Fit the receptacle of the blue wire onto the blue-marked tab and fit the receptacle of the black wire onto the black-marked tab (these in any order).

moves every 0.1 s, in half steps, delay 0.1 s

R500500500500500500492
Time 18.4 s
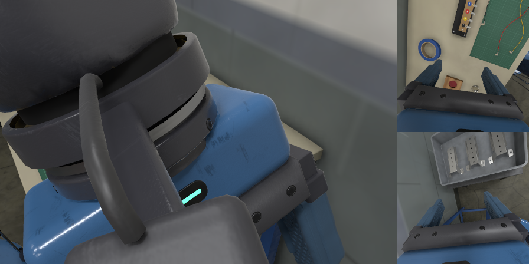C535 R511549271542590485419529449094e425534314 L445569457519598498425513435094e361541441

R500502507503506501500 L498496501501500497500
R499504520507518500483 L498490504503500493500
R499512544515538497500 L494482509506500484500
R501522572524562496488 L490474517511498473500
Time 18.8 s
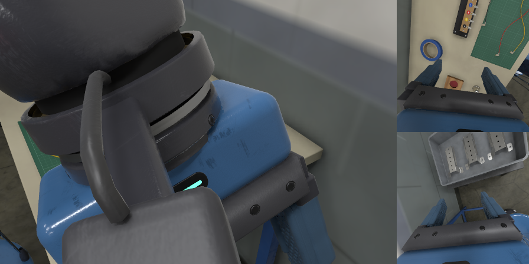C535 R511551276540590484413532464077e424535316 L444566458525597501426520435094e358543441

R501526589529578497500 L486466519513498469500
R502526594529584497492 L486462519513498466500
R503530595528586495500 L488460521515498465500
R503530595528588495491 L488460521515498465500
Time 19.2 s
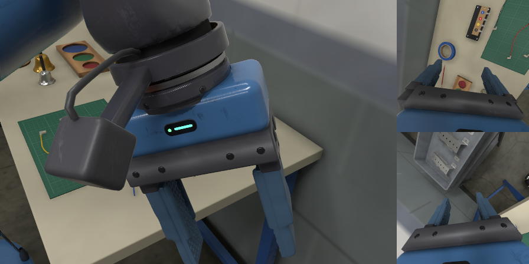C535 R512557296532593482412536529062e424538327 L441558462549587511436544437094e346548439

R502530594525588495500 L488460518513498466500
R502528594523588494492 L487460516513498466500
R502528594522588492500 L486460519513498466500
R503528595520588494492 L486460519513500466500
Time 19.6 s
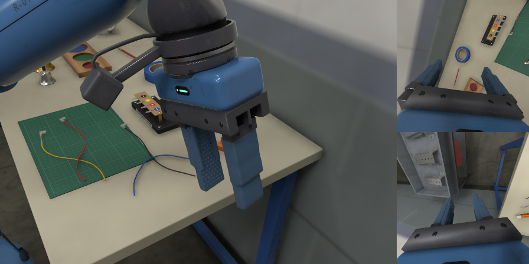C535 R512565320522595480461528588038e425539336 L438548467571567521453568443094e333552436

R503528595517590493500 L487468514511500473500
R502528594516590491492 L491480508507498483500
R503530595513590491500 L498488504
R504528594510590490491 L501496502501500497500
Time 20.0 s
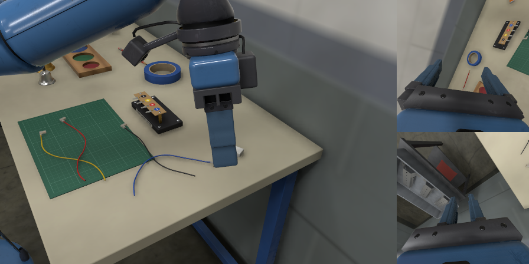C535 R512571339514597478520519596029e428537345 L436544468578558524461575446094e326553434

R504528594509590489500
R502528594508590490500
R502526594506590488500
R502526594504590488500
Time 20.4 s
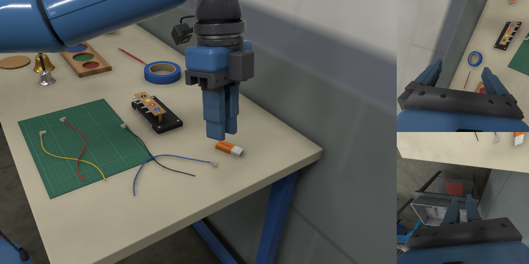C535 R513577360506597476578511562020e433531355 L437544469578557524462575446094e326553434

R503528595502590489500
R503526595501590487500
R501524587498582487500
R500522570498566490500
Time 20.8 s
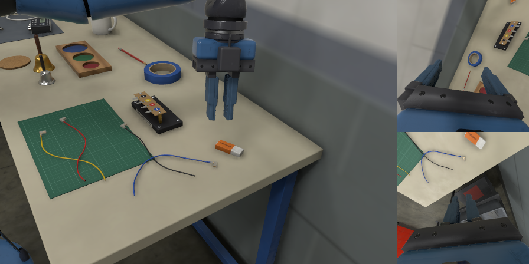C535 R514583380497597474600503499020e441520367 L437544469578557524462575446094e326553434

R500518546500544493500
R501510519501520497500
R499504503
hold
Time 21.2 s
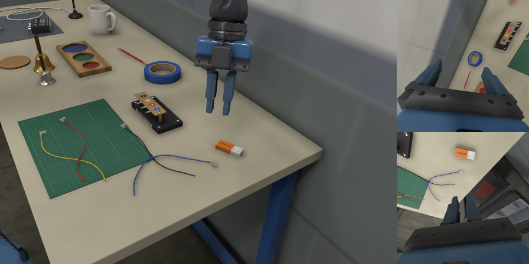C535 R514586387494597475598500479020e445512371 L437544469578557524462575446094e326553434

hold
hold
hold
R500506500 L498504501
R500518500e500516500 L499516498e499516498
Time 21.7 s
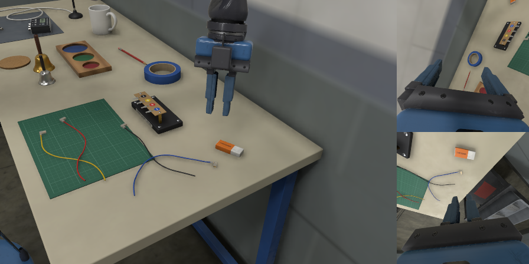C535 R514586387495597475598500479020e445512371 L437544469578557524462575446094e326553434

R500530500e500536500 L499532498e500534500
R500542500e500542500 L500544500e499542498
R503552501e504534502 L500552500e493542497
R500550500e504536502 L500550500e494542499
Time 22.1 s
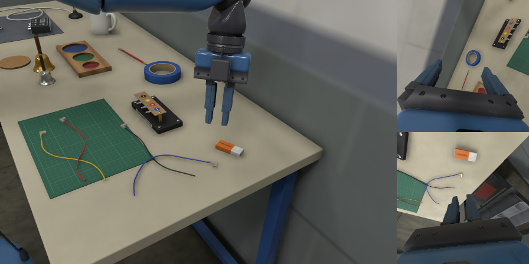C535 R514594386495597475598500479020e446520371 L437552468578557524462575446094e325562434

R500540500e500542500 L500540500e500540500
R500538500e497544499 L500536500e500540500
R499540498e500542500 L499540498e500540500
R499538498e499542498 L499540498e500540500
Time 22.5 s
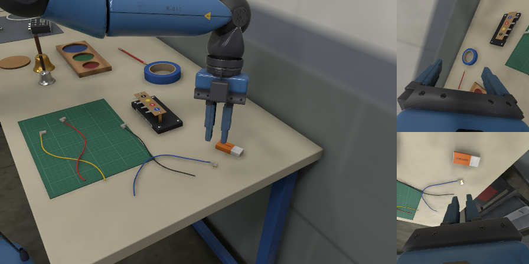C535 R514604387495597475598500479020e446529371 L437562469578557524462575446094e325571434

R500534500e497544499 L500536500e503540501
R500526500e494548499 L498526501e507538503
R500512500e497528499 Le506522501
L500500500
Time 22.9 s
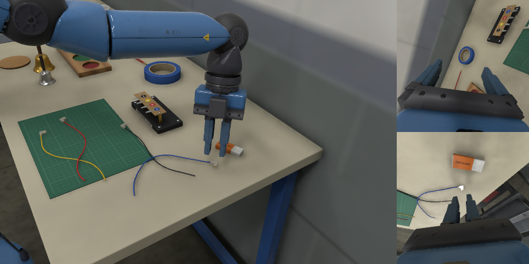C535 R514611386494597475598500479020e445538371 L436569469578558524461575446094e326578434

hold
hold
hold
R500504500
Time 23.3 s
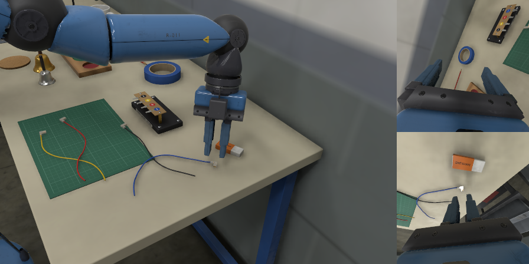C535 R514611386495597475598500479020e445537371 L436569468578557524462575446094e326578434

R500508500
R501516497500502500500
R499524496500502500496
R499528496500502500500
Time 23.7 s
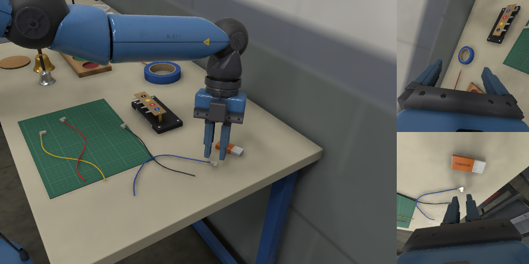C535 R514615386494597475598500478020e447535371 L437569469578557524462575446094e326578434

R501526497
R499518498
R497510499e507484503
Re504492502
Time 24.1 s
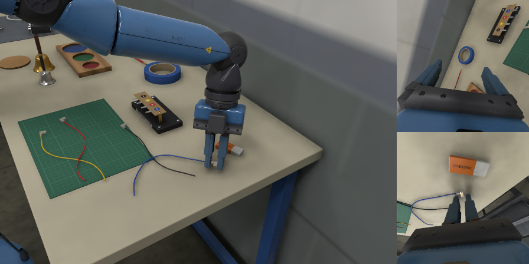C535 R514619385494597475597500478016e450528372 L437569469578557524462575446094e326578434

hold
hold
R500500500500500500484
R500500500
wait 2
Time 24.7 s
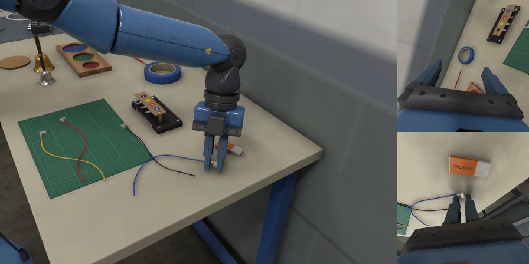C535 R514619385494597475597500478013e451528373 L437569469578557524462575446094e326578434

hold
hold
hold
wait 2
R503490501e488520494
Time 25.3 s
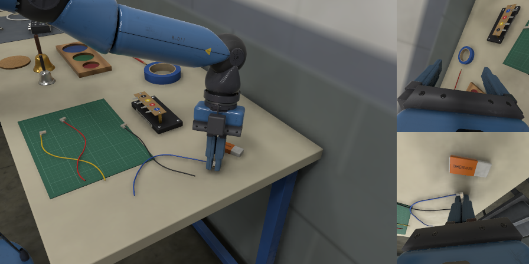C535 R514619385494597475597500478007e451528373 L437569469578557524462575446094e326578434

R503480501e475546488
R495468503500494500500e464564486
R489456505503488501500
R486450507504482502500
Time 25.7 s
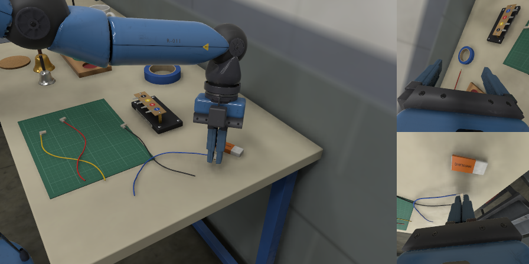C535 R513611386496597476599500484007e443540370 L437569468578557524462575446094e326578434

R476454514506468505500
R467460523509452506500
R463474528509446506500
R462486529509444506500
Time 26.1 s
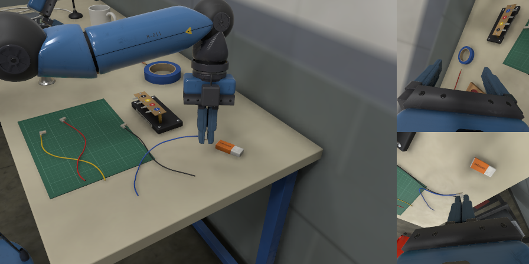C535 R507604391500598481599503515007e435551369 L437569468578557524462575446094e326578434

R463494528509442506500
R462498526508444504500
R463500528508444502500
R463500528507444500500
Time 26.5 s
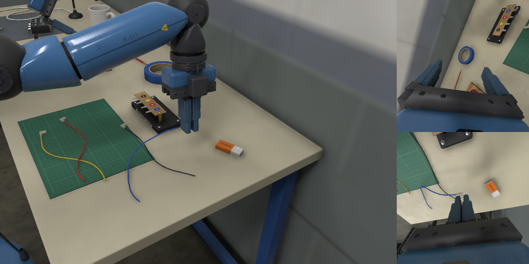C535 R499603397504599488583503556007e426558368 L437569469578557524462575446094e326578434

R463500528504444499500
R463500528504442499500
R463500528506442498500
R463500528505444497500
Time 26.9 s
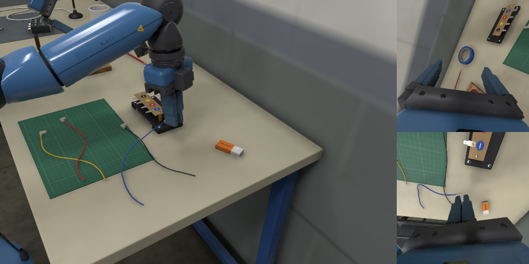C535 R489603404510599497545498589007e418564367 L437569469578557524462575446094e326578434

R464500525504444495500
R462500526503444493500
R463500528501444494500
R464502529500444493500
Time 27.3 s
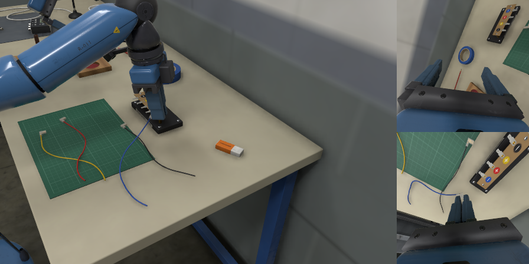C535 R481603410515599504503496600007e411568365 L437569468578557524462575446094e326578434

R465506527502444492500
R463510528500444490500
R465510527499444488500
R467510526499448488500
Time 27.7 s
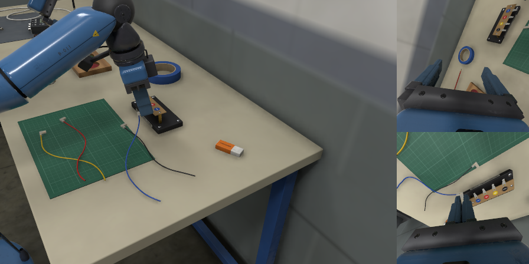C535 R474604416520598510465497594007e403572363 L437569469578557524462575446094e326578434

R480510524499460491500
R493510522498474494500
R506508515501486497500
R510504510
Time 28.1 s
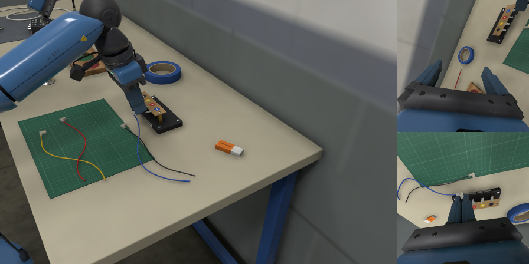C535 R472607420522597514445500584007e401572363 L436569469578557524462575446094e326578434

R505500504500500500500
hold
R500500500
hold
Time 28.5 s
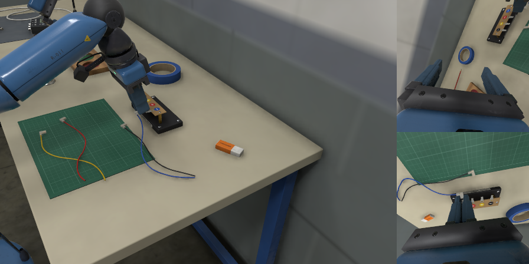C535 R473607421522597514445500584007e401572363 L437569468578557524462575446094e326578434

hold
R506506501
R511510505
R511506505
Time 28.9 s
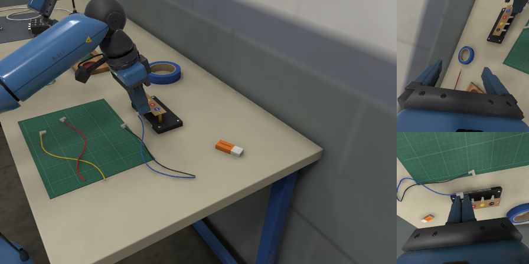C535 R474608422522597514445500584007e402572364 L437569468578557524462575446094e326578434

R508502504497498499500
R505500504
R505498504500500500500
hold
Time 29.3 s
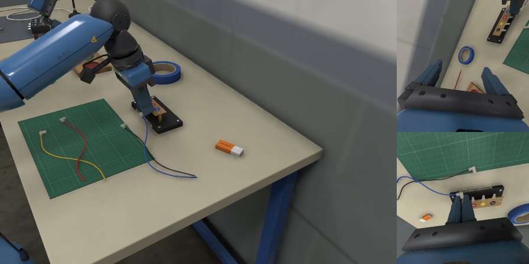C535 R476608422522597514445501583007e403571365 L437569469578557524462575446094e326578434

R503500501
hold
R501498502
R501496502
hold
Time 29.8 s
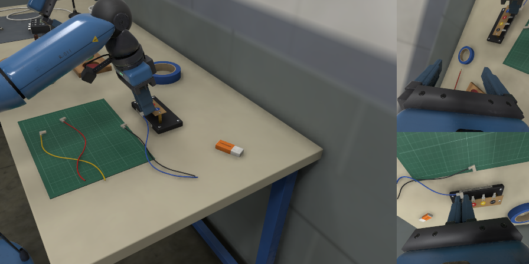C535 R476608423522597514445501583007e404571365 L436569468578557524462575446094e326578434

R500496500
hold
R503496501
R505498504
R508498504
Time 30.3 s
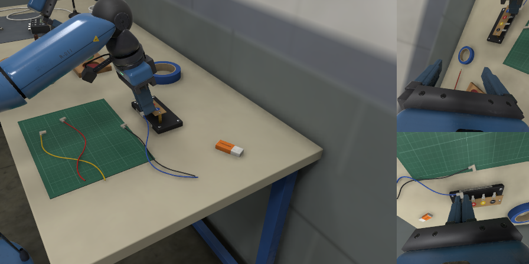C535 R476608423521597513445501583007e404570365 L436569468578557524462575446094e326578434

R509498506
hold
hold
R508498504
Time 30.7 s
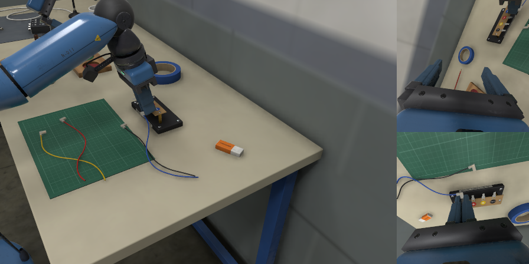C535 R476608423521597513445501583007e405570366 L436569468578557524462575446094e326578434

R505498504
R501498502502500496510
R501498502501500497507
hold
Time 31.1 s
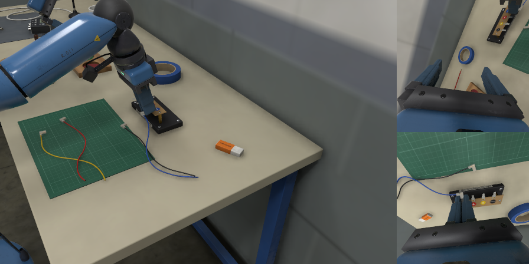C535 R476608423522597513445501583014e404570366 L437569469578557524462575446094e326578434

R500500500
hold
R498494497
R495488496500500500486
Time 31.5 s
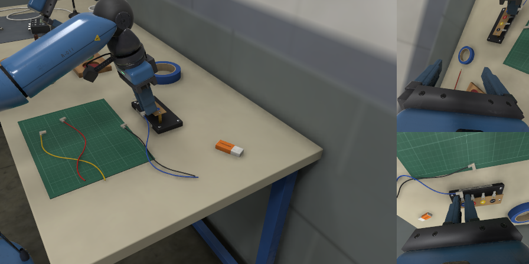C535 R476608423522597513445501583014e404570366 L437569469578557524462575446094e326578434

R487488492498500504500
R479490488496502508500
R474498484494502512500
R470504482491502516500
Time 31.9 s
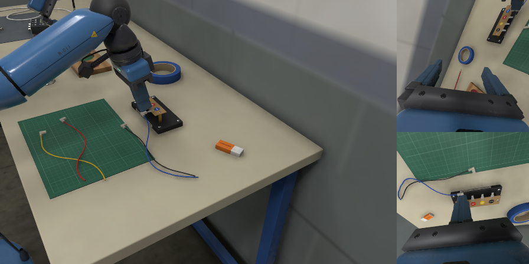C535 R473606421518598511445501584000e404571365 L437569468578557524462575446094e326578434

R474512484493502515500
R482518488494500509500
R493518493496500505500
R500514500
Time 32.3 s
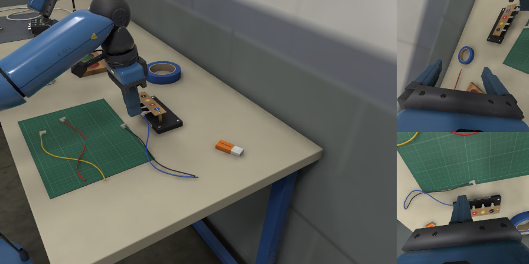C535 R468609418510599506446500584000e403571365 L437569468578557524462575446094e326578434

R505508504
R508502504
R512500506
R514498510
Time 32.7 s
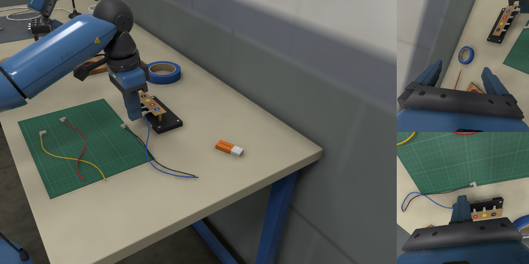C535 R469611418508599505446500584000e405570366 L436569468578557524462575446094e326578434

R521496512
R526496516
R529498517
R531498520
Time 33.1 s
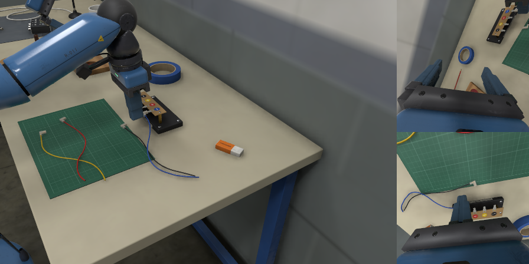C535 R470610419507600504446500584000e407569367 L436569468578557524462575446094e326578434

R530498518
hold
hold
hold
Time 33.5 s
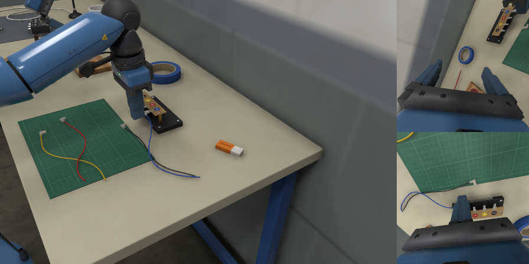C535 R470610419506600503446500584000e408568368 L435568468579557524462575446094e326578434

R521498512
R512498506504500492514
R504498502
R499496498
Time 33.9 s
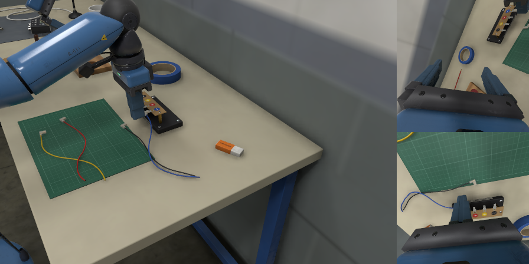C535 R470610419507600504446500584000e406569367 L436569469578557524462575446094e326578434

R497488499
R500480500
R511480505505500494500
R524488513506500491500
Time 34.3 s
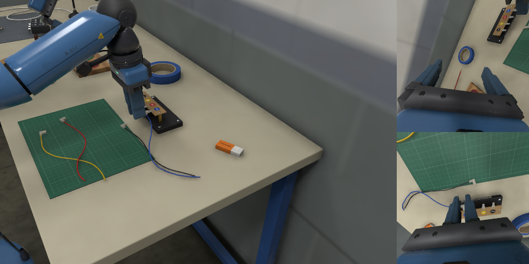C535 R470608419509599506446500584014e406570367 L436569468578557524462575446094e326578434

R531494520506500488500
R533498523506500488500
R524502517505500494500
R510506508503500498500
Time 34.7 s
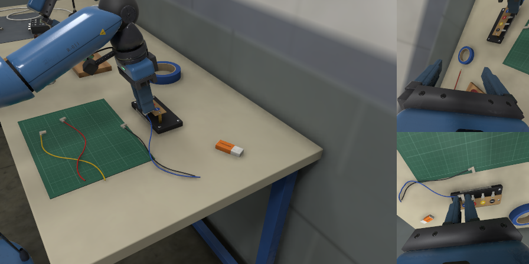C535 R477607423517598510446500584014e408568368 L437569468578557524462575446094e326578434

R503506501
R499506498
hold
hold
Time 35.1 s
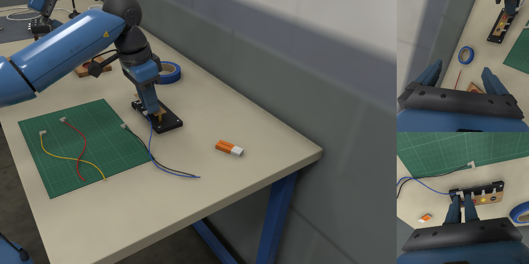C535 R477608423517598511446500584014e407568368 L436569468578557524462575446094e326578434

R500500500500500500486
hold
hold
hold
hold
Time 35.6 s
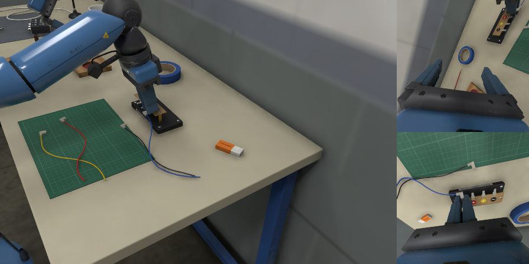C535 R478608424517598511446500584007e407568368 L437569469578557524462575446094e326578434

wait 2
R496500498
R492500496
hold
R492500496498500501500
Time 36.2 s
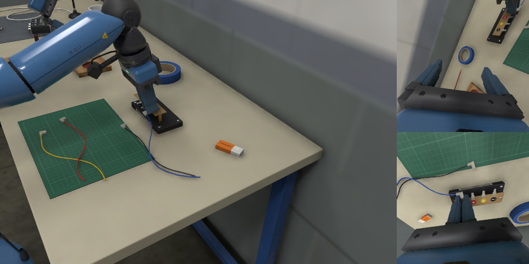C535 R478608424518598512446500584007e407569367 L437569469578557524462575446094e326578434

hold
hold
R496500498
R500500500498500501510
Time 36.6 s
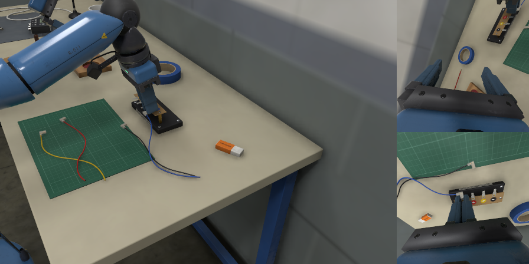C535 R477608424518598512446500584007e407569367 L437569469578557524462575446094e326578434

R500500500498500501507
hold
hold
hold
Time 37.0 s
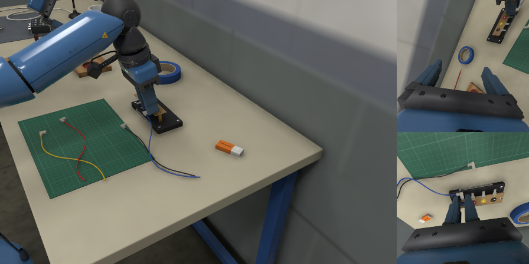C535 R477608423518598511446500584014e407569368 L436569468578557524462575446094e326578434

hold
hold
R497490499
R493484497502500499506
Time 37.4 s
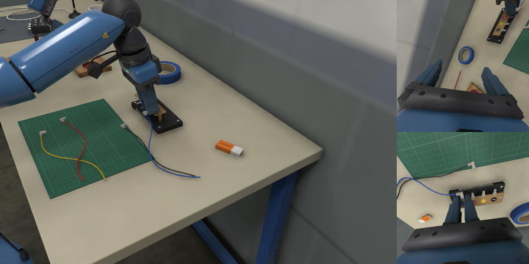C535 R477608424518598511446501584014e407568368 L437569468578557524462575446094e326578434

R488480496507498495500
R483482497510494490500
R480490499516490484500
R476502500521488478500
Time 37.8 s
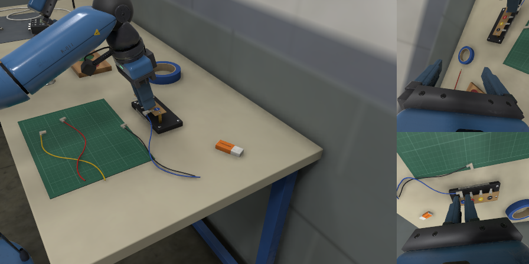C535 R475604423523596517443499582020e401572363 L437569469578557524462575446094e326578434

R473506499523488474500
R472504502523488474500
R472502502523488474500
R472502502522490472500
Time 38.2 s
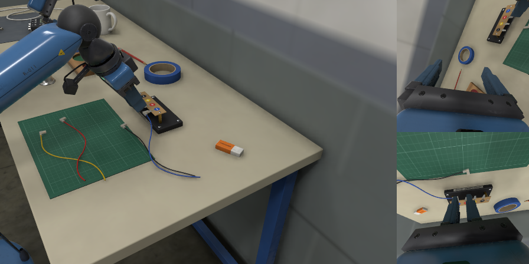C535 R468605423539584538435496575020e386577351 L437569468578557524462575446094e326578434

R471502500522490472500
R473506499522490472500
R476518500519492475500
R481526501515494480500
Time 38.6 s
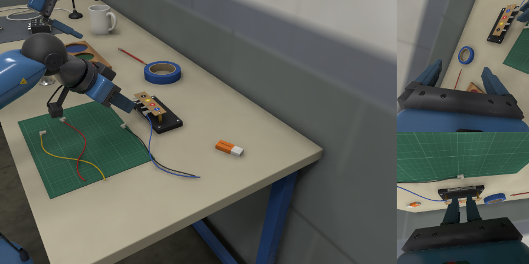C535 R463606423551569552429498571020e373579339 L437569468578557524462575446094e326578434

R490524500509496489500
R497518499502498496500
R500510500
hold
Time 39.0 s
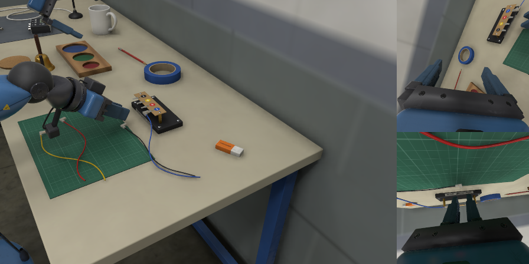C535 R461611423554562557428500569020e370578336 L437569468578557524462575446094e326578434

hold
R500500500
hold
R501502502
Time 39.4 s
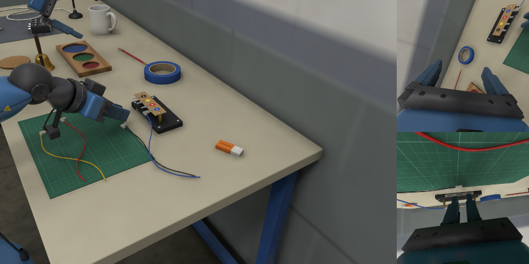C535 R461611423554562557428500569020e370579336 L436569468578557524462575446094e326578434

R502506503
R505512507
R507516507500500500496
R506518505
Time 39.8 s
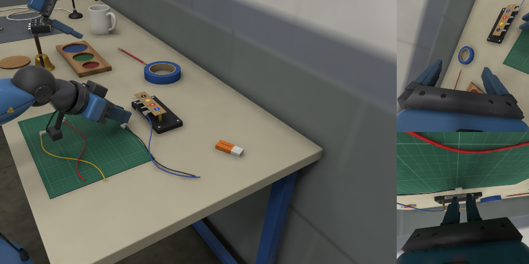C535 R462614425554562557428500569020e371579338 L437569468578557524462575446094e326578434

R502520503
R501514502
R501506502
R500502500
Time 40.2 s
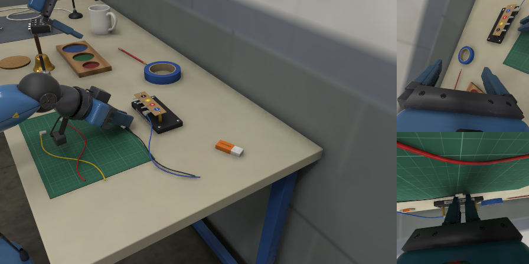C535 R462617425554562557428500569016e372579338 L437569468578557524462575446094e326578434

hold
R499500498500500500484
hold
R500500500
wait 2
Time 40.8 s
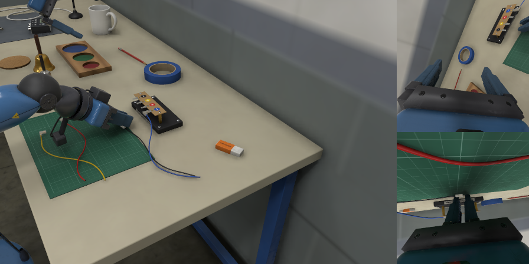C535 R462617425554562557428500569007e372579338 L436569468578557524462575446094e326578434

hold
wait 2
R500492500
R500480500
R500460507500506500500
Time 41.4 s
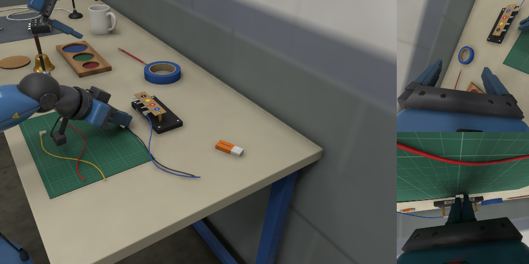C535 R462616425554562557428500569007e372579338 L437569468578557524462575446094e326578434

R499448516500512500500
R497458531500520500500
R497476541500528500500
R503490539500526500500
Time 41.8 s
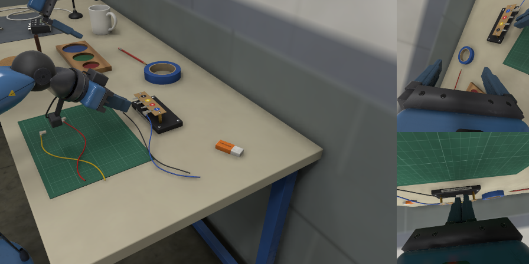C535 R462607430560562550436500577007e375579342 L436569468578557524462575446094e326578434

R508498533502518499500
R512502521
R511502509500502500500
R507500503
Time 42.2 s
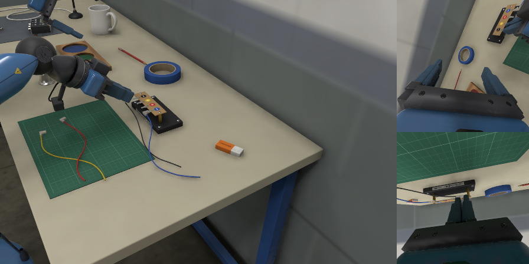C535 R464607436566562543446500584007e379578347 L437569469578557524462575446094e326578434

hold
hold
R504502502494504499500
R508504504492506498500
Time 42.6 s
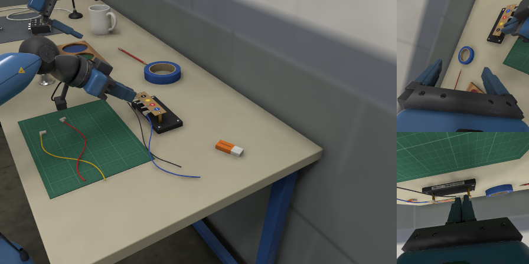C535 R465607436567562541447502585007e380578348 L436569468578557524462575446094e326578434

R506502505
R505500504
R504500502
R506498501
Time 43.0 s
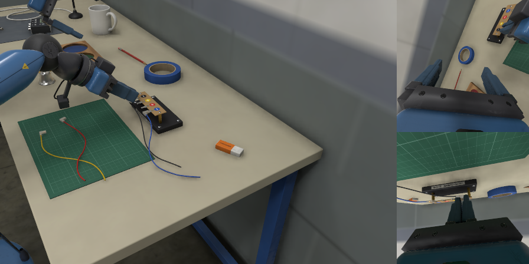C535 R466607437567563538448503585007e381578350 L436569469578557524462575446094e326578434

hold
R505496504
hold
R505496504
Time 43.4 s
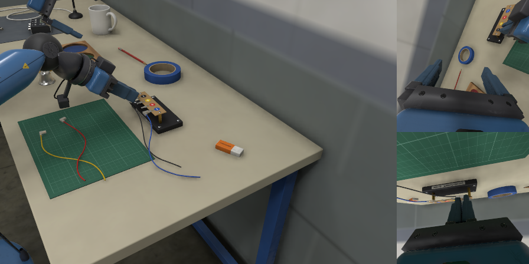C535 R466607437567564538448504585007e381578350 L436569468578557524462575446094e326578434

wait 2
R508496504
R510498508
R513498508
R516498509
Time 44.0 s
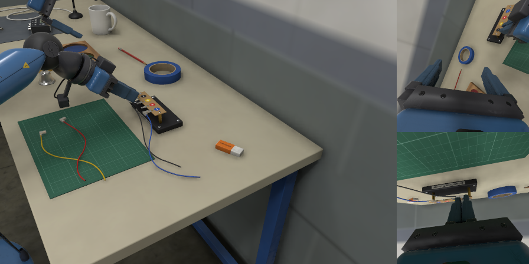C535 R466607437567564538448504585007e381578350 L436569468578557524462575446094e326578434

R517498510
hold
hold
R509498506
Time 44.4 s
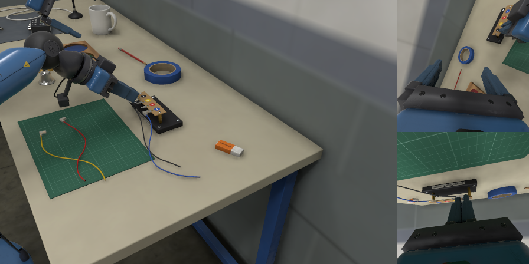C535 R466607437566565538448503585007e382578351 L436569468578557524462575446094e326578434

R504498502
R500498500
R496498498
R496498498
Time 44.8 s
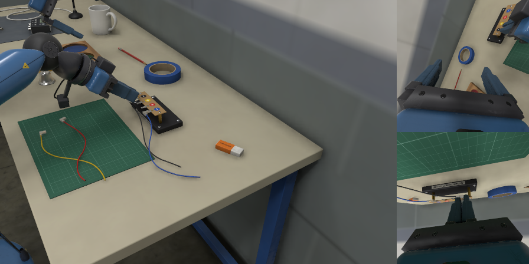C535 R466607437567563539448503585007e381578349 L437569469578557524462575446094e326578434

R496500498
R496500498
hold
R500500500
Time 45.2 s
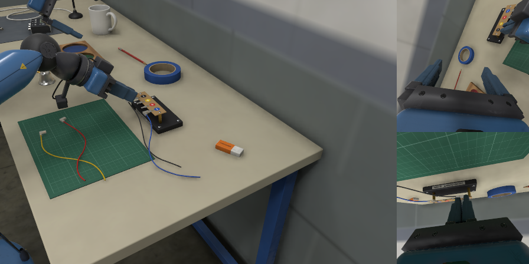C535 R465607437567563539448503585007e380578349 L436569468578557524462575446094e326578434

R504500502500502500500
R505502504500504500500
R505502504
R505500504
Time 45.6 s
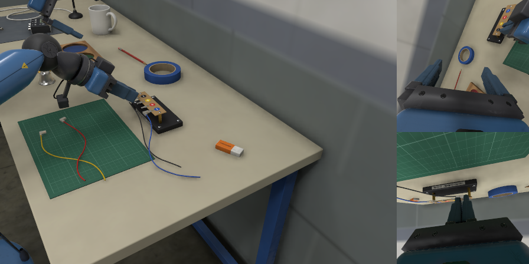C535 R466607437568563537450503586007e381578350 L437569468578557524462575446094e326578434

R507498503
R508498504
hold
R508496504
hold
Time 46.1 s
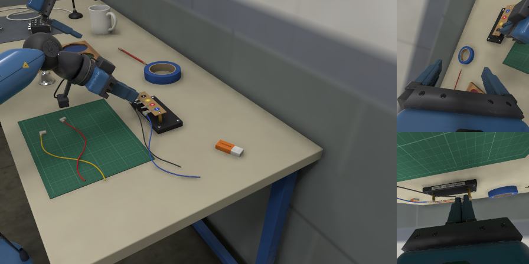C535 R466607437567564537449503586007e381578350 L436569468578557524462575446094e326578434

hold
R508494504
hold
R511494505
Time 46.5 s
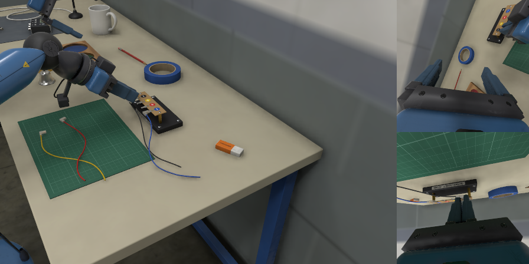C535 R466607437567564537449503586007e381578350 L436569468578557524462575446094e326578434

R512496506
R516498509
R518498509
R520498511
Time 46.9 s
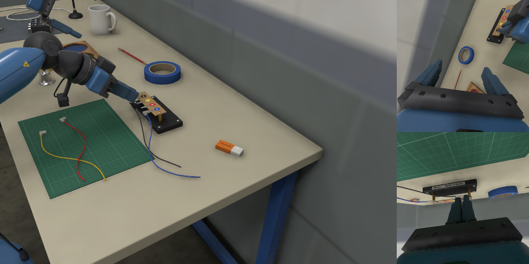C535 R466607437567565537449503586007e382578351 L436569468578557524462575446094e326578434

hold
hold
R513498508
R508498504
R503498501
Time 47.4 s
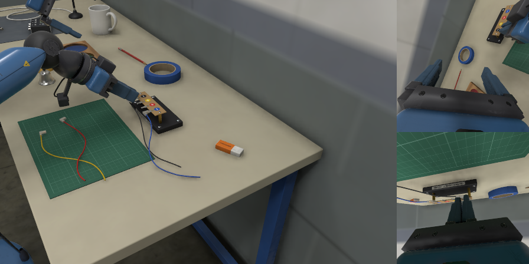C535 R466607437567564537449503586007e381578350 L436569468578557524462575446094e326578434

R499498498
hold
hold
hold
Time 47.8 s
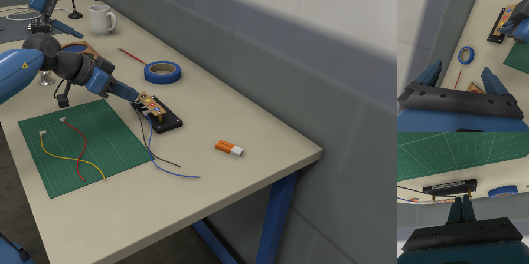C535 R466607437568563537449503586007e381578350 L437569469578557524462575446094e326578434

hold
R503500501500502500500
R507502503
R508500504500502500500
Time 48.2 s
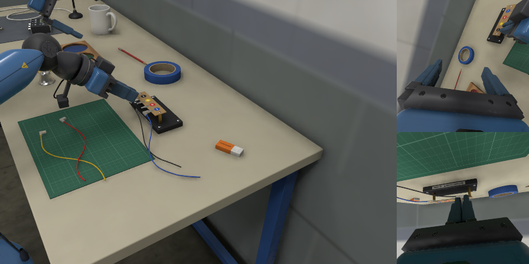C535 R466607437568563537450503587007e381578350 L436569468578557524462575446094e326578434

R509500506
hold
R512500506
R512498506
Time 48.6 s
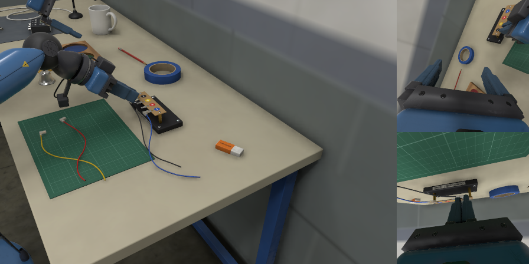C535 R466607437568564536451503587007e381578351 L436569468578557524462575446094e326578434

hold
R512496506501500497500
hold
hold
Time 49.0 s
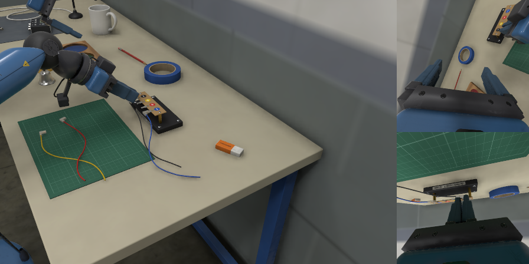C535 R466607437568565535451504587007e382578351 L436569468578557524462575446094e326578434

hold
R514496510
R517496510
R520498511
R524498513
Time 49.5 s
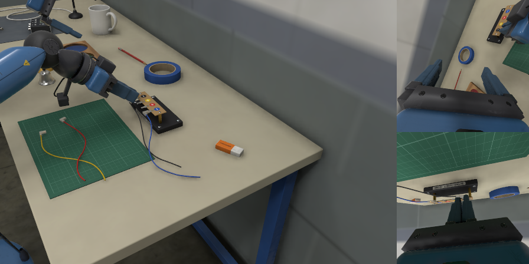C535 R466607437567565535451504587007e382578351 L436569468578557524462575446094e326578434

hold
hold
R516498509
R509498506
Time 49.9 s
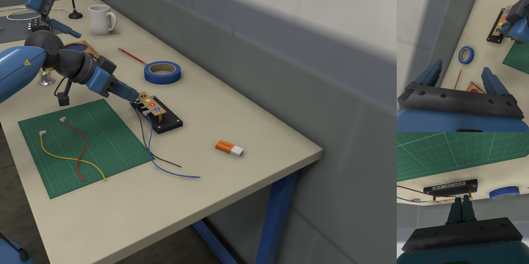C535 R466607437567565535451504587007e382578351 L436569468578557524462575446094e326578434

R504498502
R500498500
hold
hold
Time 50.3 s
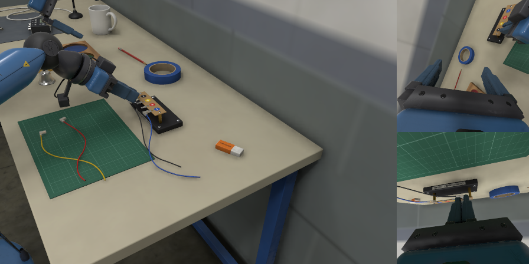C535 R466607437568563536451504587007e381578350 L437569469578557524462575446094e326578434

R501498502500500507500
R504500502499500513500
R505500504
R508500504501500502500
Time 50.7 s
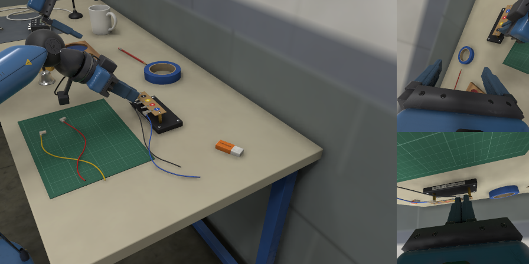C535 R466607437564568536451501587007e383578352 L436569468578557524462575446094e326578434

hold
R509500506
hold
R509498506
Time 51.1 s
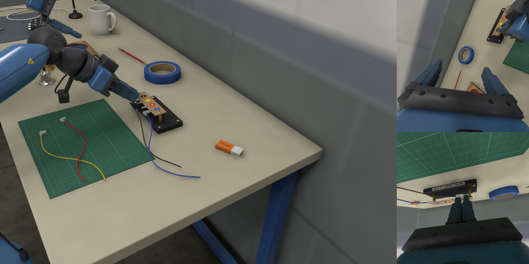C535 R466607437564568536450501587007e383578352 L436569468578557524462575446094e326578434

hold
R509496506
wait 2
R512496506
R514498510
R517498510
R521498512
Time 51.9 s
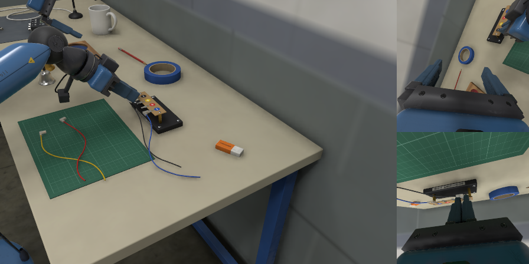C535 R466607437563569535450501587007e383578353 L436569468578557524462575446094e326578434

hold
hold
R513498508
R508498504
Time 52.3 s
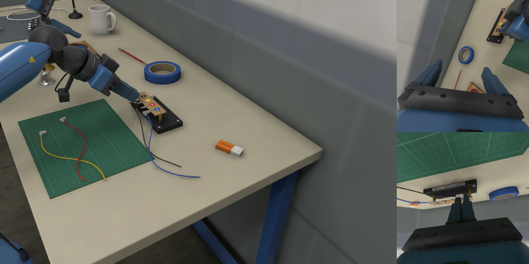C535 R466607437563569535450501587007e383578353 L436569468578557524462575446094e326578434

R504498502502500496500 L504502502
R500498500
R500498500 L500500500
hold
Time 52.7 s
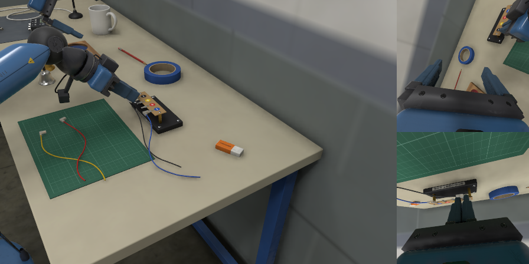C535 R466607437564568536450501587007e383578352 L437569469578557524462575446094e326578434

R497500499
hold
hold
R500500500
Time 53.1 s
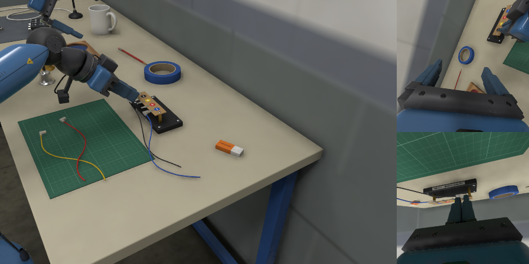C535 R466607437564568536450501587007e382578352 L437569468578557524462575446094e326578434

R503502501
R506502501
R507502503
R508500504
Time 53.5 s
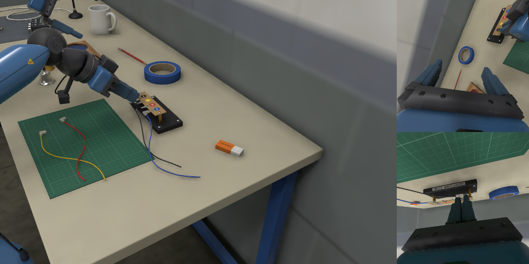C535 R466608437564568536450501587007e383578352 L436569468578557524462575446094e326578434

R511500505
L503502501
hold
hold
R512498506
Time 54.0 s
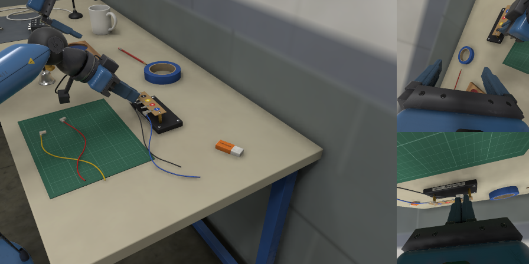C535 R466608437563569536450501587007e383578352 L436569468578557524462575446094e326578434

hold
R512496506
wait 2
R516498509
R518498509
R522498511
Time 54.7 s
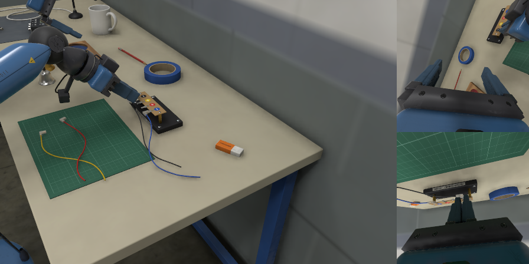C535 R466608437563569535450501587007e383578353 L436569468578557524462575446094e326578434

hold
hold
R516498509504500495500
R511498505
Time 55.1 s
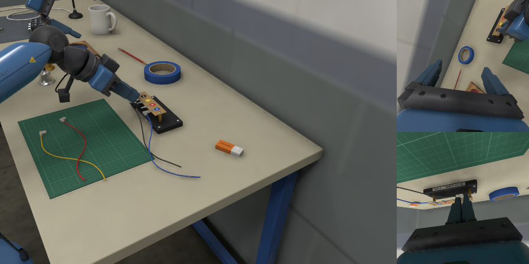C535 R466608437563569536450501587007e383578353 L436569468578557524462575446094e326578434

R506498501 L504502502
R502498499
hold
L500500500
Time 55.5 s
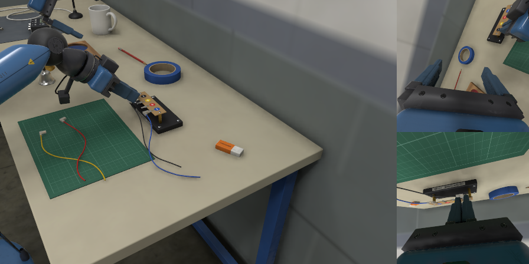C535 R466608437564568536450501587007e383578352 L437569469578557524462575446094e326578434

hold
hold
R503502501499498503500
R507502503
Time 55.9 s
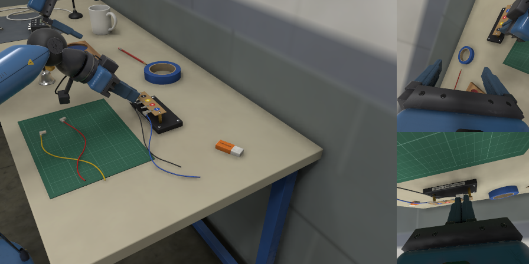C535 R466608437563568537449500586007e383578352 L436569469578557524462575446094e326578434

R509500503
R511500505500500500500 L502500499
R513500505
hold
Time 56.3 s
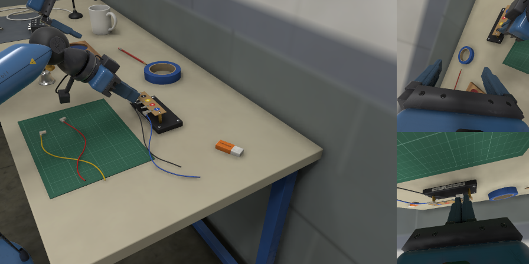C535 R466608437562570537449500586007e383578352 L436569468578557524462575446094e326578434

hold
R513498505
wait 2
R515496507
hold
R517496507
R518498509
R522498511
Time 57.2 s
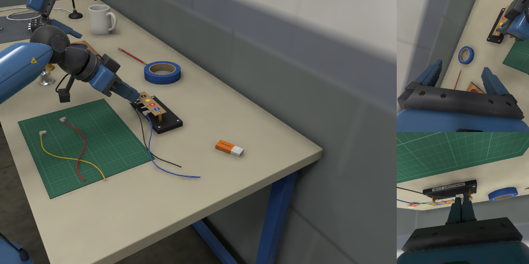C535 R466608437561570536449500586007e384578353 L436569468578557524462575446094e326578434

R525498512
hold
hold
R522498511
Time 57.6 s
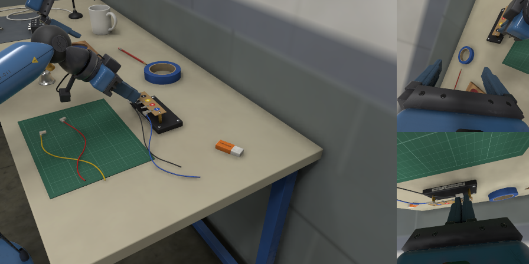C535 R467608437561571536449500586007e384577353 L436569468578557524462575446094e326578434

hold
hold
R513496505
R507496503 L504502502
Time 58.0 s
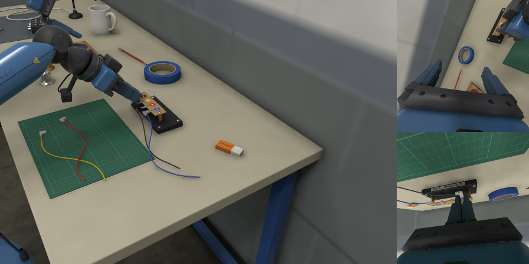C535 R467608438561570537449500586007e384577353 L436569468578557524462575446094e326578434

R502496499
R498496497
R497496495
hold
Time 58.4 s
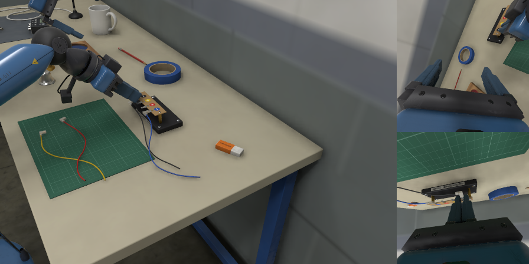C535 R467608438562569537449500586007e383578352 L437569469578557524462575446094e326578434

hold
hold
hold
hold
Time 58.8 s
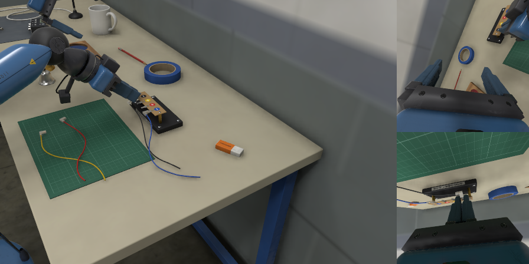C535 R466607437562569537449500586007e383578352 L436569469578557524462575446094e326578434

R497500495
R492502491
R486502487498500504500
R485504489496500508500
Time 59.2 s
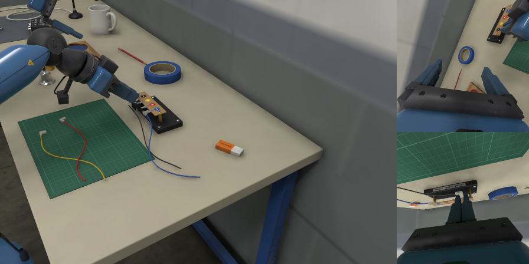C535 R464608435561570536449500586007e382578351 L437569468578557524462575446094e326578434

R488510489491500516500
R489514491487498524500
R490516492484498526500
R490514492482500527500
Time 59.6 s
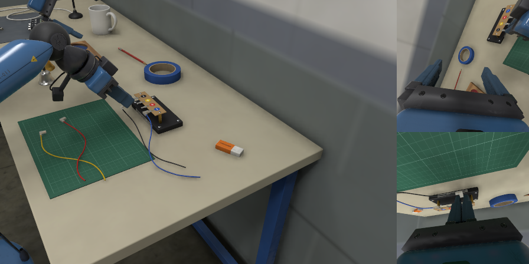C535 R462611434550581531448500586007e385577354 L437569469578557524462575446094e326578434

R489514488482500527500
R488514486484500526500
R488512489484500526500
R489512491485498525500
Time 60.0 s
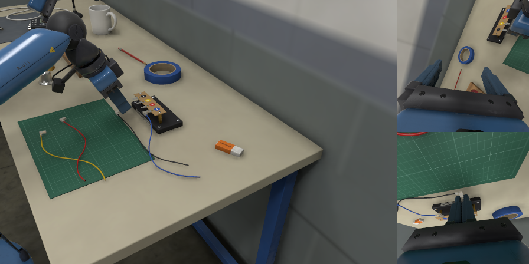C535 R459614431530594518448500585007e391575360 L437569468578557524462575446094e326578434

R493516493491498518500
R495520496494500512500
R496518498
R499514498
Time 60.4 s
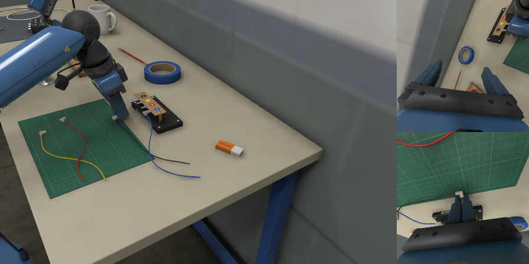C535 R458618430523596514448500585007e393574362 L437569469578557524462575446094e326578434

hold
hold
R500500500
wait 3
R500498500500500500510
R500498500500500500507
hold
hold
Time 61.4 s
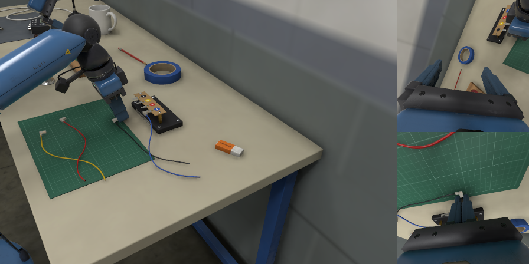C535 R458619430523596514448500585007e393574362 L437569469578557524462575446094e326578434

hold
hold
hold
hold
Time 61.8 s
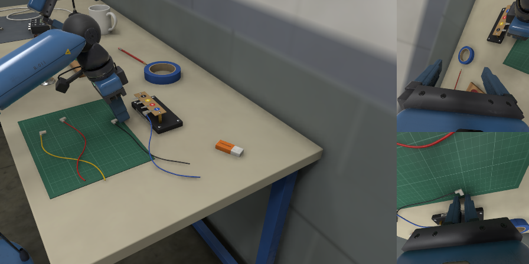C535 R458619430523596514448500585014e393574362 L437569469578557524462575446094e326578434

R497492499
R495484496502500499506
R492480496504500495500
R492480496506500488500
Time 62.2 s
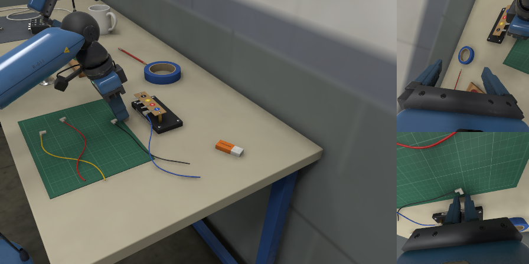C535 R458616430525596516448499585014e392575361 L437569469578557524462575446094e326578434

R493484497512498479500
R495490496516498474500
R495494496517498471500
R496494498518498470500
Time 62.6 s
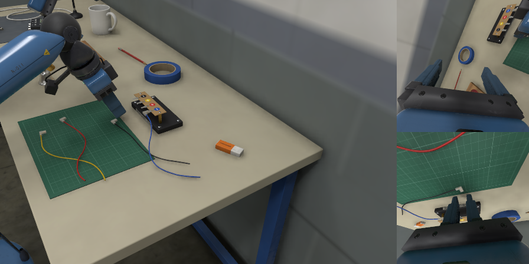C535 R456613429539589525447500585020e384578352 L437569469578557524462575446094e326578434

R496494498519498472500
R496494498519498472500
R496492498518498470500
R495492496517500471500
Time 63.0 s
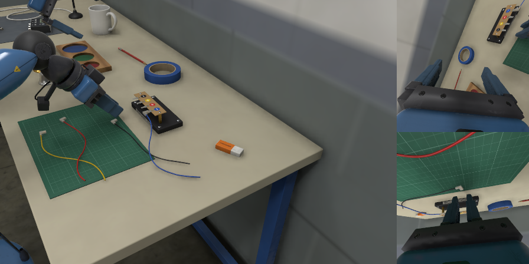C535 R456612429556574537446500584020e375579341 L437569469578557524462575446094e326578434

R494494499512500479500
R497496499509498489500
R500498500504498495500
hold
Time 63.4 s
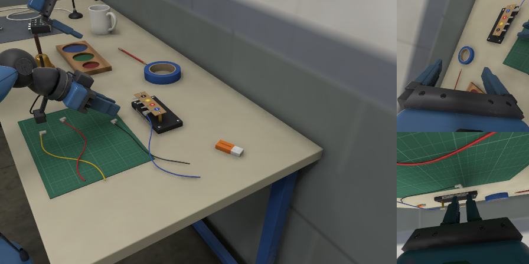C535 R455611428565562543445500583020e372579337 L436569468578557524462575446094e326578434

hold
hold
R500500500500498500500
R500500500500494500500
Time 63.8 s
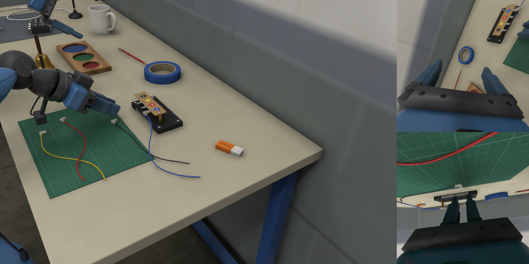C535 R455611428565562544444500583020e372579337 L437569469578557524462575446094e326578434

R501500502498490501500
R502500503498484501500
R503504505500482500500
R502506503502484499500
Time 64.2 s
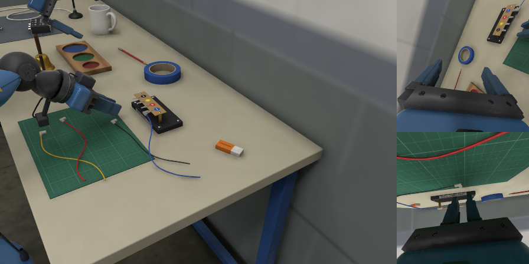C535 R455611429560562550436500577020e372579337 L437569469578557524462575446094e326578434

R501512502502488499500
R503518501500492500496
R501520502
R500520500500498500500
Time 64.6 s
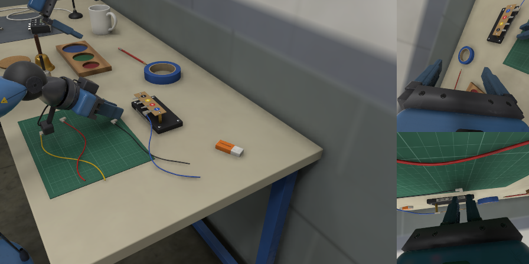C535 R456615429557562554431500572018e371579337 L437569468578557524462575446094e326578434

R500514500
R500508500
hold
hold
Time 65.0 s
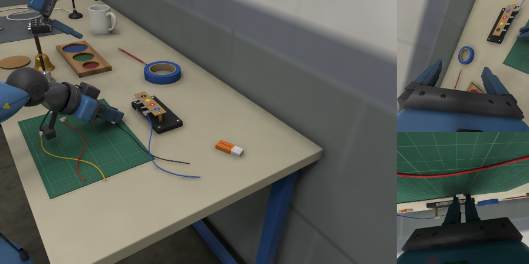C535 R456617429557562554430500572016e371579337 L436569468578557524462575446094e326578434

R499502498500500500484
hold
hold
R500502500
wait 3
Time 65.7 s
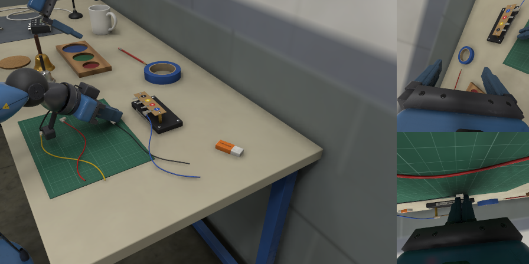C535 R456617429557562555430500572007e371579336 L437569468578557524462575446094e326578434

R500492500
R500482500
R505462504500504500500
R510448508500510500500
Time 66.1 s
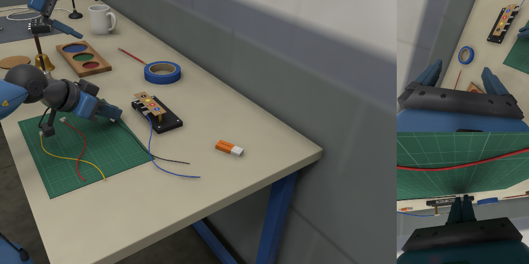C535 R456613430557562554431500573007e371579337 L437569468578557524462575446094e326578434

R517456515499518503500
R523474523498522501500
R527490525500520500500
R526498521502516499500
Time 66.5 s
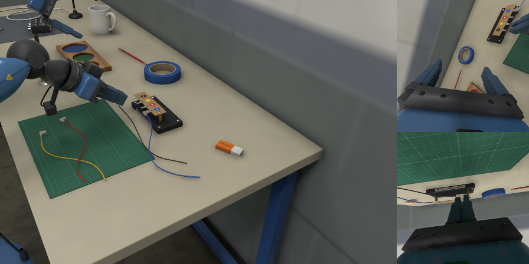C535 R461606434564563545442500582007e377579344 L436569469578557524462575446094e326578434

R521502512
R513502508
R505500504
R501500502
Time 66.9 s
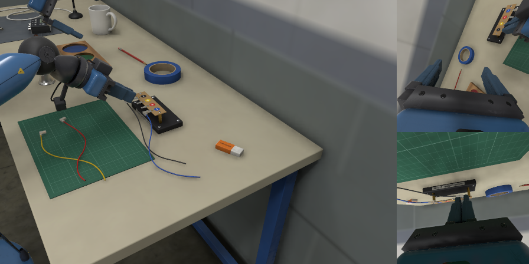C535 R464607436566562543445500584007e379578347 L437569468578557524462575446094e326578434

R500500500
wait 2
R504500502497500499500
R505500504496500498500
R506500505
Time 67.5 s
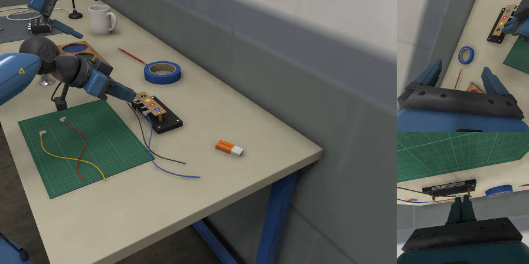C535 R465607437566562542445501584007e380578348 L437569468578557524462575446094e326578434

R505500504
R504500502
R503500501
R501498502
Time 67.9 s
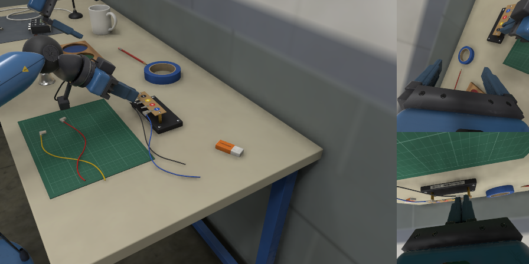C535 R466607437566562542445502584007e380578349 L436569468578557524462575446094e326578434

R501496502
hold
hold
R501498502
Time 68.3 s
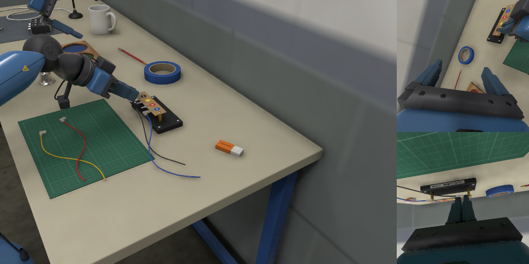C535 R466607437566562542445502584007e380578349 L437569469578557524462575446094e326578434

hold
R504498502
R505498504
R508500504
R509500506
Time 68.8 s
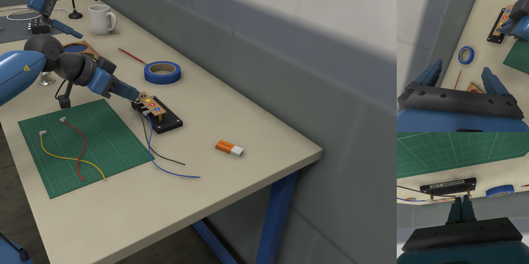C535 R466607438566563542445502584007e381578349 L436569468578557524462575446094e326578434

hold
hold
hold
R504500502
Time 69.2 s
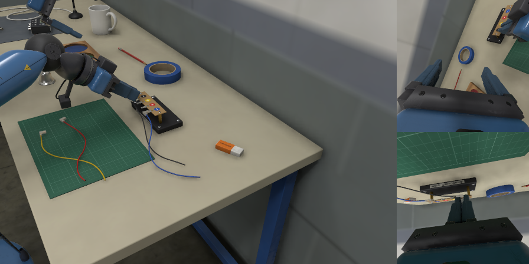C535 R466607438566563541445502584007e381578350 L436569468578557524462575446094e326578434

R500500500502500499510
R500500500502500499507
hold
hold
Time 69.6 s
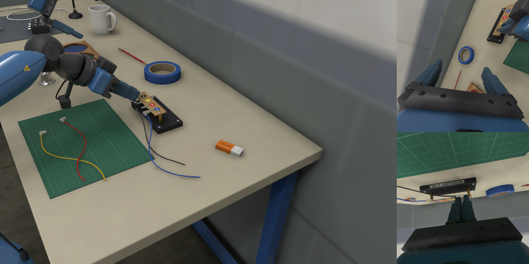C535 R466607438566562542445502584007e381578349 L437569469578557524462575446094e326578434

hold
hold
hold
R499494498
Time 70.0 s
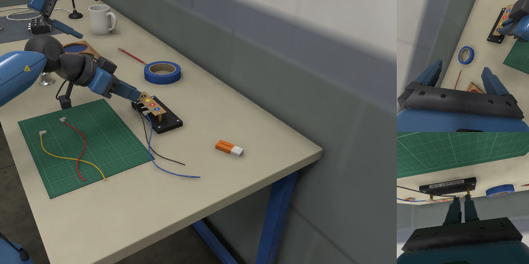C535 R466607438566562542445502584014e381578349 L437569469578557524462575446094e326578434

R495488496498500501486
R492486496495500506500
R491488494492500513500
R493498493488500521500
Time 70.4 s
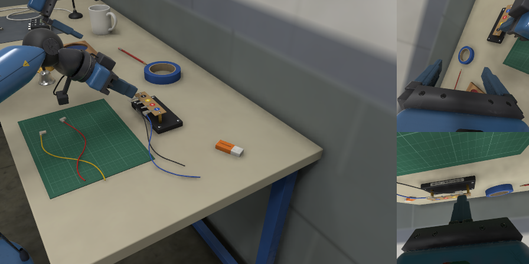C535 R465604437563567540445502584000e382578350 L436569469578557524462575446094e326578434

R493504493484500526500
R491506494482500530500
R488504494482500530500
R488504494482500530500
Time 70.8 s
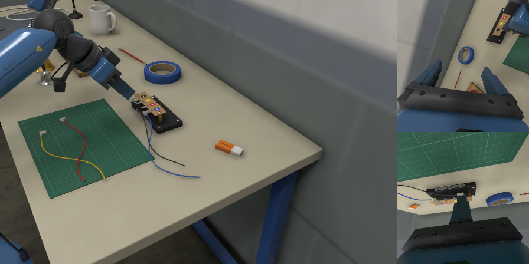C535 R463605435547583530445501583000e388576357 L437569469578557524462575446094e326578434

R488504494481502528500
R490502492481502528500
R489502491482500530500
R487502492483500529500
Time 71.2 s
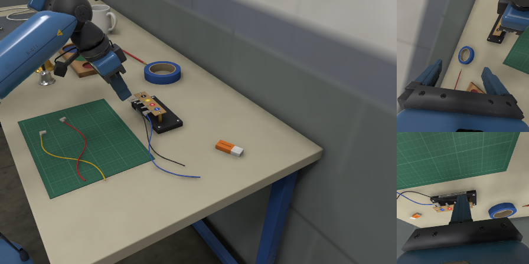C535 R460606433524596516445500583000e395573365 L437569469578557524462575446094e326578434

R490504492482500527500
R491508494484500523500
R495514496490502517500
R499516498494502509500
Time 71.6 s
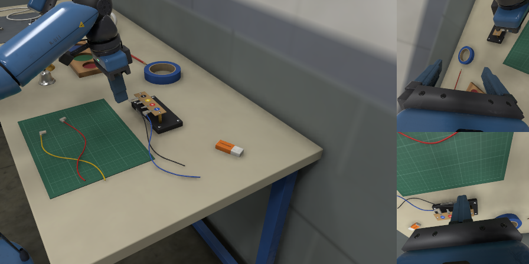C535 R459608432510599506445500584000e401570371 L437569469578557524462575446094e326578434

R501514502
R505508504
R508502504
R510498508
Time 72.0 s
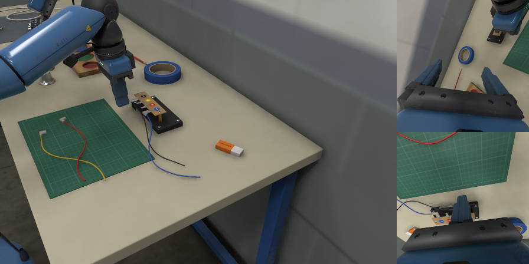C535 R459611433508600505445500584000e402569372 L436569468578557524462575446094e326578434

R514496510
R522496514
R526498516
R529496517
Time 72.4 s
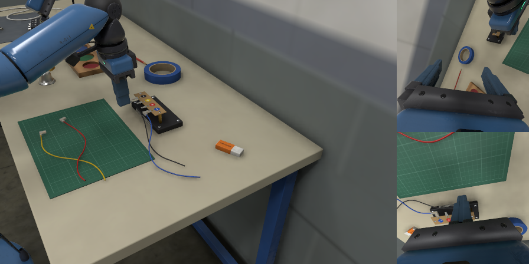C535 R460610434507600504445500584000e404567374 L436569468578557524462575446094e326578434

R532496519
R531498517504500495500
R531498517
hold
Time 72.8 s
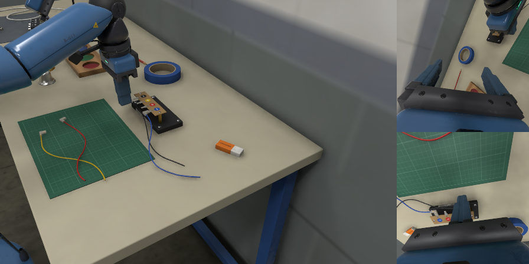C535 R460610434505600503445500583000e406566375 L435568468579557524462575446094e326578434

hold
R522498511
R513498505506502491514
R504498499 L507504503
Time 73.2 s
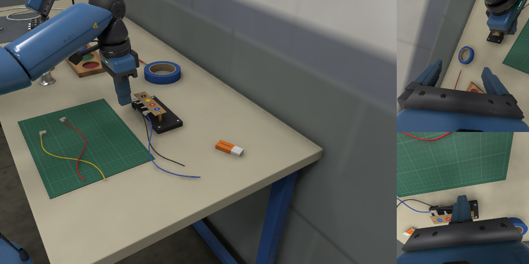C535 R460610434506600504445500583000e405567374 L436569468578557524462575446094e326578434

R501496497504500495500
R499488498
R502478499502500496500
R511480505503500493500
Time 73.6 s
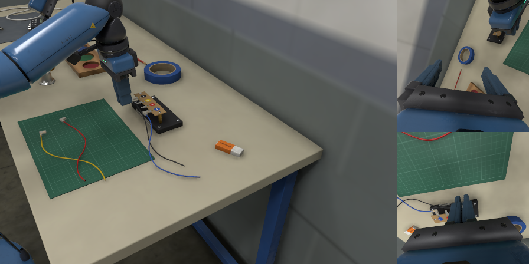C535 R460608434508600506445500583014e404568373 L437569468578557524462575446094e326578434

R522488514506500491500
R530494523508500490500
R536498524506500488500
R526504516504500492500
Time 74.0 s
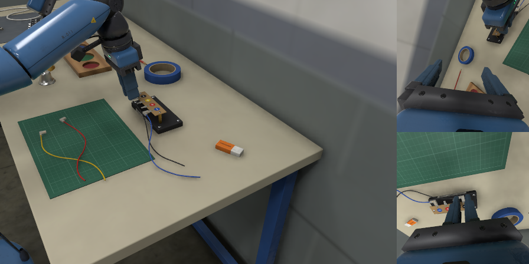C535 R467606438516598510445500583014e405567374 L436569468578557524462575446094e326578434

R509506506502500496500
R500506500
R497506499
hold
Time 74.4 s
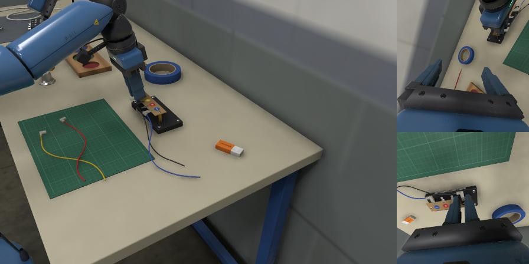C535 R468608438517598511445500584014e405567374 L436569468578557524462575446094e326578434

hold
R500500500500500500486
hold
hold
hold
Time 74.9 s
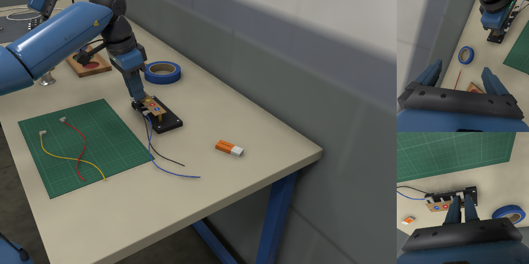C535 R468608439517598511445500584014e405567374 L437569468578557524462575446094e326578434

hold
hold
hold
R498500497
R494500495
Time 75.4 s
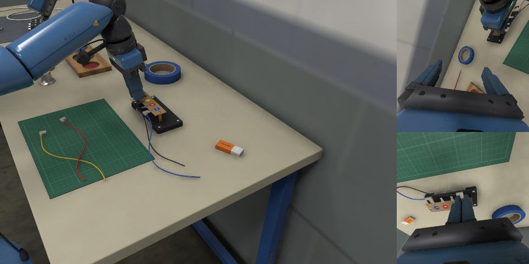C535 R468608439517598511445500584007e405567374 L437569469578557524462575446094e326578434

hold
hold
hold
R498500497
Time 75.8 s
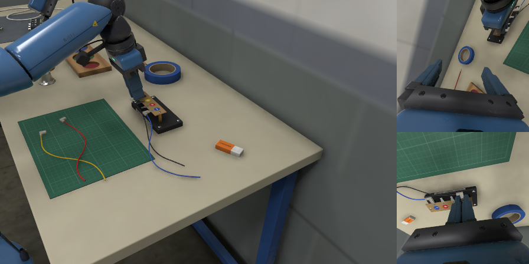C535 R468608439518598512445500584007e404567374 L437569469578557524462575446094e326578434

R500500500499500503510
R502500499498500501507
R502500499500500500500
hold
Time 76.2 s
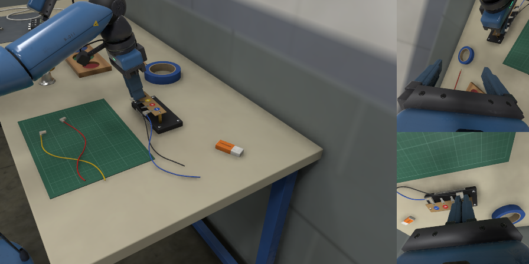C535 R468608439517598511445500584007e405567374 L436569468578557524462575446094e326578434

hold
hold
hold
hold
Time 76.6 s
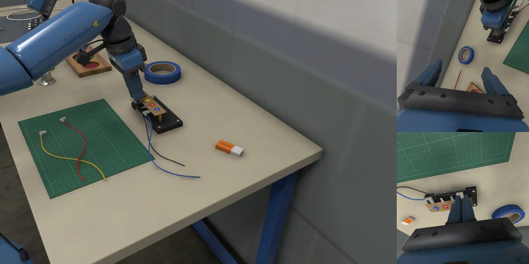C535 R468608438517598512445500584014e405567374 L436569468578557524462575446094e326578434

R498498501
R497490499
R496482498499500498540
R492474496503500493540
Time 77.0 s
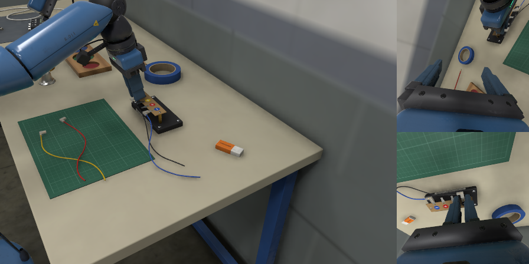C535 R468606438518598511445500584014e405567374 L437569469578557524462575446094e326578434

R489470495508500487540
R490470492514500481537
R489474491516500477500
R487476492518502473500
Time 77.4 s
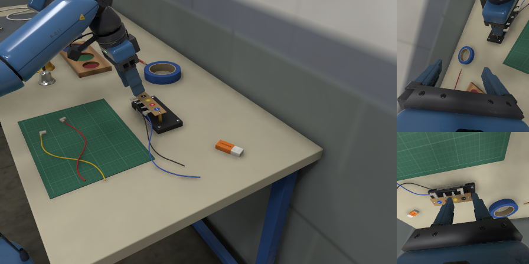C535 R466601437529594519445500584059e398572368 L437569469578557524462575446094e326578434

R488474494518502473500
R488474494518500473500
R488474494518500473500
R489474491516500474500
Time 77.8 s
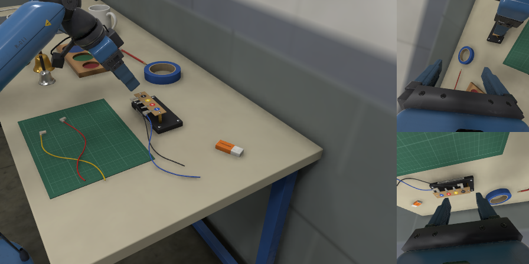C535 R463595435547583530446500584060e388576358 L437569468578557524462575446094e326578434

R489472491516500474500
R487474492518500473500
R487474492516500474500
R489480495512500482500
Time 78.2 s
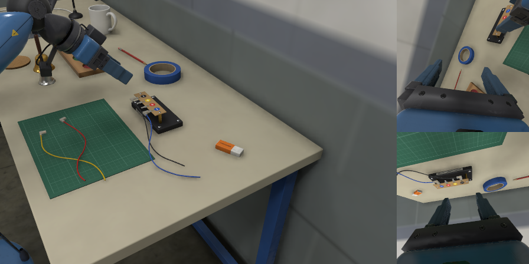C535 R460589433562567540446500584060e380578348 L437569468578557524462575446094e326578434

R493488497508500490500
R499496498504500495500
hold
hold
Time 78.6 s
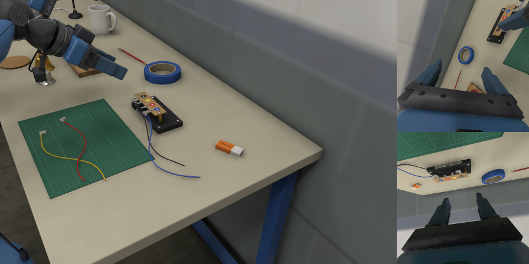C535 R459587433567560543446500584060e378579345 L437569468578557524462575446094e326578434

hold
hold
hold
hold
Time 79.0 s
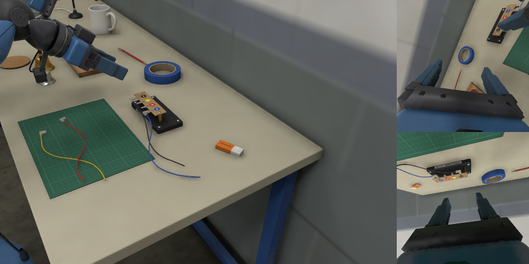C535 R459587433567560543446500584060e378579345 L437569468578557524462575446094e326578434

hold
hold
hold
hold
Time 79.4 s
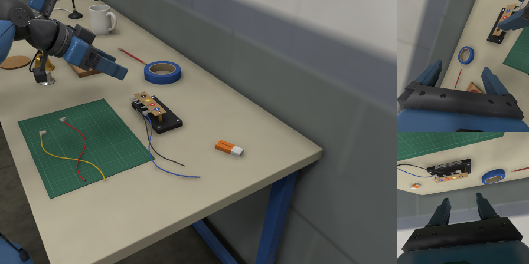C535 R459587433567560543446500584060e378579345 L437569468578557524462575446094e326578434

done
